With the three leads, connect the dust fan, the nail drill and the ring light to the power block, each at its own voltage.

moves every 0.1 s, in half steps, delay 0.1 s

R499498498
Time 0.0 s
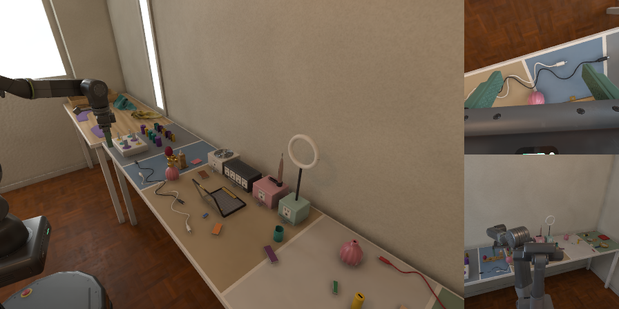C530 R362623497500600500455500589110e301536433

B502498500
B507494500
B514489500
B521483500
B528477500
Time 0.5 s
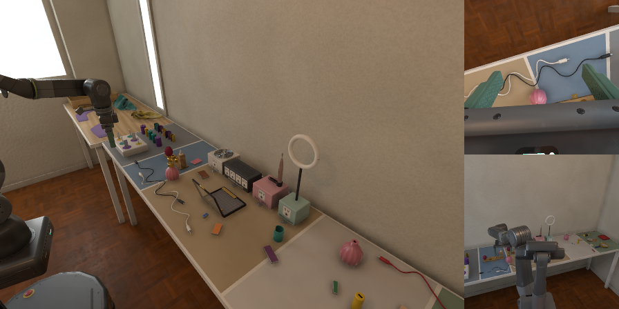C530 R367623496500600500455500589110e305536433

B534472500
B539468500
B544465500
B548462500
B550459500
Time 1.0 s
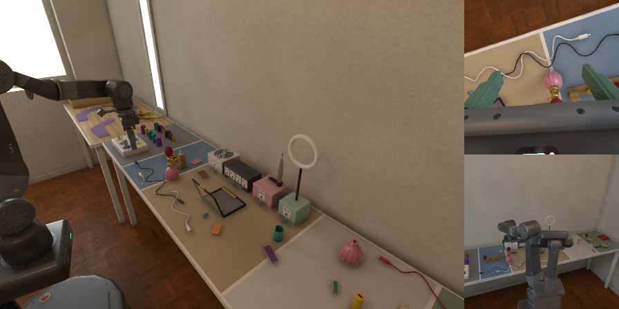C530 R393623490500600500455500589110e329536427

B552457500
B554457500
B554457500
B553457500
B551458500
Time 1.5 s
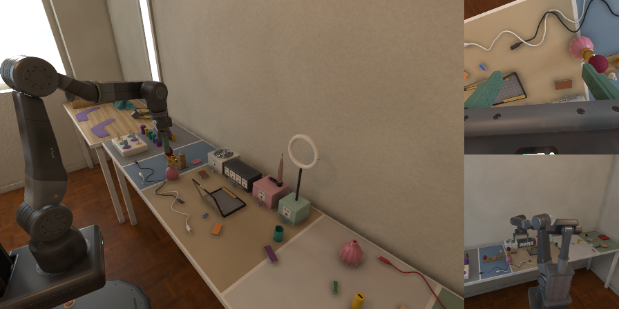C530 R430623482500600500455500589110e365536420

B549460499
B546463499
B541466500
B536471500
B530475500
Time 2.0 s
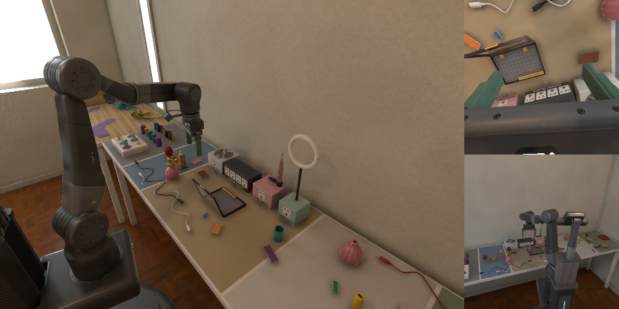C530 R462623475500600500455500589110e397536412

B524480500
B518486500
B511492500
hold
hold
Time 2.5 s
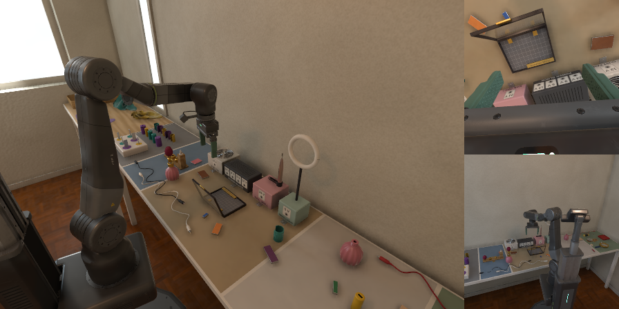C530 R474623472500600500455500589110e412536409

hold
hold
hold
hold
R497500495500502500460
R489508479502516499460
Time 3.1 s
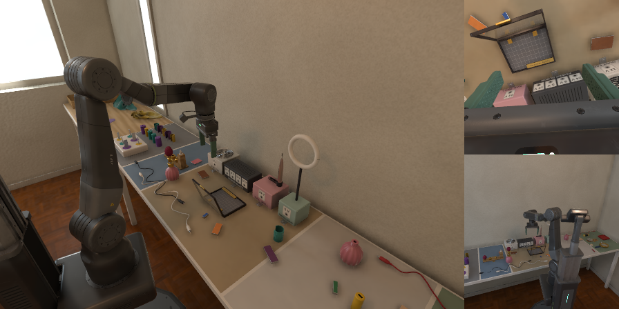C530 R474623472500600500455500589110e412536409

R479518459502534496460
R467530436501550494460
R460538424500562493460
R458542418500568493500
R459544419500568493500
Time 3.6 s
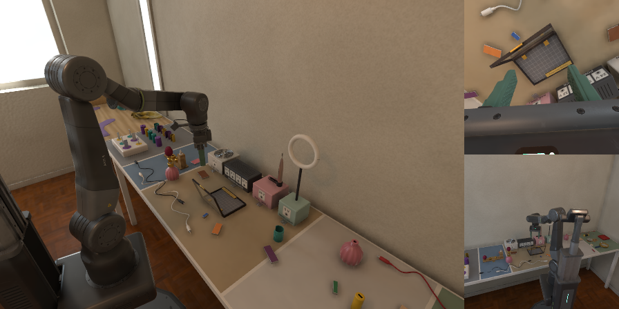C530 R468630460504600500489500599070e406534399

R462548420497568492500
R464554423497568492500
R470562425497568492500
R473570427496568493500
R479578433495570496500
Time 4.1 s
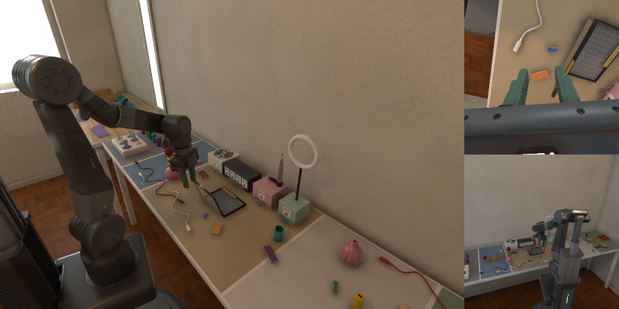C530 R458644439510599494551500586036e399532388

R486584440495566496500
R493580455495556496500
R497566469496542498500
R499536484497524499500
R500510493
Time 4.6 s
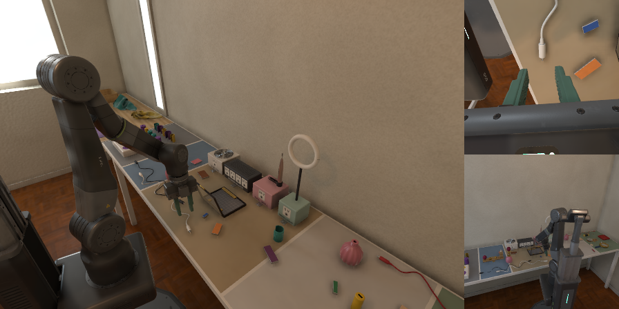C530 R454665424508599485588500547036e406534399

hold
hold
R501520502
R504542502
R504556502
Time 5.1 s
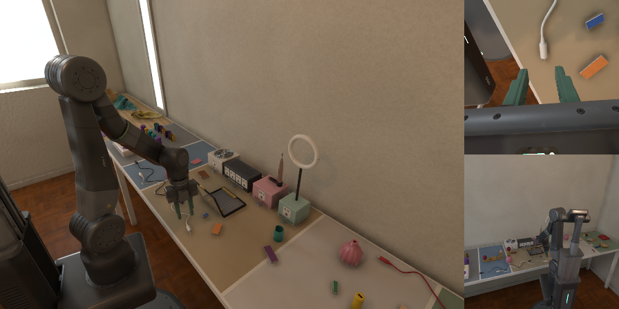C530 R454668424507599484590500544036e408534402

R504560502
R503550501
R500534500
R499516498
hold
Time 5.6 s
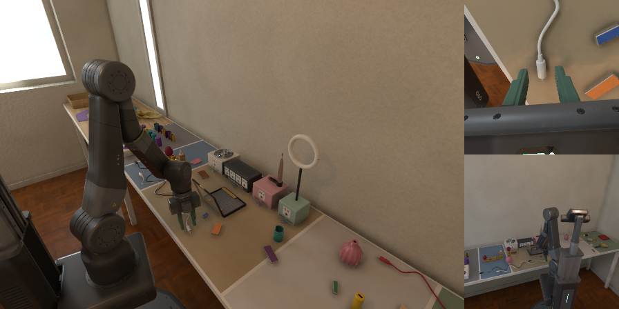C530 R455681424507598484590501544036e419539416

R500500500
hold
hold
R499502498
R499506498
R502510499
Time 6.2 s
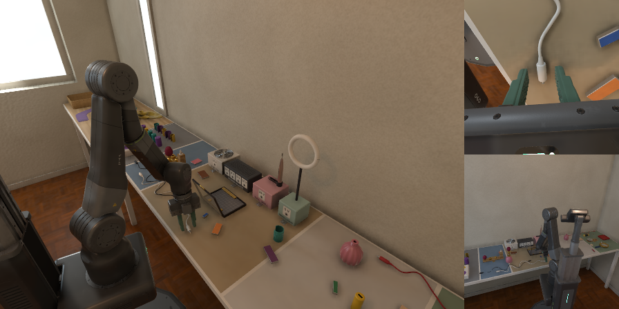C530 R455683424507599484590500544036e420540417

R502510499
R499508498
R499508498502500499500
R499508498
R499508498
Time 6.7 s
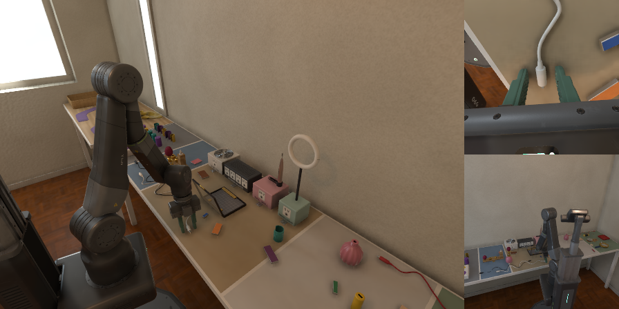C530 R455685424508599485590500544036e422541420

R499500498
hold
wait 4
R499500498500500500464
hold
hold
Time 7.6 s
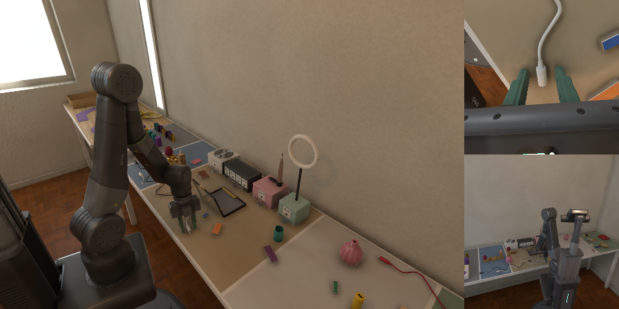C530 R455685424508599485590500544036e422541420

hold
hold
hold
hold
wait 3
R499472506500496500500
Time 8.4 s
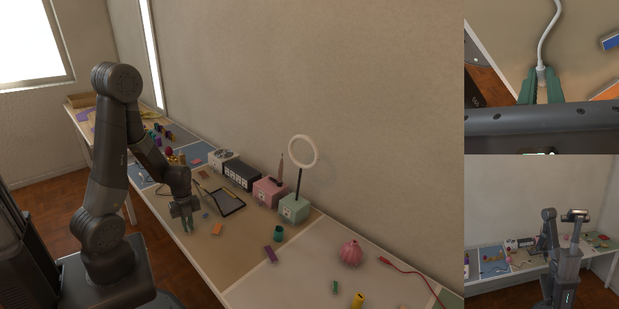C530 R455685424507599485590500544012e422541420

R498440513499490498500
R498414527500482500500
R498400542500472500500
R495392553500464500500
R496394561500460500500
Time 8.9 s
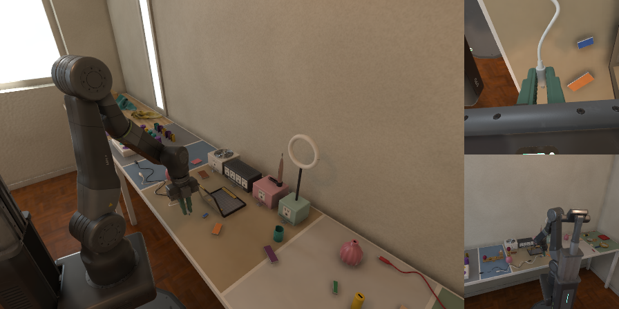C530 R455665431511598486581499558012e409535404

R503404573498454501500
R512418584498446501500
R522442592500438500500
R531466596500436500500
R540490598500436500500
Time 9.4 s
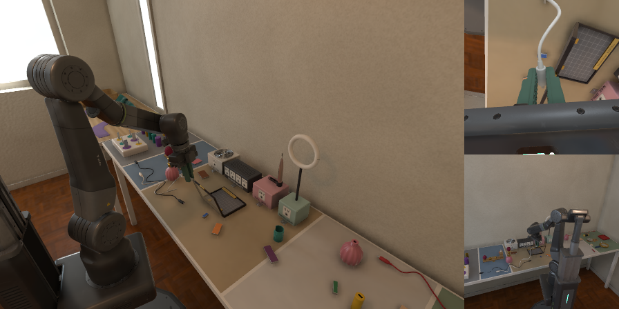C530 R457643453516598492543500590012e402533396

R544508597501434502500
R546522596503434501500
R545532595502434499500
R544546593502434499500
R543560591502436499500
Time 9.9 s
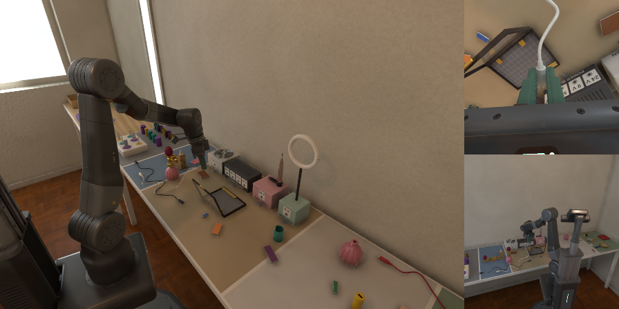C530 R469648480517599502483500599012e411538416

R540576583502444499500
R537586571500450500500
R537588559500460500500
R536582551502472499500
R531562535502486499500
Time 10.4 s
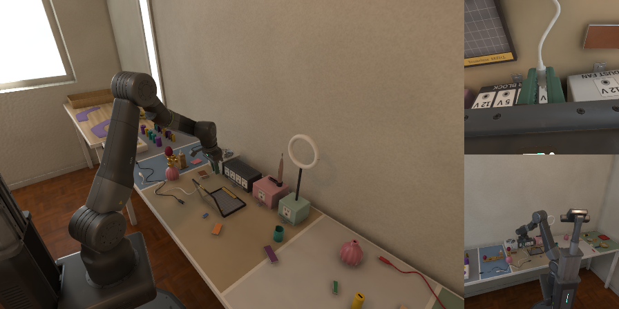C530 R480670500514599509441501581012e425551439

R522540520502494499500
R511516507
R503504501
hold
hold
hold
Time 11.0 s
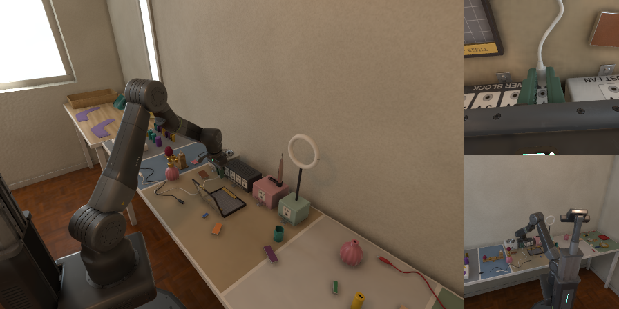C530 R484678505514599511437500578012e430558447

hold
R500496496
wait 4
R503498501499500503500
R507498503
R510500505
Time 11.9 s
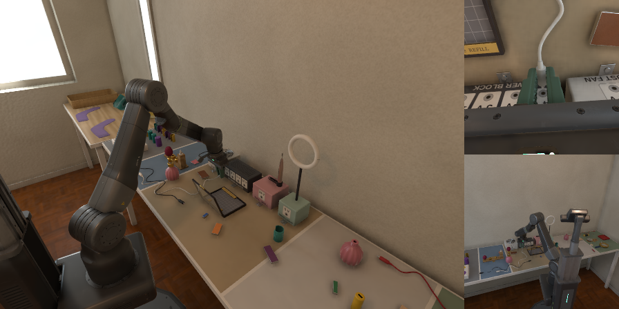C530 R485677505512599510437500578012e430558447

R508498505498500501500
R508498505
R509498506
R508500505
R508498505
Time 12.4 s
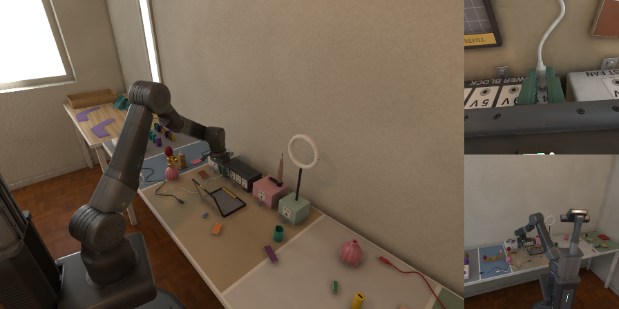C530 R487678507512599509437500578012e432560449

R509496506502500499500
R512498509
R512498509
R514498510
R514498510
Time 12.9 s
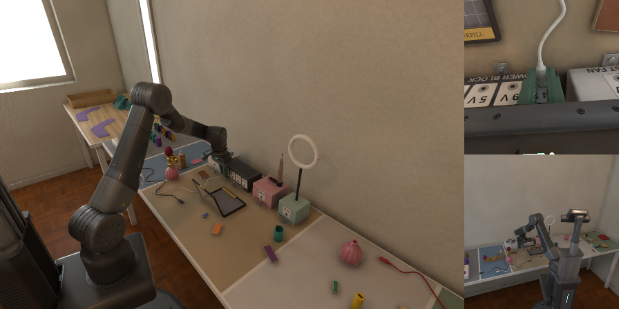C530 R488678508511599509437500578012e433561450

R512498509
R515498512
R517498513
R519498516
R521496518
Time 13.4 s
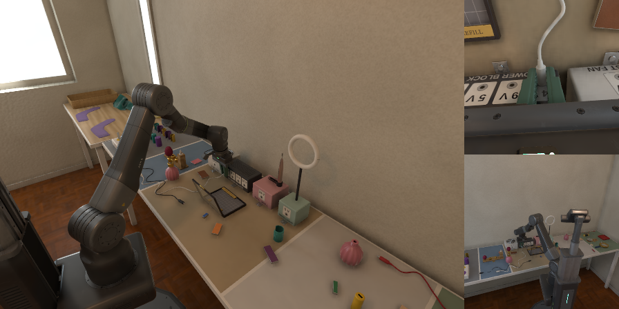C530 R489678508510599508437500578012e434562451

R502500499500500500500
R498500497
hold
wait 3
R498500497
R497500495
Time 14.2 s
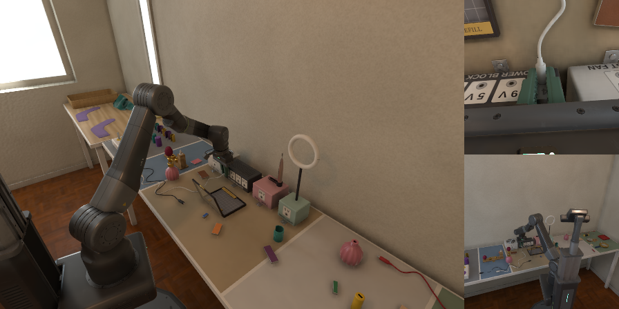C530 R490678509510599508437500578012e434562451

hold
hold
R499498498500500500500
hold
hold
hold
R498498497500500500524
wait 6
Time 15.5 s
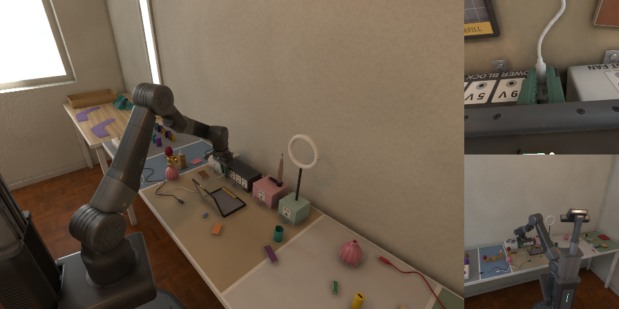C530 R490678509510599508437500578012e434562450

hold
hold
hold
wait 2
R490474492500504500500
R474452481500512500500
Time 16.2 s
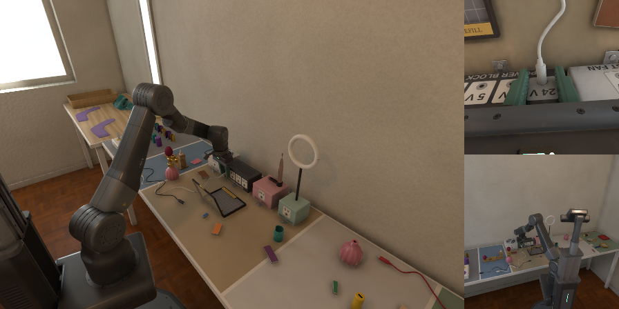C530 R489677508510599507438501578036e434562451

R448444462500530500500
R426452449499550498500
R415466442499560498500
R411480440499564498500
R414490438499564498500
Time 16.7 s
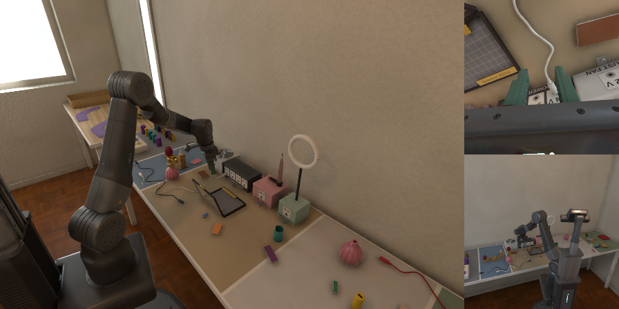C530 R472666497513599503472501596036e422550440

R415494435499564498500
R417500431499564498500
R421506427497566499500
R427514421497566499500
R435520418499562498500
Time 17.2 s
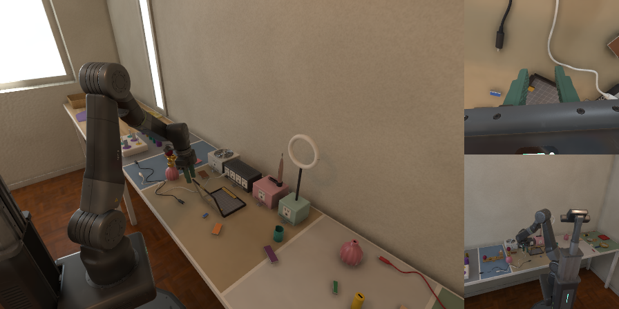C530 R450666479514599492532503595036e410542429

R450522427499550498500
R464520442498538501500
R483514468498522501500
R495504489
hold
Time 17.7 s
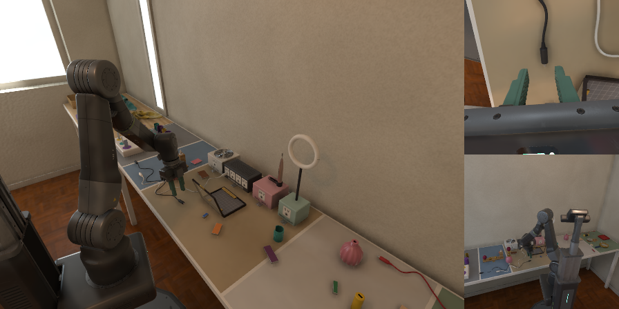C530 R440671464512598487563503577036e406539423

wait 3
R500500500
hold
hold
R502500499
hold
R502504499
R502532499503500498500
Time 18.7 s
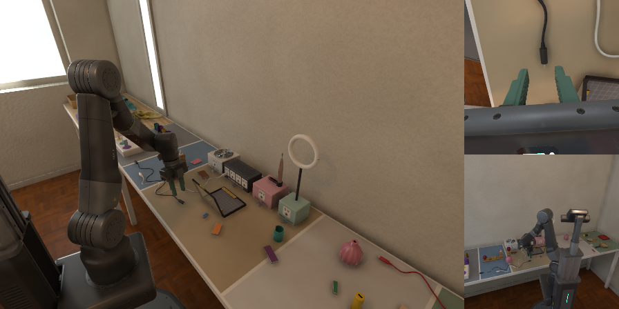C530 R440671464512598487563503578036e406540424

R504560500505500497500
R506564501
R503552501502500499500
R500530500
hold
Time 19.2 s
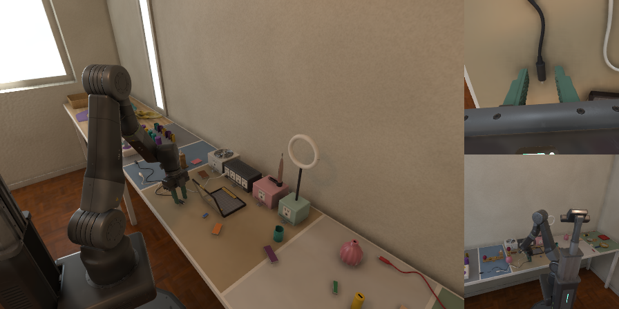C530 R441684465513598489563501578036e409545435

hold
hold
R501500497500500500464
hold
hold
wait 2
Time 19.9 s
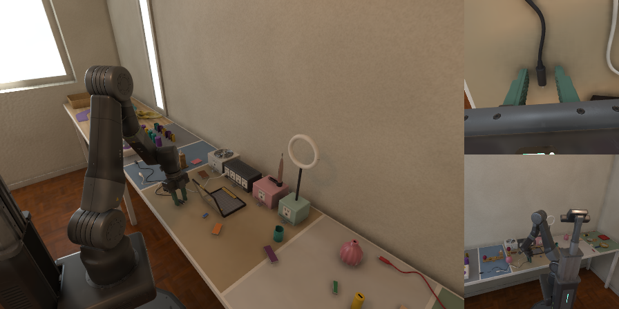C530 R441685465513599489563500578028e409545436

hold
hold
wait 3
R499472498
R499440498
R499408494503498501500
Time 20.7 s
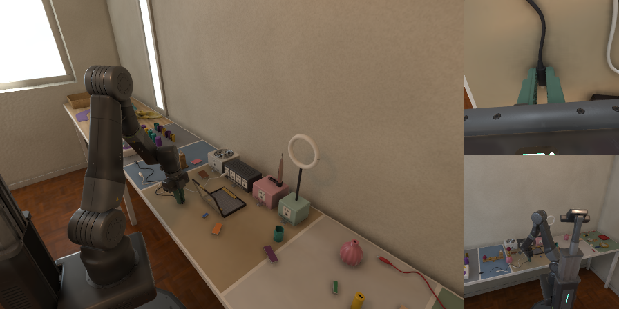C530 R441683465513598489563500578011e408544434

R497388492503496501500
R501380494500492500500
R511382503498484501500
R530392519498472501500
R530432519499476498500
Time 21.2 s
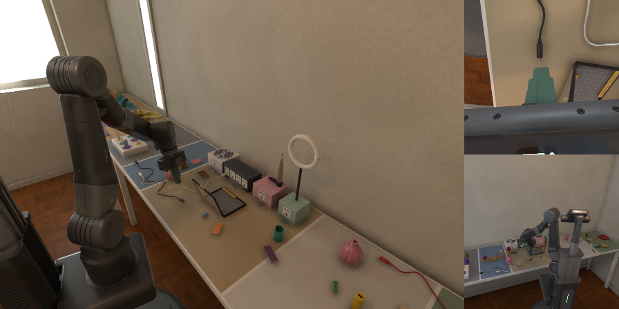C530 R441654464513599491557499582000e402535408

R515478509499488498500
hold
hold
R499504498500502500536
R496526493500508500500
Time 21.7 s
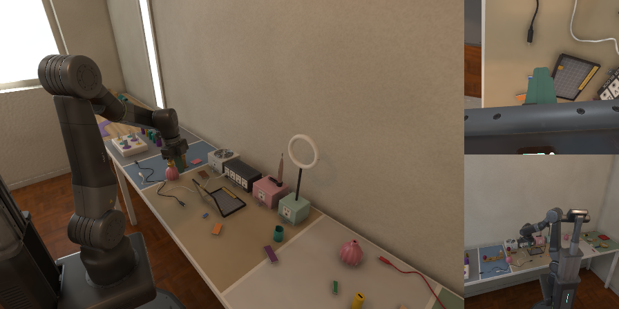C530 R445645467515599492548500588000e402534405

R494556487500518500500
R491586482500526500500
R487602480500532500500
R488592481500530500500
R490570485500522500500
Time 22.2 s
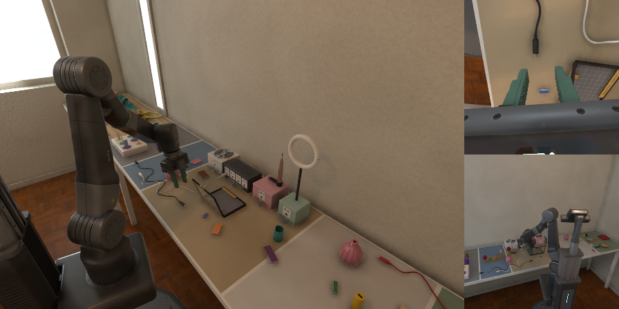C530 R443663464513599489563500578036e405537416

R494538490500512500500
hold
hold
hold
R503526498500498500500
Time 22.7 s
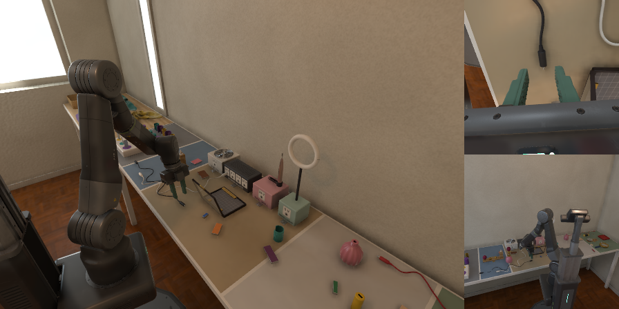C530 R441672462512598488571500570036e407539423

R505554497500496500500
R503560498500496500500
R502546499
R501526497
hold
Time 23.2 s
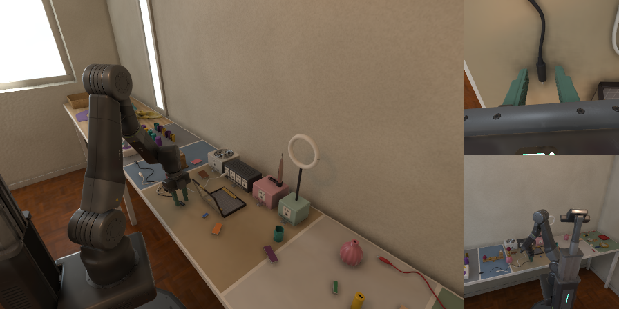C530 R442684462512598488569500572036e410544434

hold
hold
R500498500500500500464
hold
hold
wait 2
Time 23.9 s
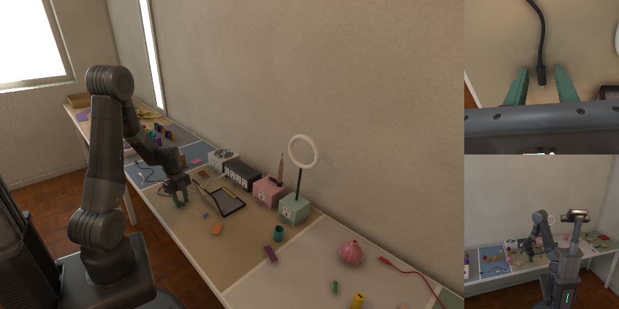C530 R442685461512598488569500572035e410545435

hold
hold
hold
R499470498500498500500
R497438499
R494408499500498500500
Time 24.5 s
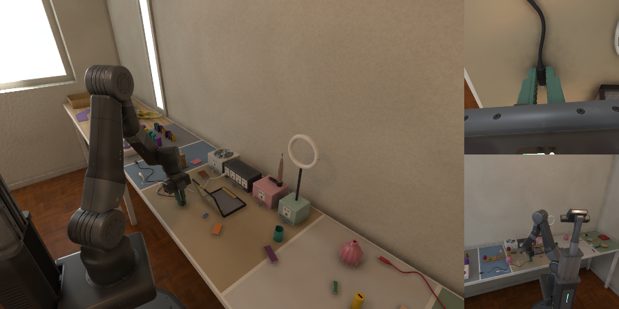C530 R442684461512598488569500572011e409544433

R494390501501494502500
R497380507501490502500
R507382515500482500500
R528390530499468498500
R550400542497454499500
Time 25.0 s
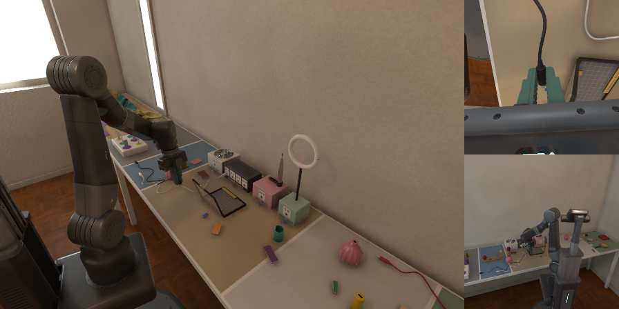C530 R442653464513599490563500578011e402535408

R568414552497444499500
R576428561498438497500
R576446566500436496500
R572462570501434497500
R561490580501434497500
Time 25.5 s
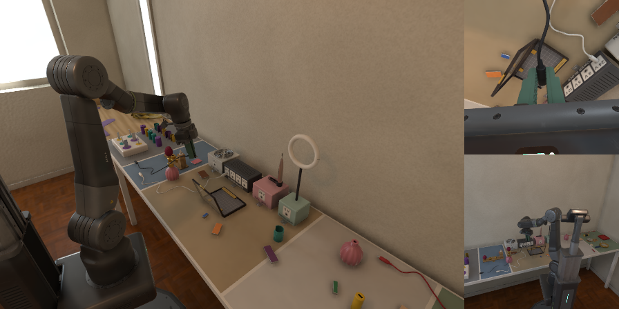C530 R459632478518598497516500599011e405535409

R547520586501436497500
R524552588502442499500
R505576587502452499500
R489592577500464500500
R481600571501470502500
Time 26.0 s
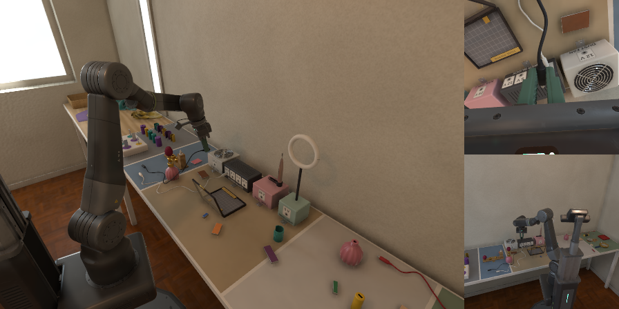C530 R469640502518598507461501592012e413542427

R479602565501474502500
R483600563501478502500
R492596559501480502500
R499588552501484502500
R507566538501490502500
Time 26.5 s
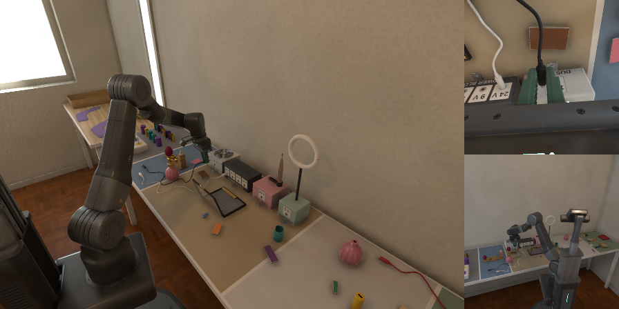C530 R465667520514598510441501580012e418555449

R511542521
R508518509
hold
hold
hold
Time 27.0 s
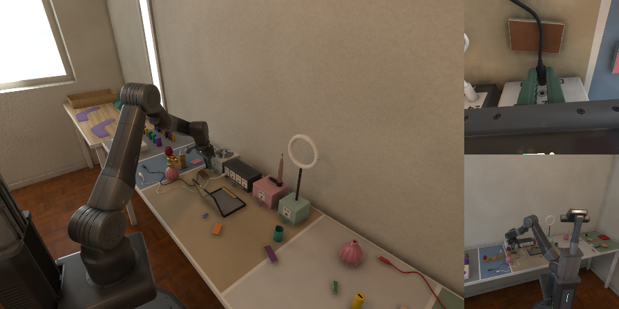C530 R467678526513599511437500578012e421563457

hold
hold
hold
R498496497
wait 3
R502498499
R506498501501500497500
R508498502
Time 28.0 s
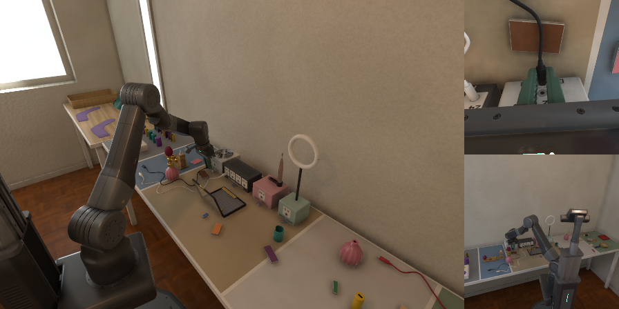C530 R467677526513599511437500578012e421563457

R507498503502500499500
R507500503
R508500505
R510498505
R509496504
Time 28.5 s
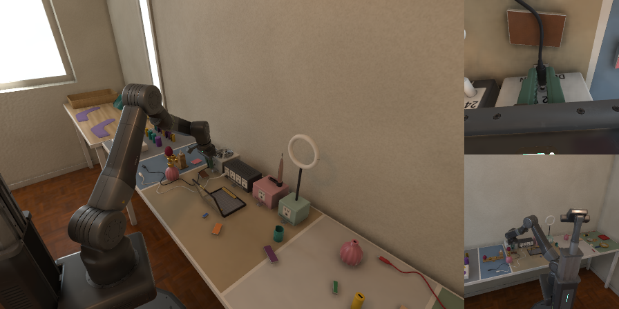C530 R470678528514598511437500578012e422564458

R508496505
R511496507
R514498510
R514498510
R515498512
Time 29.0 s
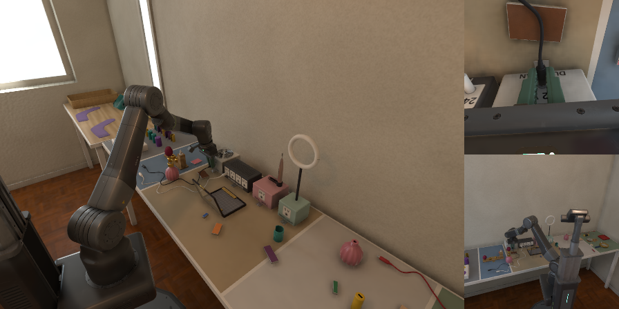C530 R471677529513599510437500578012e423565459

R516498514
R516498514
R516498514
R518498514
R519498516
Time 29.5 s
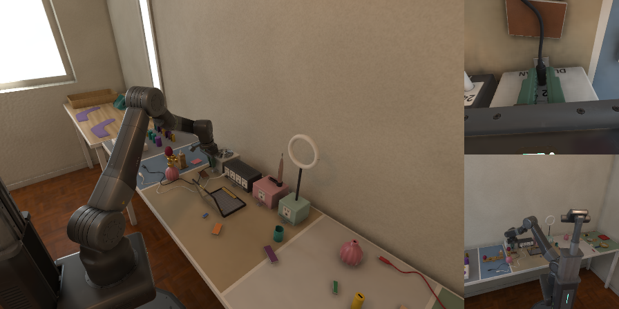C530 R472677530512599509437501578012e424567460

R502500499500500500500
R498500497
hold
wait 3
R498500497
R497500495
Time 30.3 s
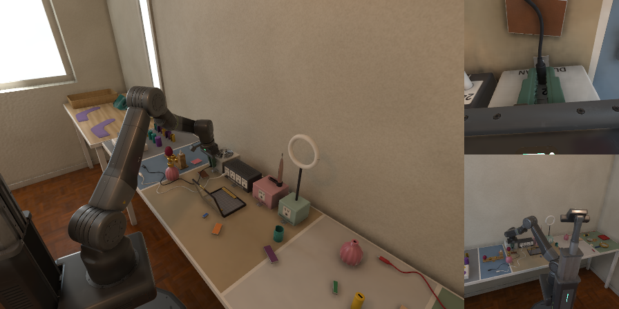C530 R472677530512599509437500578012e424567460

hold
hold
R499498498500500500500
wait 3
R498498497500500500510
R498498497500500500509
hold
hold
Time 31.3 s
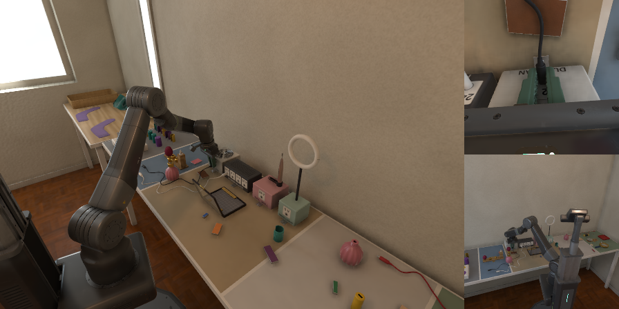C530 R472678530513599510437500578012e424567460

hold
hold
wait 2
R491472496500498500500
R477446493500494500500
R453424496500482500500
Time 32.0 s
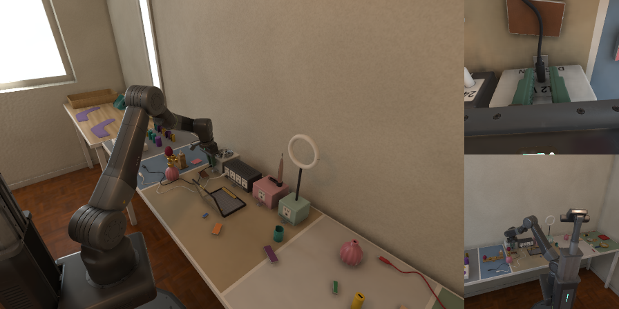C530 R471674530512599510436501577021e424565459

R433416502501470502500
R416416510501460502500
R408424510501454502500
R399436511501450502500
R393446510501448502500
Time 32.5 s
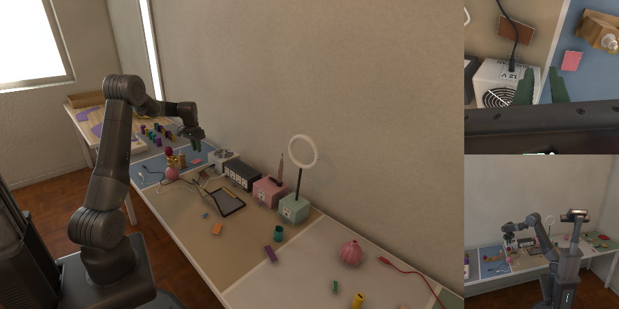C530 R450653532507599514414499552021e413554449

R388460506501448502500
R382474500499448503500
R381494494499448503500
R382510491501448502500
R384524488501450502500
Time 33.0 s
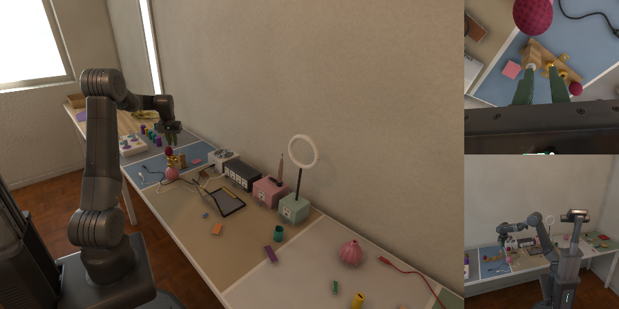C530 R419647532499599515400498504021e401548442

R387534481501450502500
R393546475501452502500
R398554472501452502500
R404562468501454502500
R413564467501458502500
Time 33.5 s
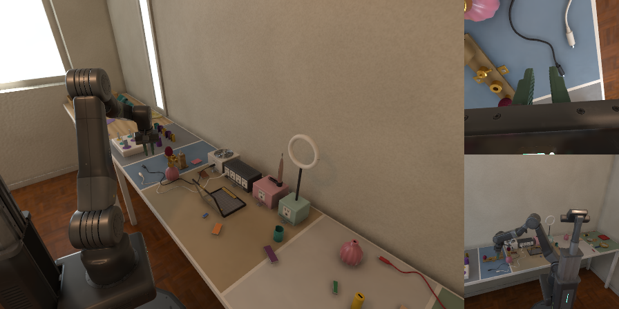C530 R389659526491599514409498459021e390548441

R432556470501464502500
R452544476501474502500
R475522487501486502500
R492506495
R501500497498500501500
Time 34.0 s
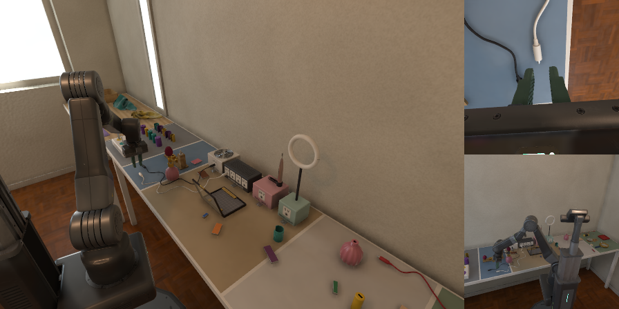C530 R375670521487598512422498438021e383550444

hold
hold
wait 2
R503498501
hold
hold
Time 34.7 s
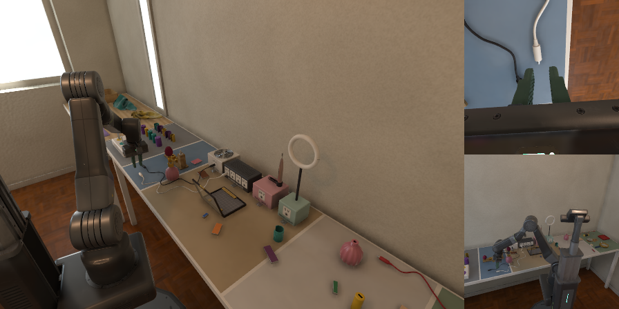C530 R376670521487599511421497438021e383551444

R502500499
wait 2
R506530499503498498500
R511562498507496496500
R508568497505496497500
R503554498
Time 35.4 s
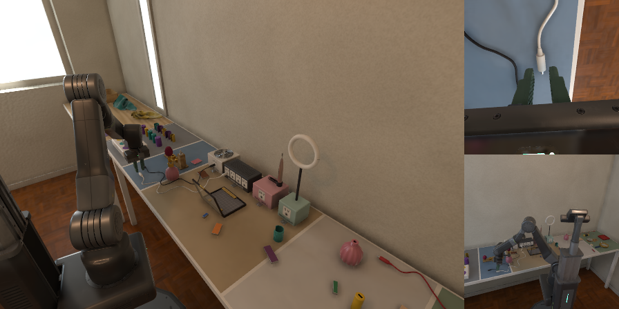C530 R377679521489598514422500437021e382553448

R501530497
R501510497500500500500
hold
hold
R502498499500500500480
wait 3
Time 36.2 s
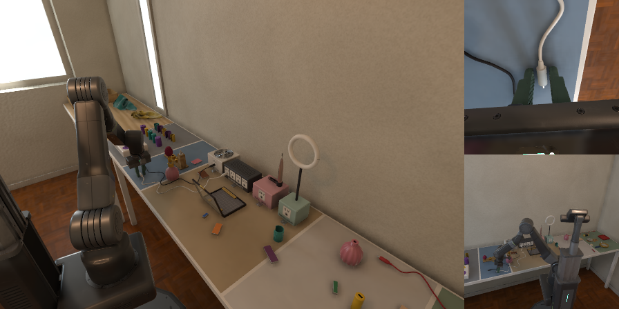C530 R377685520489598514423500436021e381556452

hold
hold
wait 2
R507470496500502500500
R517440489500506500500
R536414478500512500500
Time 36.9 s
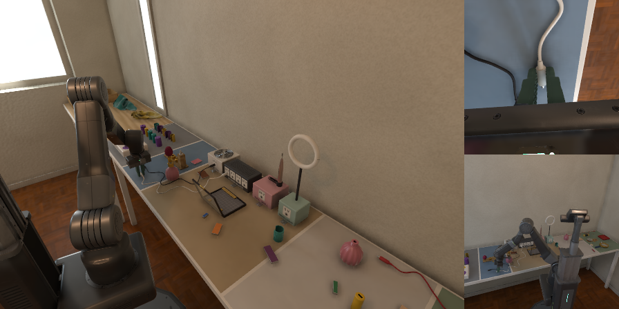C530 R378683520489598514423500437012e382555451

R552402470499516498500
R562398464497520499500
R565400464497520499500
R567402463496520498500
R567402460498522497500
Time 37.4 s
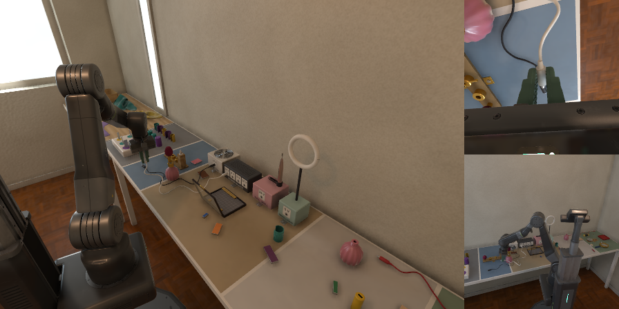C530 R391657513491599514414500449012e391542431

R569402459499522498500
R567402460497522499500
R568402462497522499500
R568404462497522499500
R569404459497522499500
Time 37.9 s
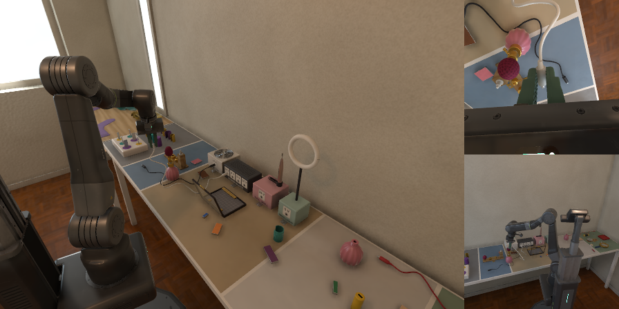C530 R410631502495599514405500468012e397535411

R571406458497522499500
R577410457497518499500
R582418458497516499500
R590428456499512498500
R596440454499508498500
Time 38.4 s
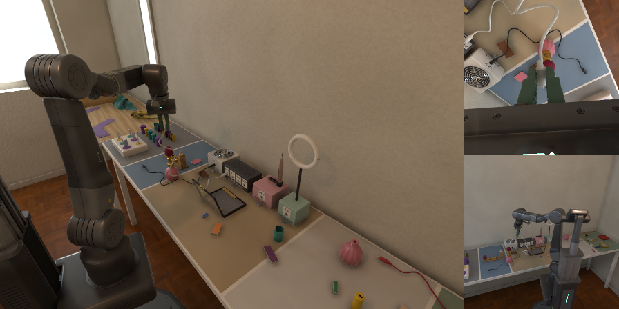C530 R430606491498599513401499486012e399533398

R605454453
R610466453499498498500
R612482454499494498500
R613496455500490500500
R617512458502488499500
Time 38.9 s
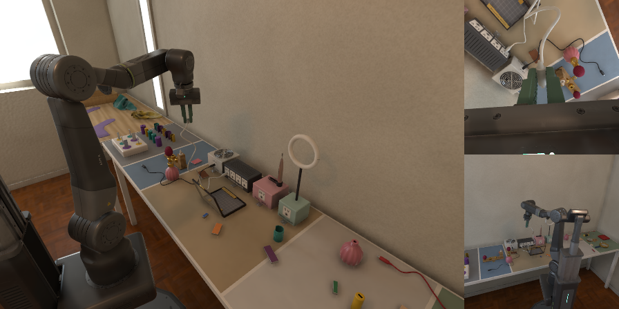C530 R458594479498599512401500488012e403533398

R616524459502488499500
R611536459502492499500
R607548459
R598562460502508499500
R588576464502520499500
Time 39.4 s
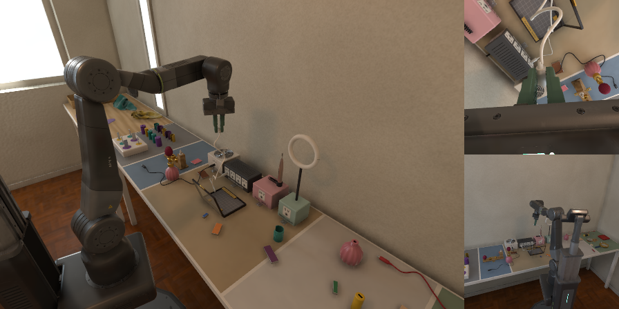C530 R489602468497599514402499480012e416536405

R577590469502532499500
R565602471502540499500
R549610477502550499500
R537616479502556499500
R528618485501560497500
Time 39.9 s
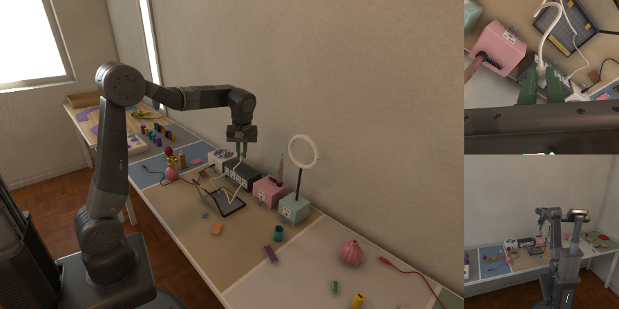C530 R509627459501599516401499511012e429540410

R524620485501562497500
R525620487502560499500
R526618489503558498500
R527612495501550497500
R526600500501540497500
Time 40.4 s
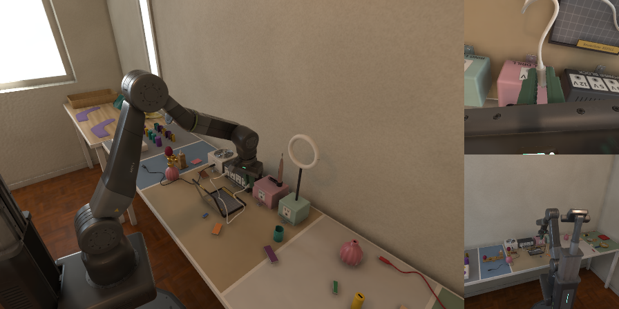C530 R517660456510599514422499563012e442547418

R523576507502526499500
R521548511502512499500
R511520507500504500500
hold
hold
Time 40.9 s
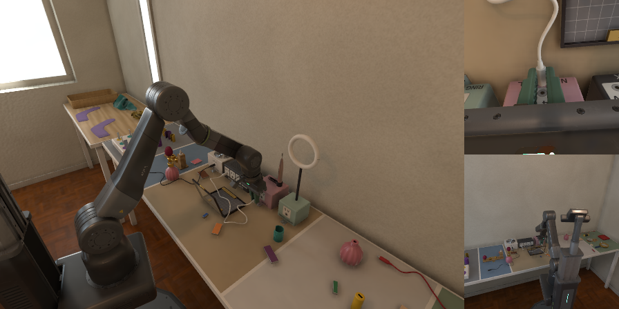C530 R523678457513598511437500578012e452556425

hold
R500500500
hold
R500498500
R503498501
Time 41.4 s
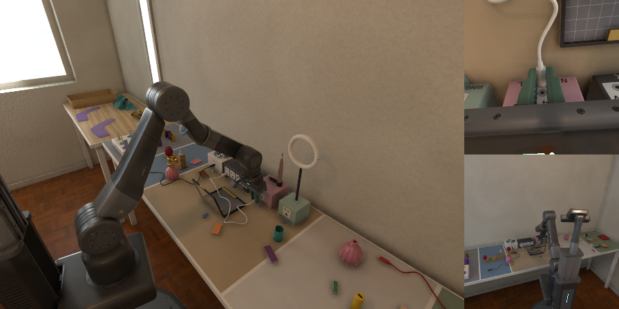C530 R523678457513598511437500578012e452556426

R506498501
R507500503
R507500503
R506498506
R506498506
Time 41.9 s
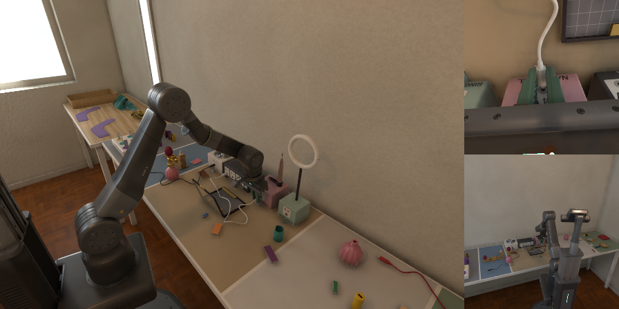C530 R525678458513598511437500578012e453557426

R508498505
R509498506
R511498510
R514500510
R515500512
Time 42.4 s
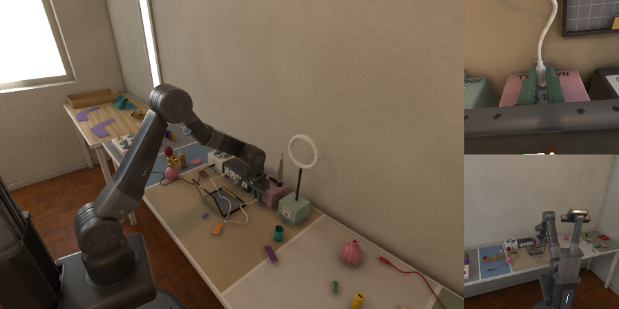C530 R526678459513599511437500578012e454558427

R516500514
R515500512
R515500512
R518500514502500496500
R519500516
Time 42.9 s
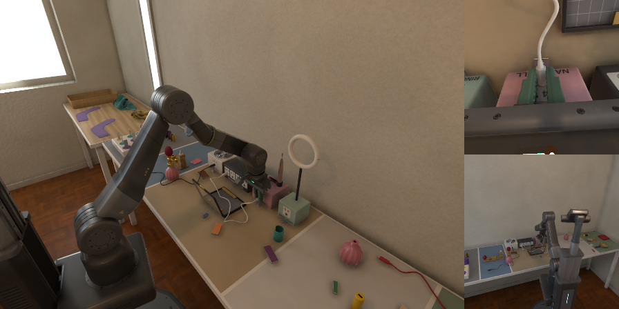C530 R527678460512599510437500578012e455560428

R500500500501500497500
R497500499502500496500
hold
hold
hold
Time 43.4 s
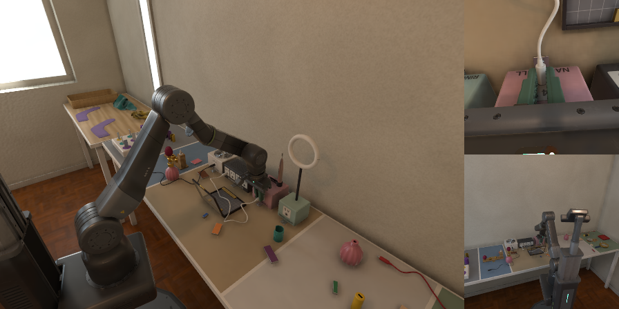C530 R528678461513599510437500578012e455559428

hold
R497498499503500498500
R496498498
hold
hold
R497498499
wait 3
R499498498
hold
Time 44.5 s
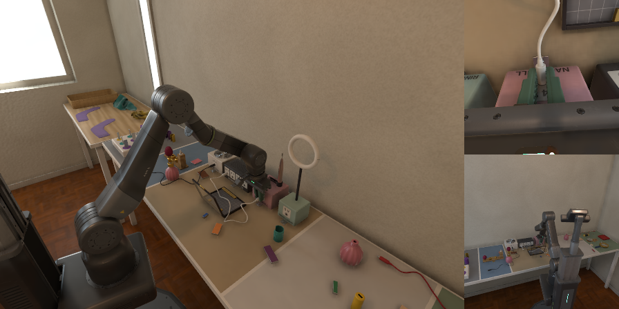C530 R528678461513598511437500578012e455559427

hold
hold
R497498499500500500525
hold
hold
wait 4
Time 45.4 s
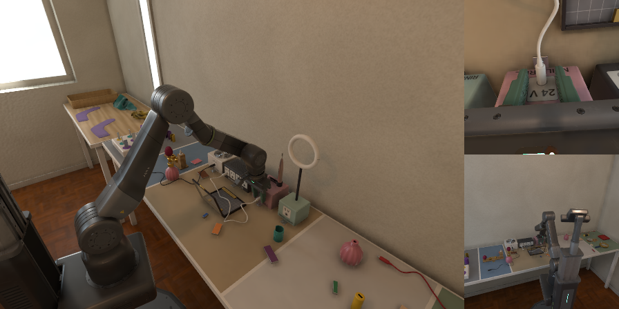C530 R528678461513598511437500578037e455559427

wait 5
R487472498499498498500
R475442501499496498500
R455418519500490500500
R441414537500484500500
R428416552500478500500
R423424558500476500500
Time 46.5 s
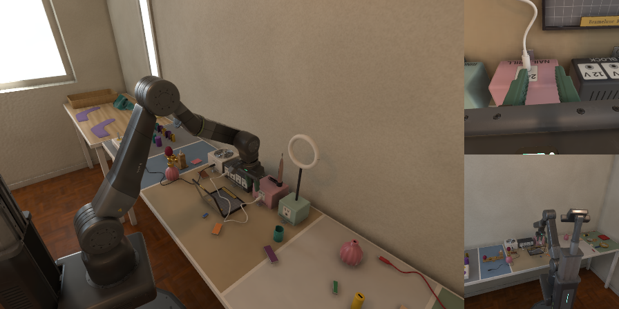C530 R519663465513598512432500573037e444551424

R420432564500474500500
R417438568501474502500
R414446570501472502500
R411452572500470500500
R409462573500470500500
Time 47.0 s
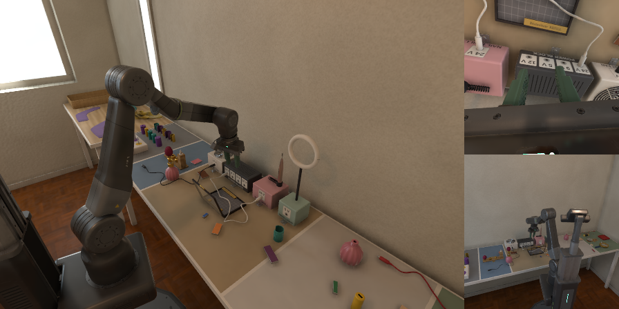C530 R497645483510598515416500555037e427543422

R407468574501470502500
R407474577501470502500
R407478577500470500500
R407484577500470500500
R406490575501470502500
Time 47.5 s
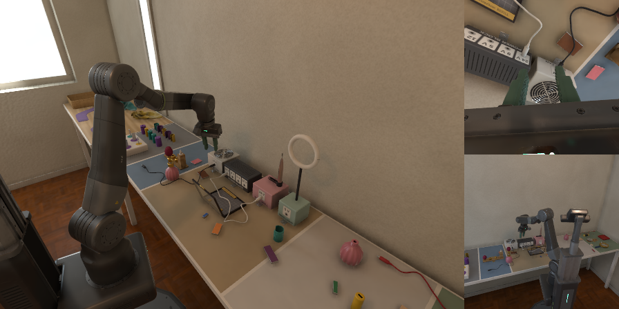C530 R474637501506598516405501531037e417542426

R402496573501468502500
R400502570501468502500
R396508565501466502500
R395518558501466502500
R393524552502466499500
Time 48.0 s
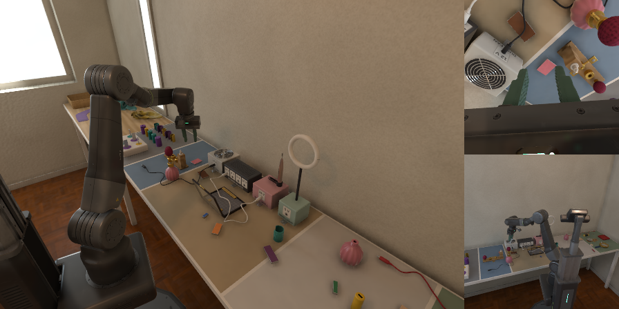C530 R445637523500599517400500499037e409545435

R394532545502466499500
R391538537501466502500
R392546532501466502500
R394552523501466502500
R395558516500466500500
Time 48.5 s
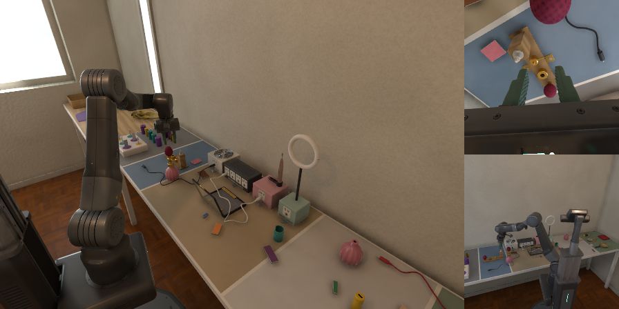C530 R415646536495599516406500467037e399549444

R395562513500468500500
R396564511501468502500
R399564509501468502500
R401560507500470500500
R417550507500474500500
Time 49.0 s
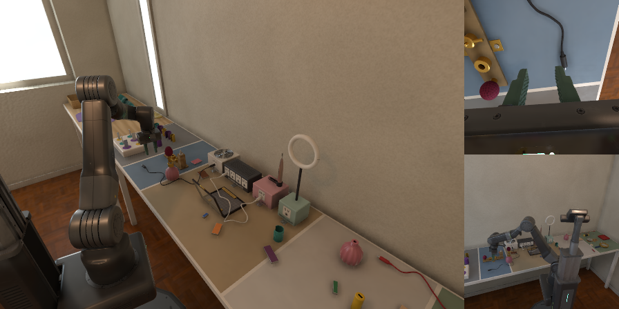C530 R387664540490599514420500440037e388556453

R438538506501480502500
R468520501
hold
R501498497
hold
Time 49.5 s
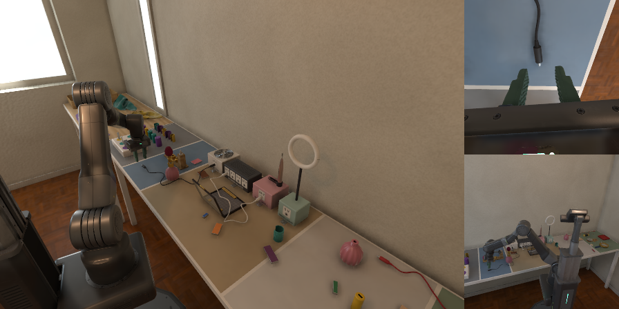C530 R373672541488599512430500429037e381561457

hold
hold
R503498498
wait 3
R504528500500498500500
R509554499
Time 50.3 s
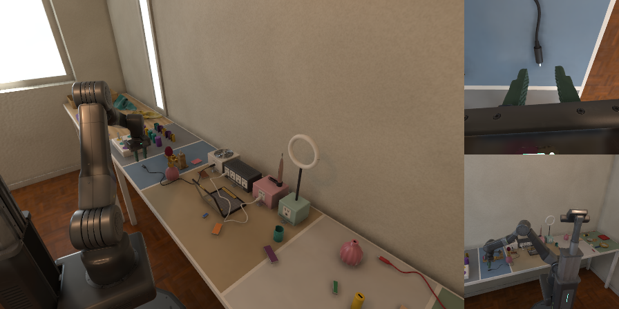C530 R373672541488598512430500429037e381561457

R506560499
R503546498
R501526497
hold
hold
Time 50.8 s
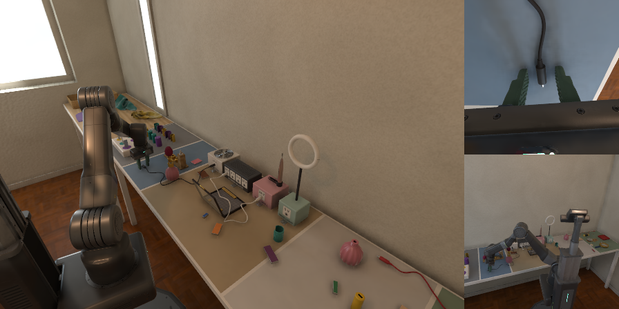C530 R374685541488599512430500428037e380566463

hold
hold
R502498499500500500464
hold
hold
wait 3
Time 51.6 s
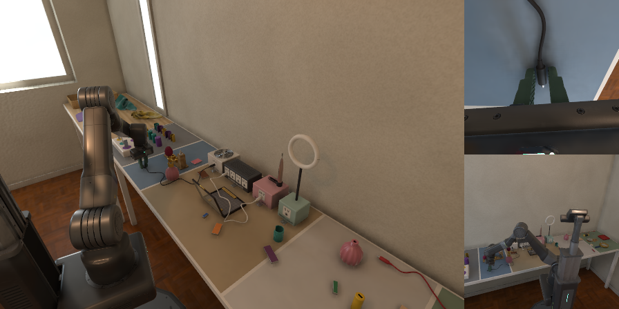C530 R374685541488599512430500428012e380566463

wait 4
R504474488500502500500
R510448470500508500500
R523430443502518499500
R533428421499524498500
R536428407499528498500
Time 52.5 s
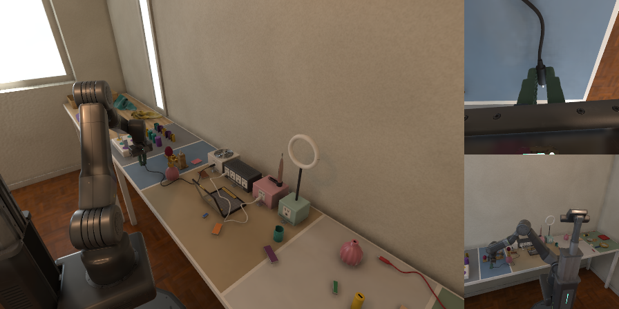C530 R377676535489598513426500433012e382559455

R539434403497530499500
R542438401497532499500
R548440404497534499500
R561444408500536500500
R576448417500538500500
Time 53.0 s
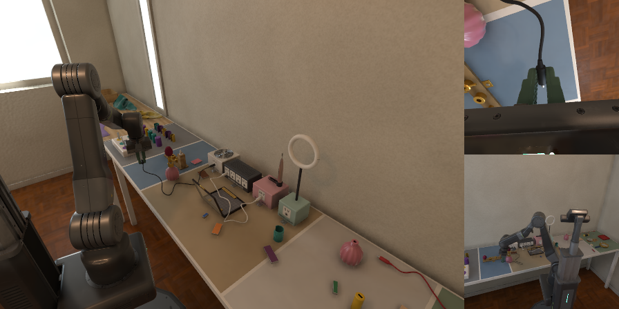C530 R388658509493599515410500457012e389541428

R592454436497540499500
R605464453497542499500
R618476474500540500500
R625484493502538499500
R627494511502536499500
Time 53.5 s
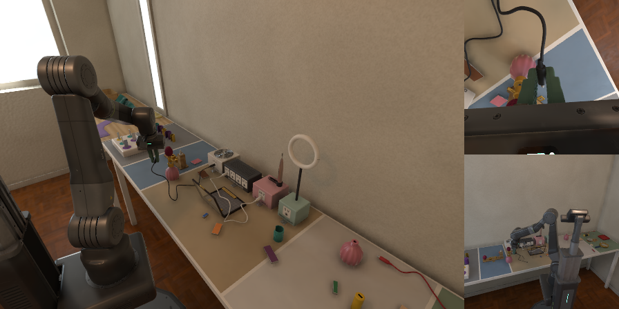C530 R413647494498599516400500493012e397535411

R626502521501534497500
R625506526501534497500
R625510523502534499500
R625514516502534499500
R626520506502534499500
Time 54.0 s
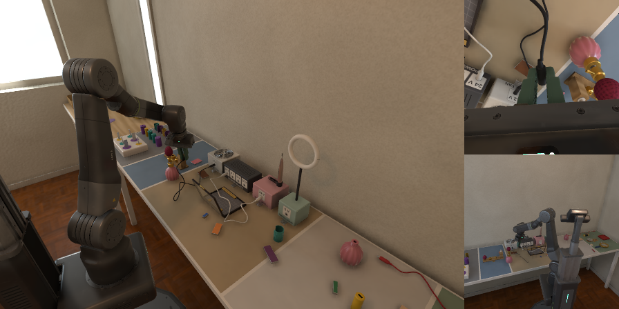C530 R446648498504598517403500525012e407539420

R623526494501534497500
R619532480501536497500
R611540462502536499500
R603548445502536499500
R591554434499534498500
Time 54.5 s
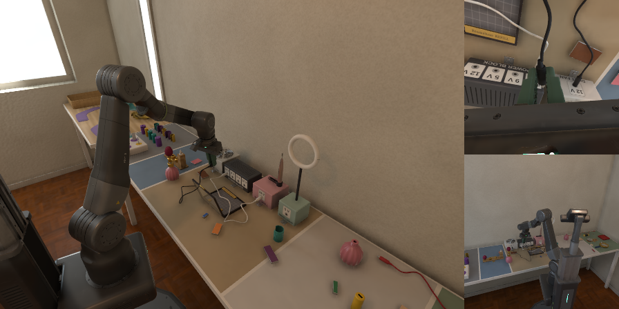C530 R478656495510598515417500555012e422545429

R582558430497532499500
R576562441500528500500
R570564457500524500500
R552552482500514500500
R533538500499506498500
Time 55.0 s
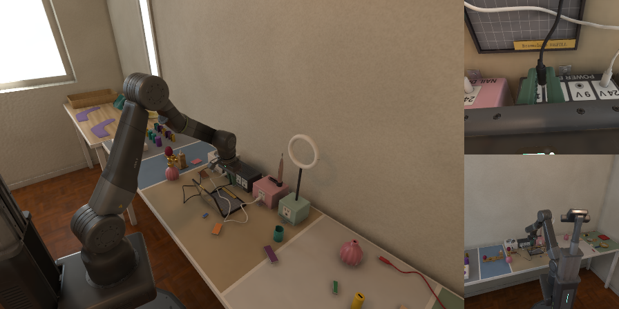C530 R501672480513598512435500576012e437552433

R514518503
R503504501
hold
hold
hold
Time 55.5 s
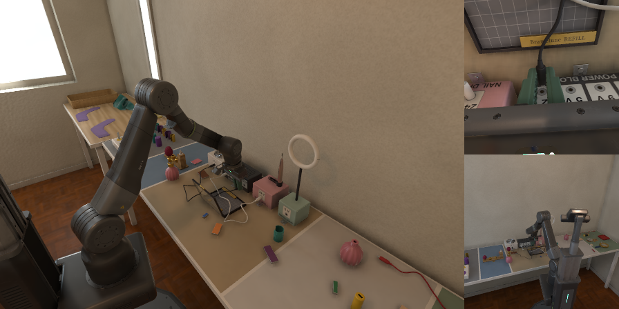C530 R505677480514598511437500578012e442556436

hold
hold
R497498499
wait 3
R502498499
R504500500502500499500
R507500500
R507500500
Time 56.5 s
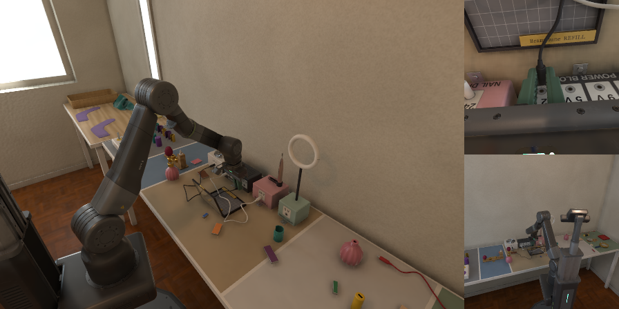C530 R506677480514598511437500578012e442556436

R507498503
R508498505
R508498505
R508500505
R509498506
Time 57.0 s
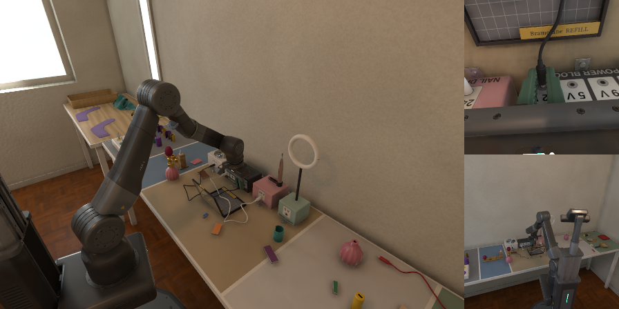C530 R508677481514598511437500578012e443557437

R510498508
R512498511
R515498512
R516498514
R518498514
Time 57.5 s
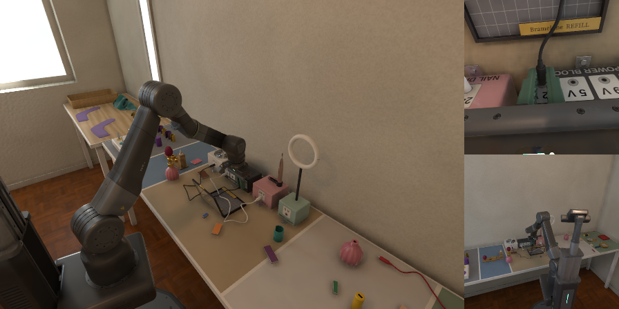C530 R509677482513599510437500578012e444558438

R516498514
R516498514
R519498516
R521498518
R521498518
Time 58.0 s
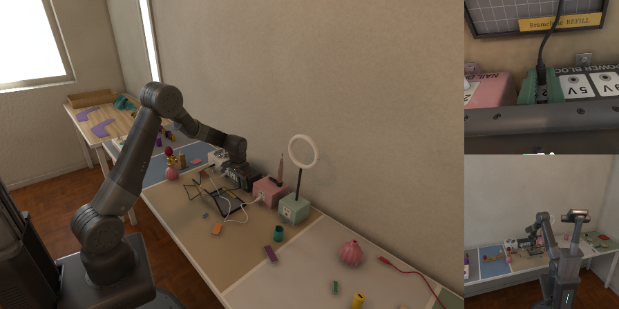C530 R510677483512599509437500578012e445559438

R501500502500500500500
hold
hold
hold
hold
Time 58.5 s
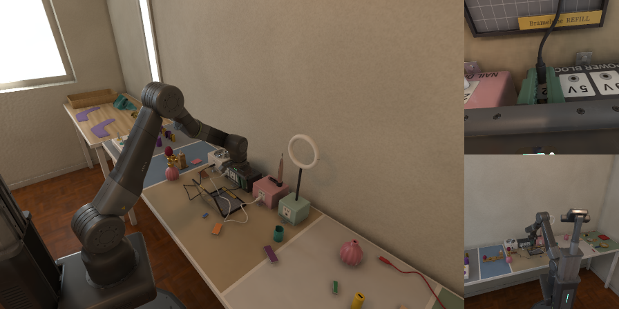C530 R510677483511599509437501578012e445559439

hold
R500500500
hold
R499500498
hold
hold
R499500498500500500525
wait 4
R499500498
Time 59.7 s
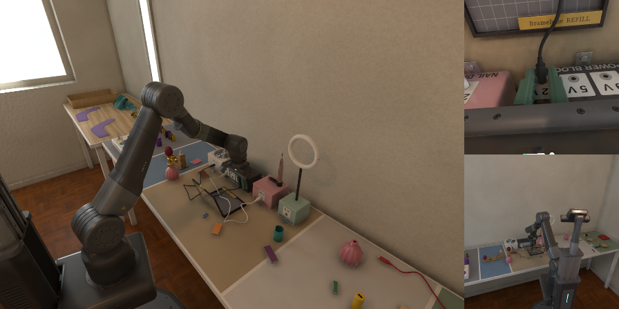C530 R510678483512599509437500578028e445559438

hold
hold
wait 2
R495470492502498499500
R490438480500494500500
R484412458500484500500
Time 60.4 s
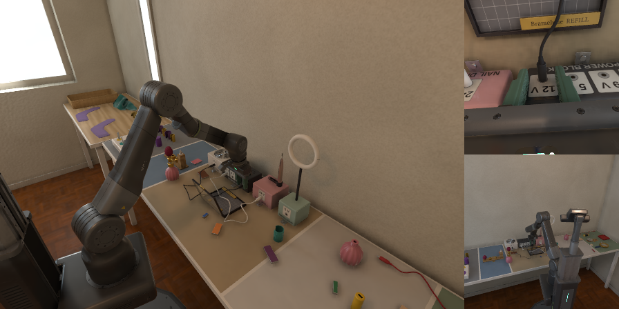C530 R510674482512599509436500577037e444558437

R480402437501476502500
R477400422501468502500
R476406420499466503500
R481424432498470501500
R485446446498476501500
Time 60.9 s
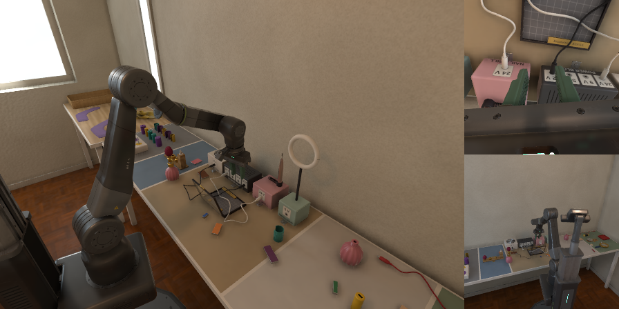C530 R504649464508599512419499559037e432544419

R491472470
R496490490500496500500
hold
hold
R499498498
B501495500
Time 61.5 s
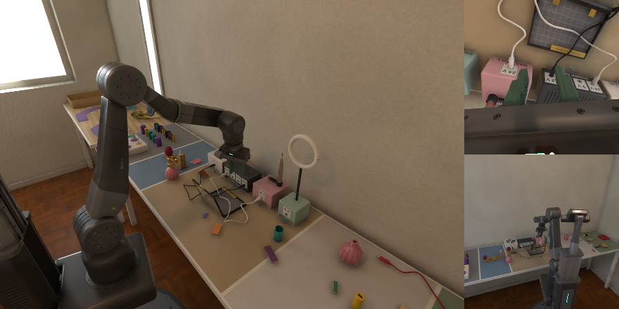C530 R503644459507599513414499552037e428540412

B503488500
B506478500
B508470500
B511462500
B513455500
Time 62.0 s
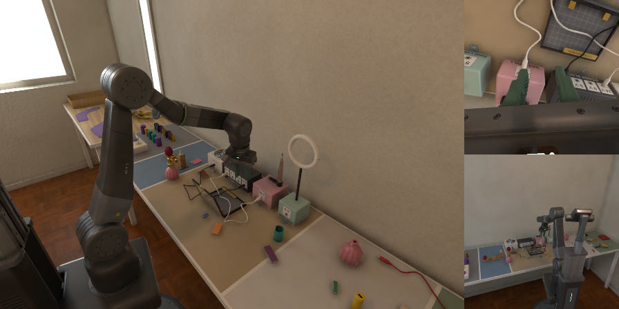C530 R510644451507599512414500552037e434540406

B514448500
B515443500
B517439500
B518436500
B518434499
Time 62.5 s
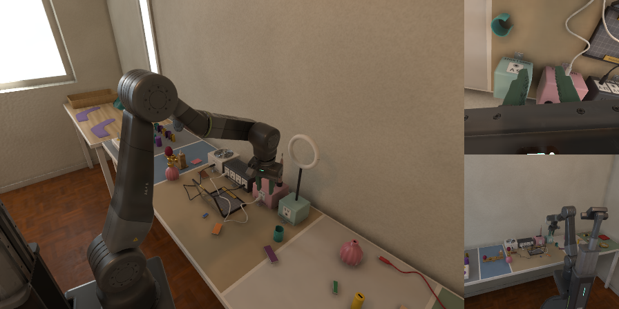C530 R531644428507599512414499552037e454540384

B518433499
B518433500
B518435500
B518438500
B516442500
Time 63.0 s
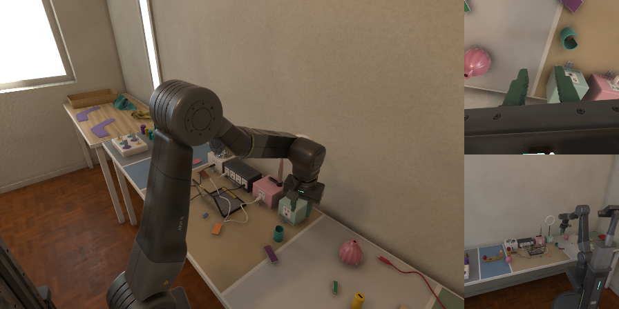C530 R556644400507599513414499552037e479540356

B515447500
B513453500
B511459500
B509467500
B507475500
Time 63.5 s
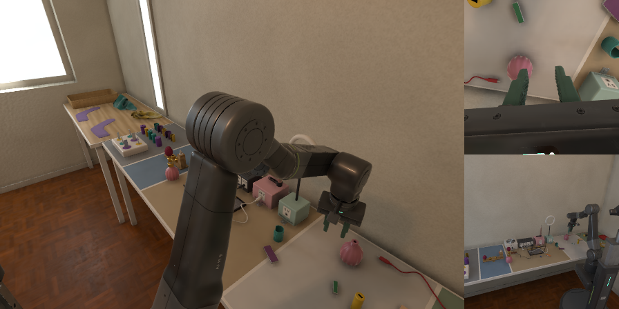C530 R575644379507599513414499552037e498540334

B504484500
B502493500
hold
hold
hold
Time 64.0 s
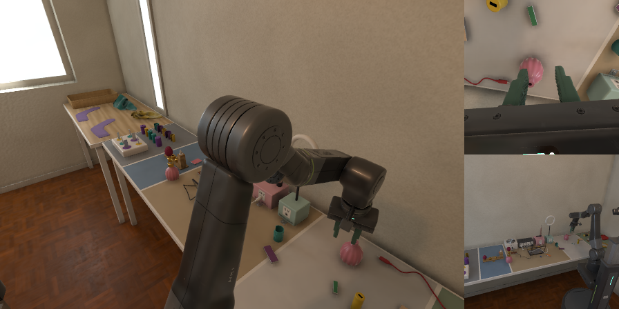C530 R578644375507599513414499552037e503540328

hold
R521506499500484500514
R542516500502468499500
R567526501502454499500
R581530501502442499500
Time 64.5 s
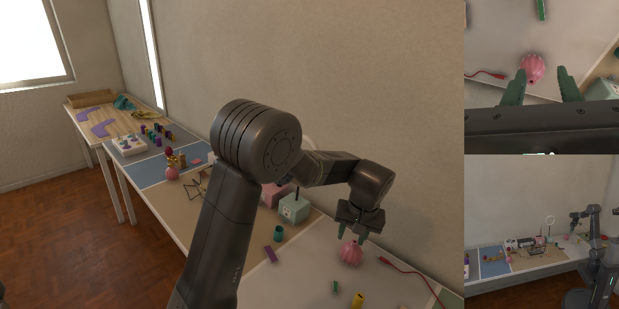C530 R585646375505599514407499537050e508542330

R586538503502436499500
R583540505502434499500
R581544509502434499500
R578548512502434499500
R574556517502434499500
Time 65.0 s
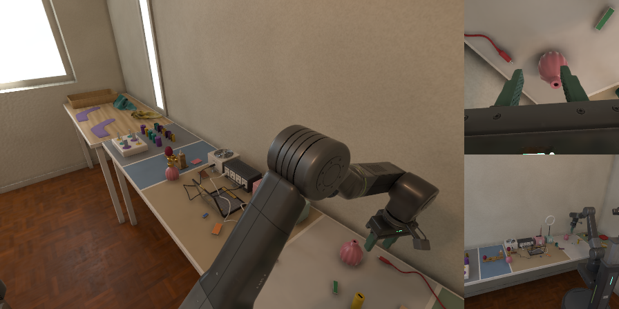C530 R608657377495599515402499478051e530556338

R566560523503436498500
R551558525502448499500
R534548524502462499500
R514528515502478499500
R503508505
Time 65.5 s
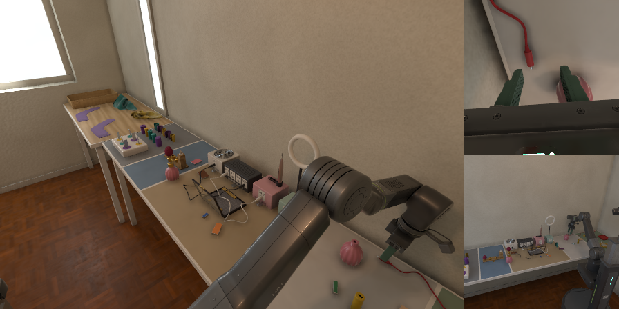C530 R622672383488598513424499435051e548576346

hold
hold
R498526501
R498552504
R498560501500498500500
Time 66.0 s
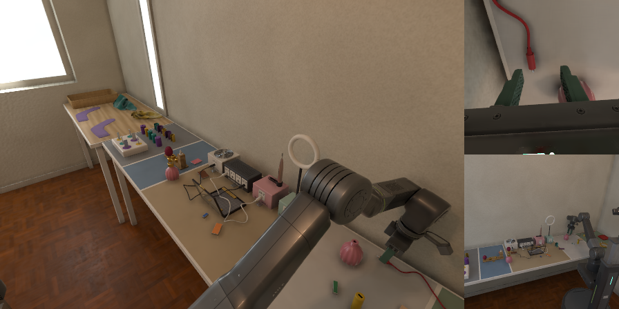C530 R622676384488598513425500434051e549579347

R497546499
R499524498
hold
R499498498
hold
hold
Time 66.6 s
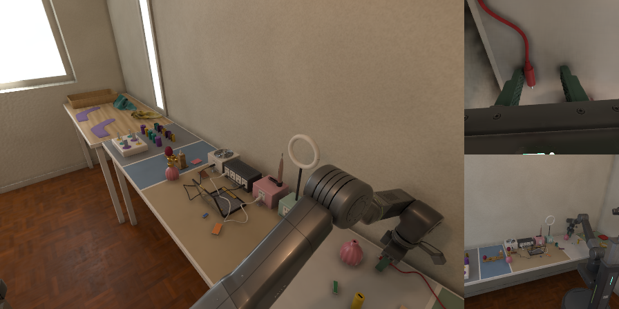C530 R622685384488598513425500434051e551583349

hold
R498500501500500500460
R498500501500500500460
R499500498500500500460
hold
R499498498500500500460
R497500499500500500477
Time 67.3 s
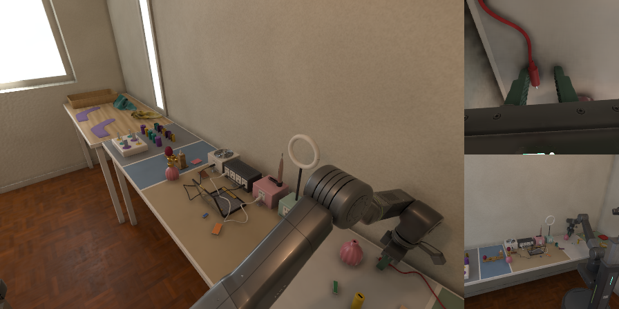C530 R622685384488598513425500434034e552583349

hold
hold
hold
hold
R498468501503502501500
R498434504504506502500
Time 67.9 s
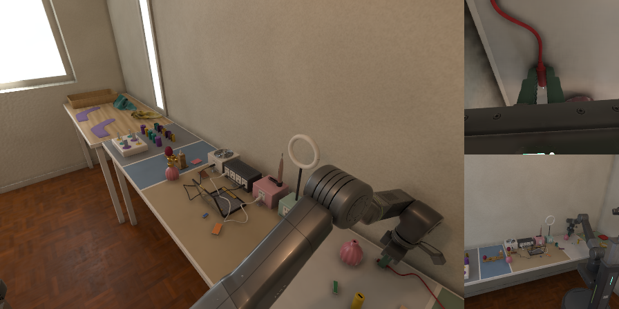C530 R622685384488598513425500434012e552583349

R499410506505510504500
R497404507509512506500
R498398508510512508500
R497396511511514507500
R496398512512514509500
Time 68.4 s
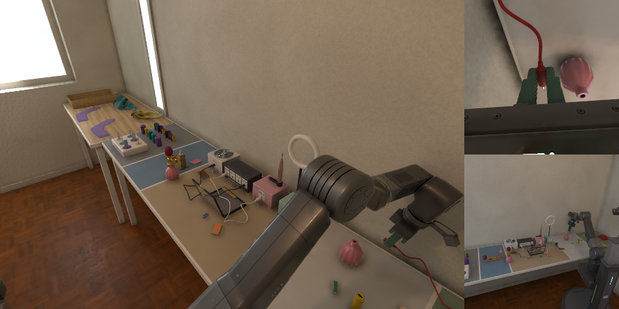C530 R622660386485597521419500442012e547575345

R496396509512516509500
R499396510512516509500
R497398511514516508500
R497398514513516506500
R496398512513516506500
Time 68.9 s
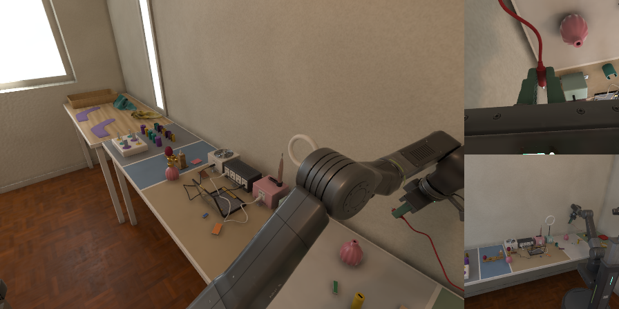C530 R622632390482592535411500455012e544568340

R496398512513514506500
R494398509513516506500
R488398507513516506500
R481398507512516504500
R474400507511516503500
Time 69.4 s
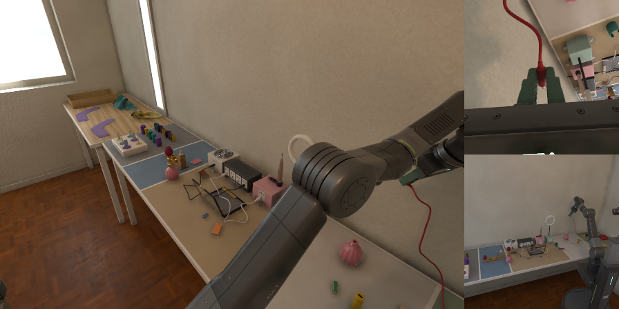C530 R620604393484586548405500469012e541564336

R465404505511518503500
R457408503508518502500
R451412500506516501500
R442418498504514500500
R437422497504516500500
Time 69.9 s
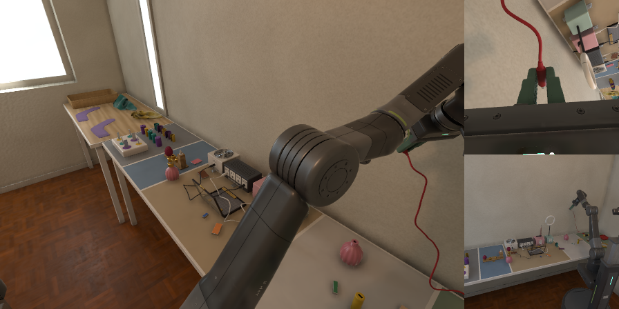C530 R609579394491582557401500484012e529553331

R429428495503516501500
R425434493498514501500
R422438492498514501500
R419442491497514499500
R415444489497512499500
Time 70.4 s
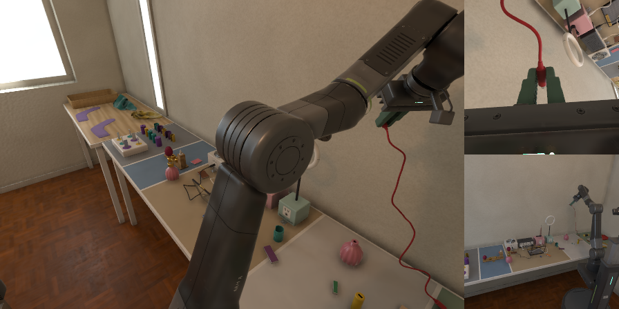C530 R590561392499582558400500499012e510541324

R415446489496512500500
R417446488497514502500
R415446489498514501500
R415446489497512499500
R415446489496512500500
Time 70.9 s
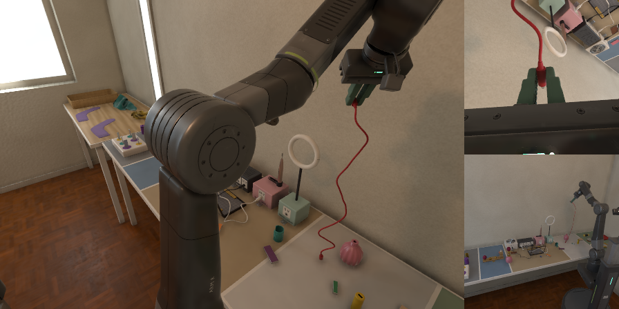C530 R567547389507583555401500512012e490535316

R415448489497514502500
R415450492498514501500
R412456496496514500500
R411464504496514500500
R409482517497516502500
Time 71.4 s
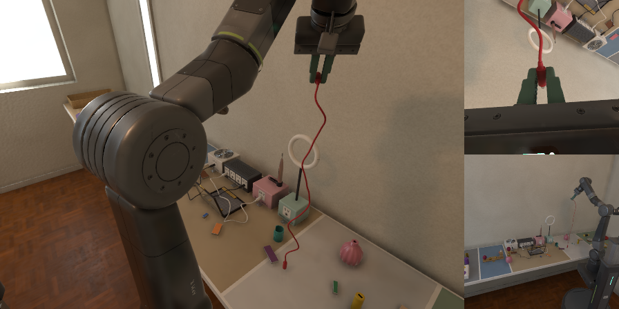C530 R544534388514585551403501525012e477533307

R411502527495516503500
R423528539495516503500
R438548548495514503500
R456564554497510502500
R469574557497508502500
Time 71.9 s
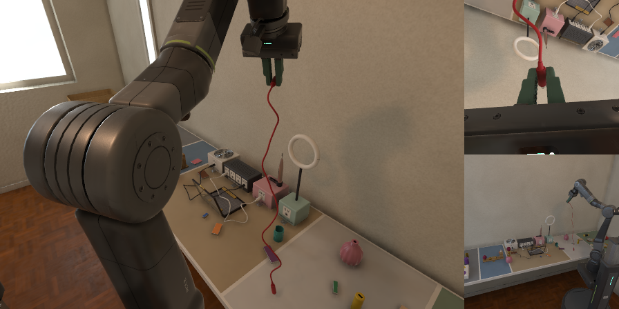C530 R523540398519588544408501539012e472532301

R478578556497508502500
R483580556497506502500
R485580556497506502500
R487580555497506502500
R486580553497506502500
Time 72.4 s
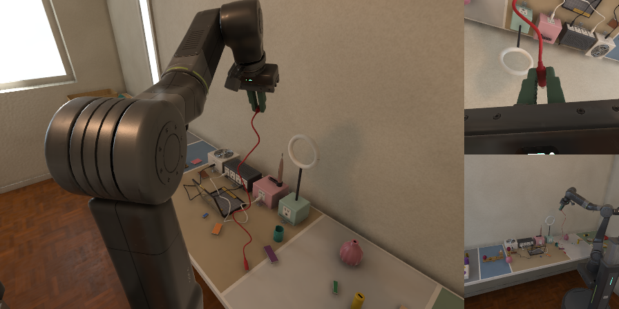C530 R518561413521589540411501545012e473532306

R486580553499506503500
R486580553499506503500
R486580553497506502500
R484580554497506502500
R487580555497506502500
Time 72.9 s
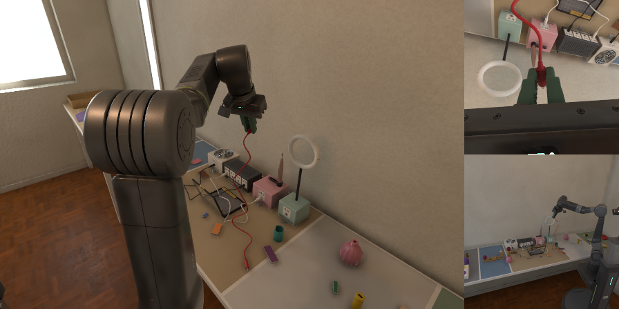C530 R514584429521591536413500550012e475533318

R486578553498506501500
R486580553497506502500
R485580552497508502500
R485580552498508504500
R482578551498508504500
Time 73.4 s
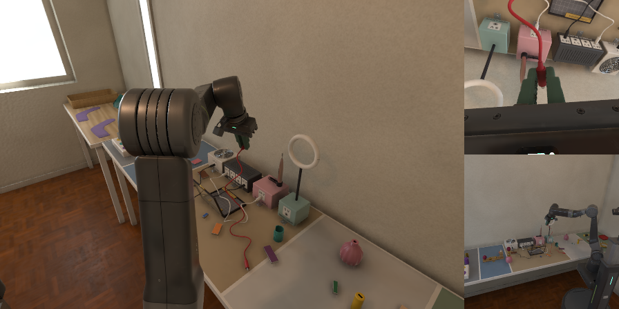C530 R510606444522593531417501556012e475538335

R483578553497508502500
R482580551495508503500
R482582551496508505500
R481580549496510505500
R479580549496510505500
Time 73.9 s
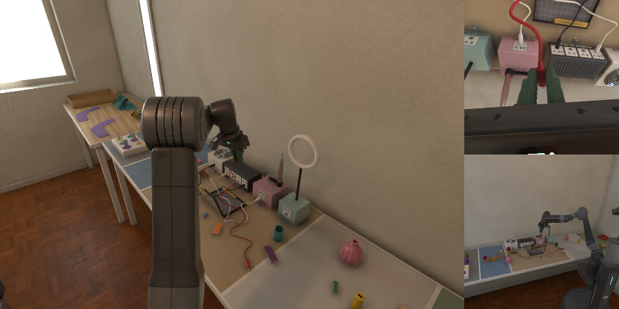C530 R505629459521594525422500562012e474546355

R479580549494512506500
R479582549494512506500
R479582549494512506500
R479580546494512506500
R482582547495512508500
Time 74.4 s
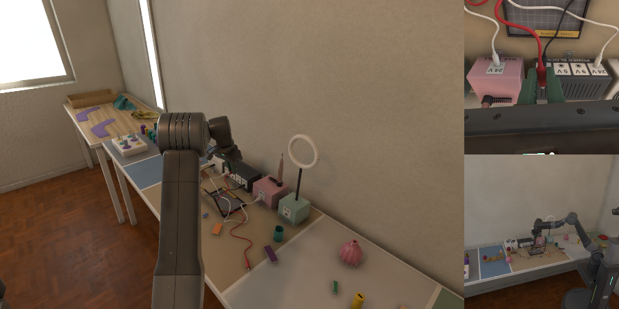C530 R499651472518597517429501571012e473561375

R485582547495512508500
R492582547494510506500
R498578546496510505500
R508564535
R514544522501502502500
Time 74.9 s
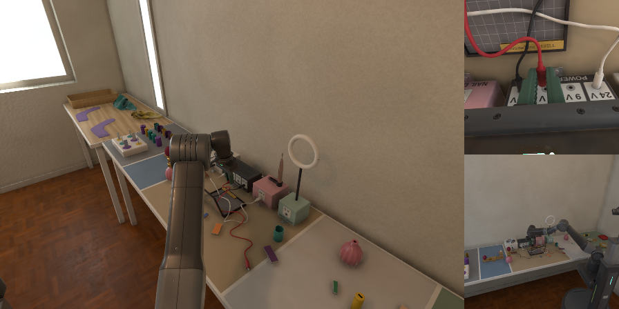C530 R496674486514598510437501578012e472581393

R511520510
hold
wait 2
R499498498
R502498499
R506496501500502500500
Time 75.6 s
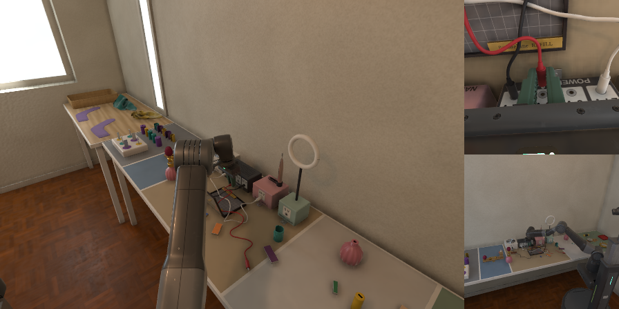C530 R498678488514598511437500578012e473587396

R508496502
R507498503
R507498503
R508496505
R510496505
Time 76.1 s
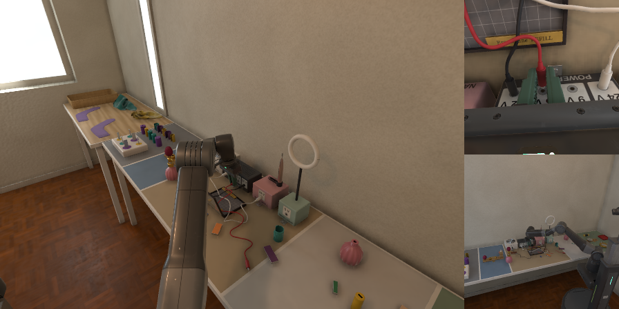C530 R500678489514598511438500578012e474589397

R509498504
R510498505
R512498509
R515500512
R515500512
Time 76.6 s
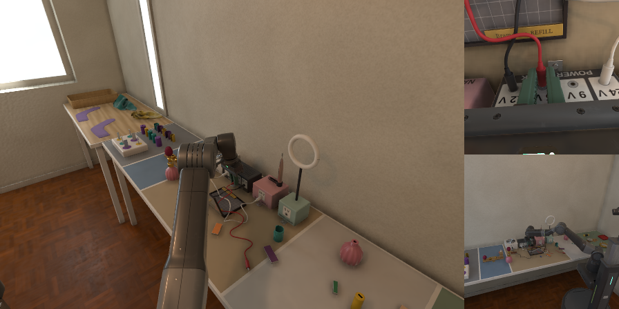C530 R501678490513599510438501578012e475591398

R515500512
R514500510
R515500512
R518500514
R503500501500500500500
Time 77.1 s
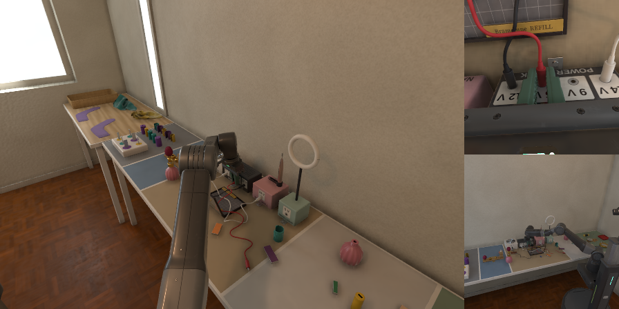C530 R502678491513599509438501578012e476593399

R500500500503500498500
hold
hold
hold
hold
R502500499503500498500
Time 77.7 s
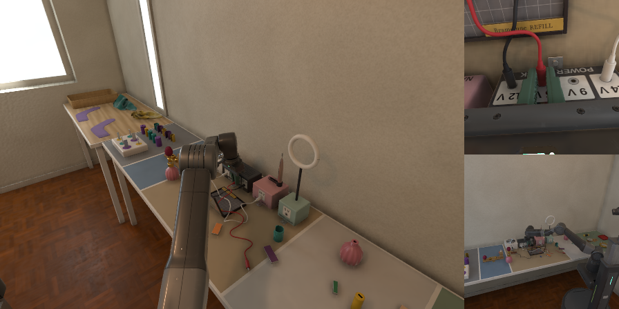C530 R503678491513599509438501578012e476593399

R499500498
hold
hold
R499498498501500502524
hold
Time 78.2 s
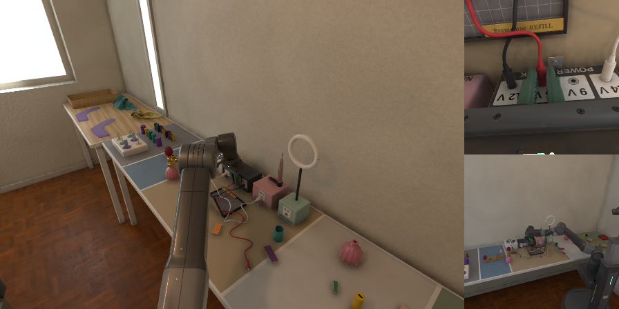C530 R503678491514598511438501578012e476592399

hold
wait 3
R501498497
hold
hold
hold
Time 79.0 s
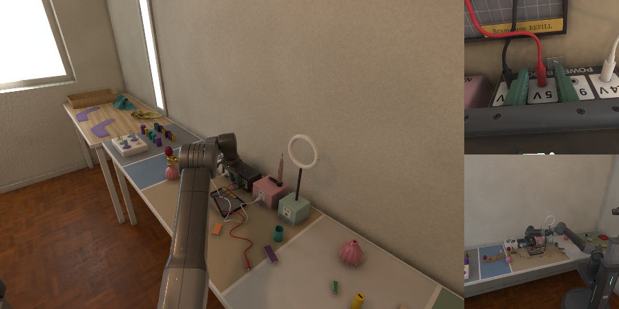C530 R502678491514598511438500578036e476591398

R496470486500504500500
R493442469500512500500
R494430433500530500500
R497436401500546500500
R500448380500558500500
R503464373500564500500
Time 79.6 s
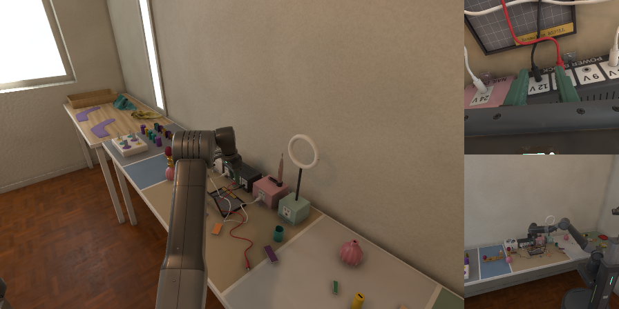C530 R502665478515598508455500590036e475575388

R506478369497568499500
R506488366498570501500
R508500365498570501500
R511508366500570500500
R512516368500570500500
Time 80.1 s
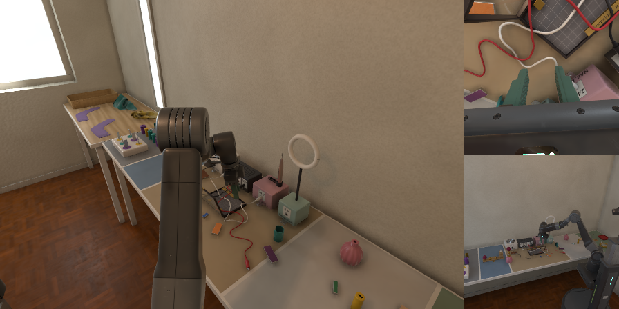C530 R503660443517599498517500599036e475554368

R513520369498570501500
R514524371498570501500
R512528372497568499500
R512530372497568499500
R514530378500566500500
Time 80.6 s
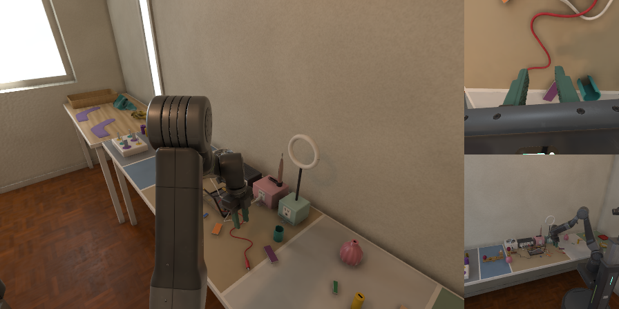C530 R507666408512599488573500568036e478545352

R511524397500556500500
R506518423500542500500
R504510457500524500500
hold
hold
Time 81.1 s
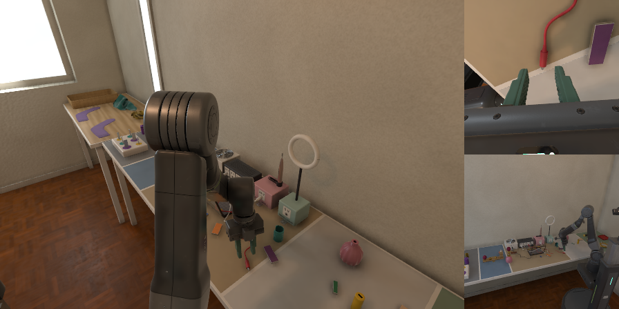C530 R509672384505599484596500529036e480541344

hold
hold
hold
R503528498500502500500
R505556497
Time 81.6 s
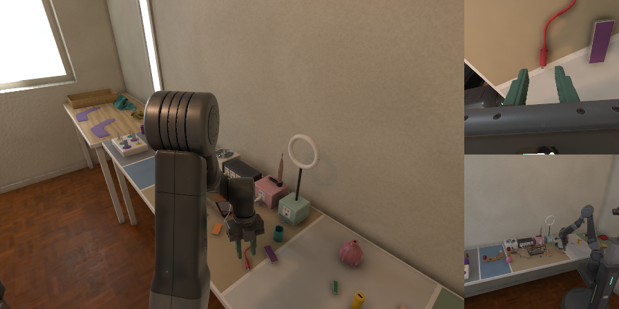C530 R509673384505599484596500528036e481541344

R506560499500502500500
R503546498
R501526497
R499508498500500500500
hold
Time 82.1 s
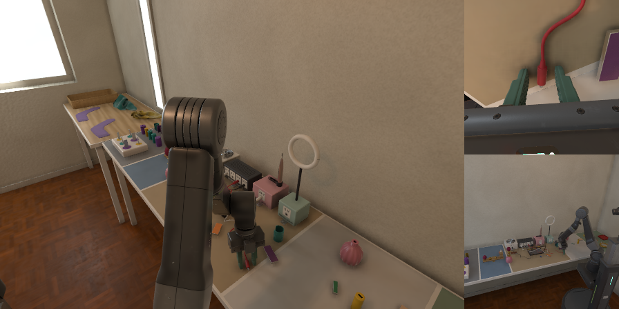C530 R510685384505598483596500527036e483547355

hold
R501498497500500500464
hold
hold
hold
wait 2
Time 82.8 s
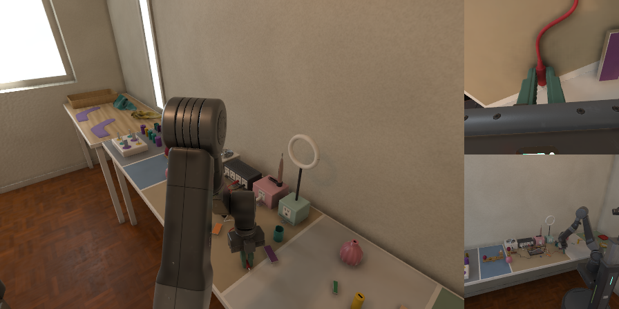C530 R510685384505598483596500527012e483547355

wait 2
R504474507500492500500
R508450516500482500500
R516442533500462500500
R525450551500446500500
R530458559500438500500
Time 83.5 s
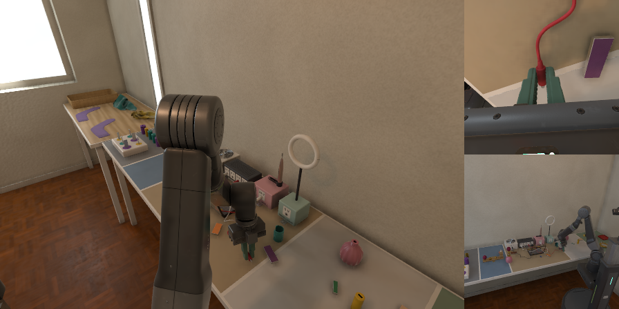C530 R512677388507598484591500541011e482544350

R530466559500436500500
R530470559500436500500
R530474559502436499500
R530480559502436499500
R529488557500436500500
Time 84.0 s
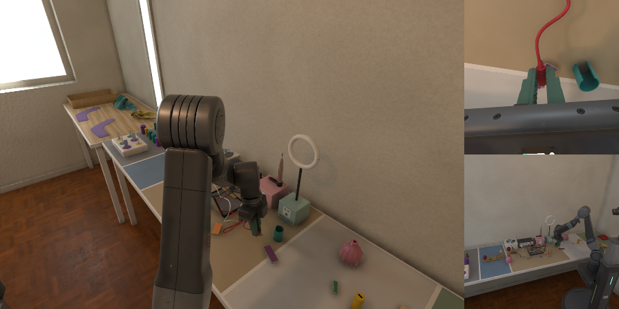C530 R520667405515598490552500585011e483545351

R531498558500436500500
R531508558500434500500
R531512558502434499500
R531514558502436499500
R535518556500436500500
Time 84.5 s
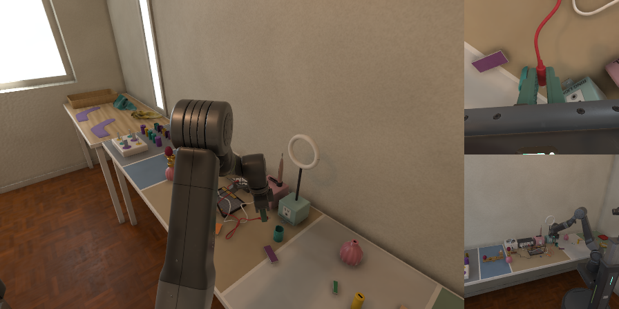C530 R528668421518598501493501600011e486549359

R539522551500436500500
R548528531500442500500
R554530511503450501500
R547526492503470501500
R532518480500488500500
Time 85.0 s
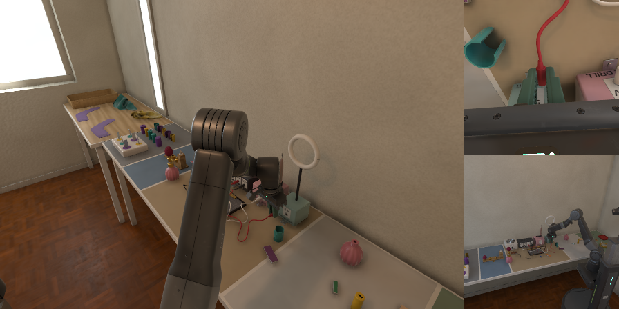C530 R540675432514599510442500581011e495557367

R516510483
hold
R500498496
hold
hold
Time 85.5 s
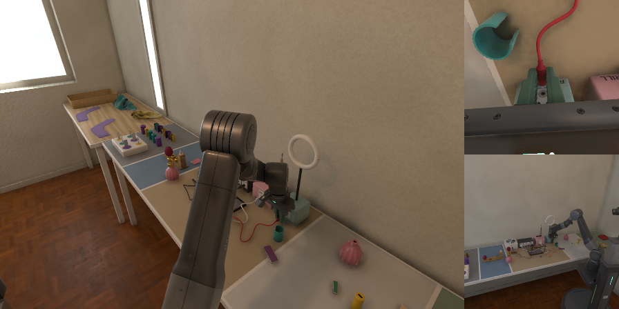C530 R545678430514599511438500578011e498558367

hold
R500498500
R504498502
R507498503
R508496502
R507496503
R508498505
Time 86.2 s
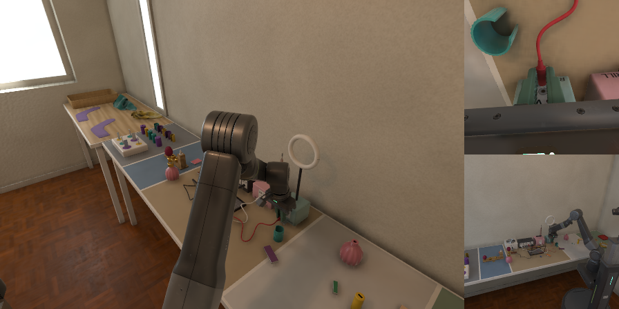C530 R546678431513599510438500578011e499558368

R508500505
R508498505
R509498506
R511498507
R514498510
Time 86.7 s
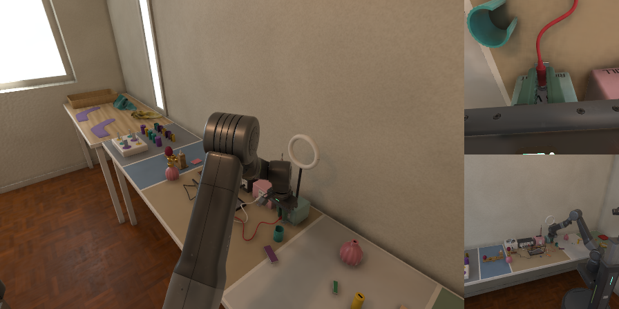C530 R548678432513599510438500578011e500560369

R514500510
R516500511
R516500511
R514500510
R517500513
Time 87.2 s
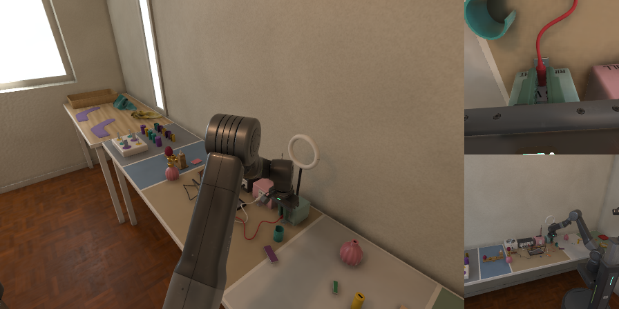C530 R549677433512599509438501578012e501561370

R518500514
R502500499500500500500
R500500500503500498500
hold
hold
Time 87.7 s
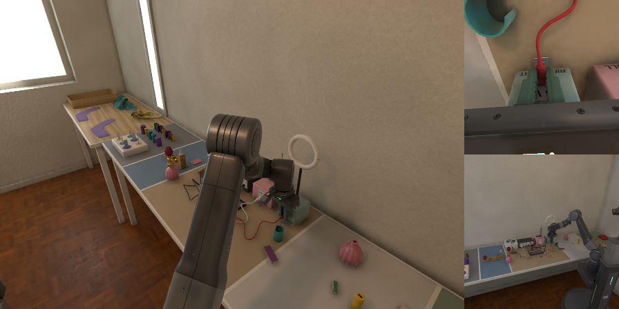C530 R549678433512599509437500578012e501561370

hold
hold
R502498499504500495500
R499498498
R499498498
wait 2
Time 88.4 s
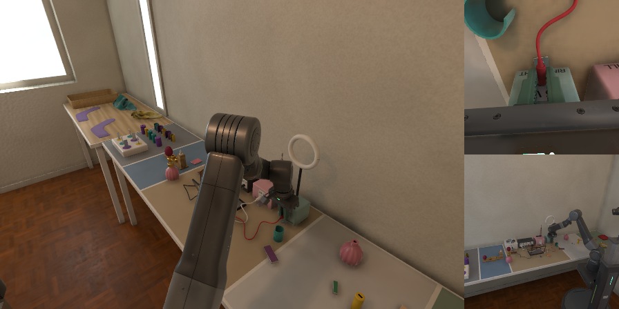C530 R549678433514598511438500578012e500560369

R499498498500500500524
hold
hold
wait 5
R493474493
R484448486
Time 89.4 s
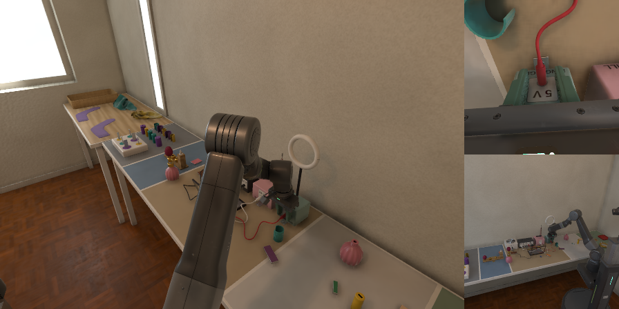C530 R549678433514598511438500578036e500560369

R466428476
R451420467
R440414460
R435418456
R431422453
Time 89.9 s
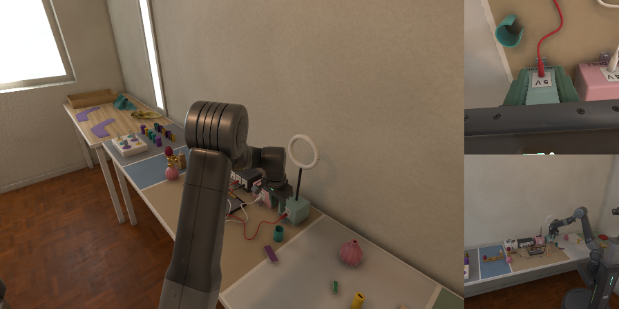C530 R539659427514598511437500578036e491548356

R432428455
R443442462
R459458472
R478478483
hold
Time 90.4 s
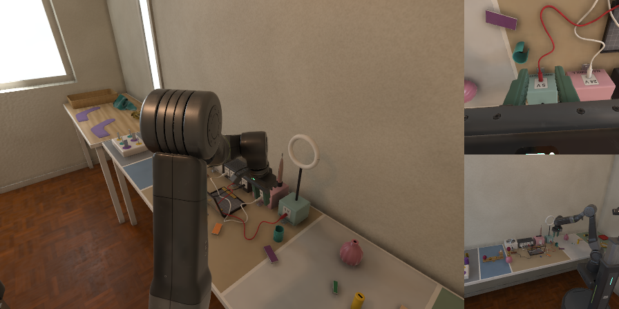C530 R523642416514598511438500578036e481539337

hold
hold
hold
hold
hold
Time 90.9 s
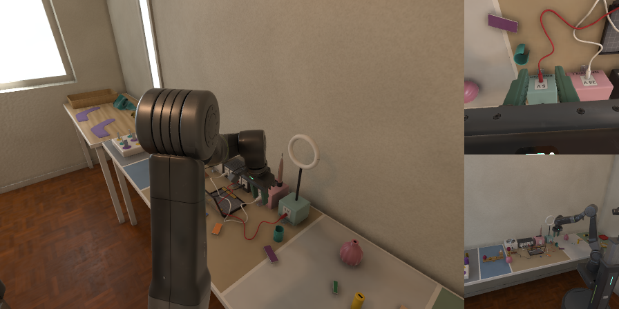C530 R523641416514598511438500578036e481538336

hold
hold
hold
hold
hold
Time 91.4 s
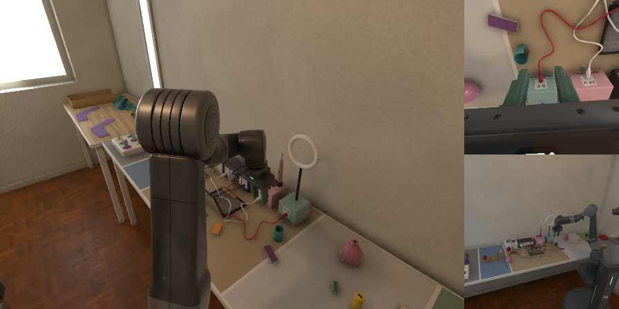C530 R523642416514598511438500578036e481538336

done
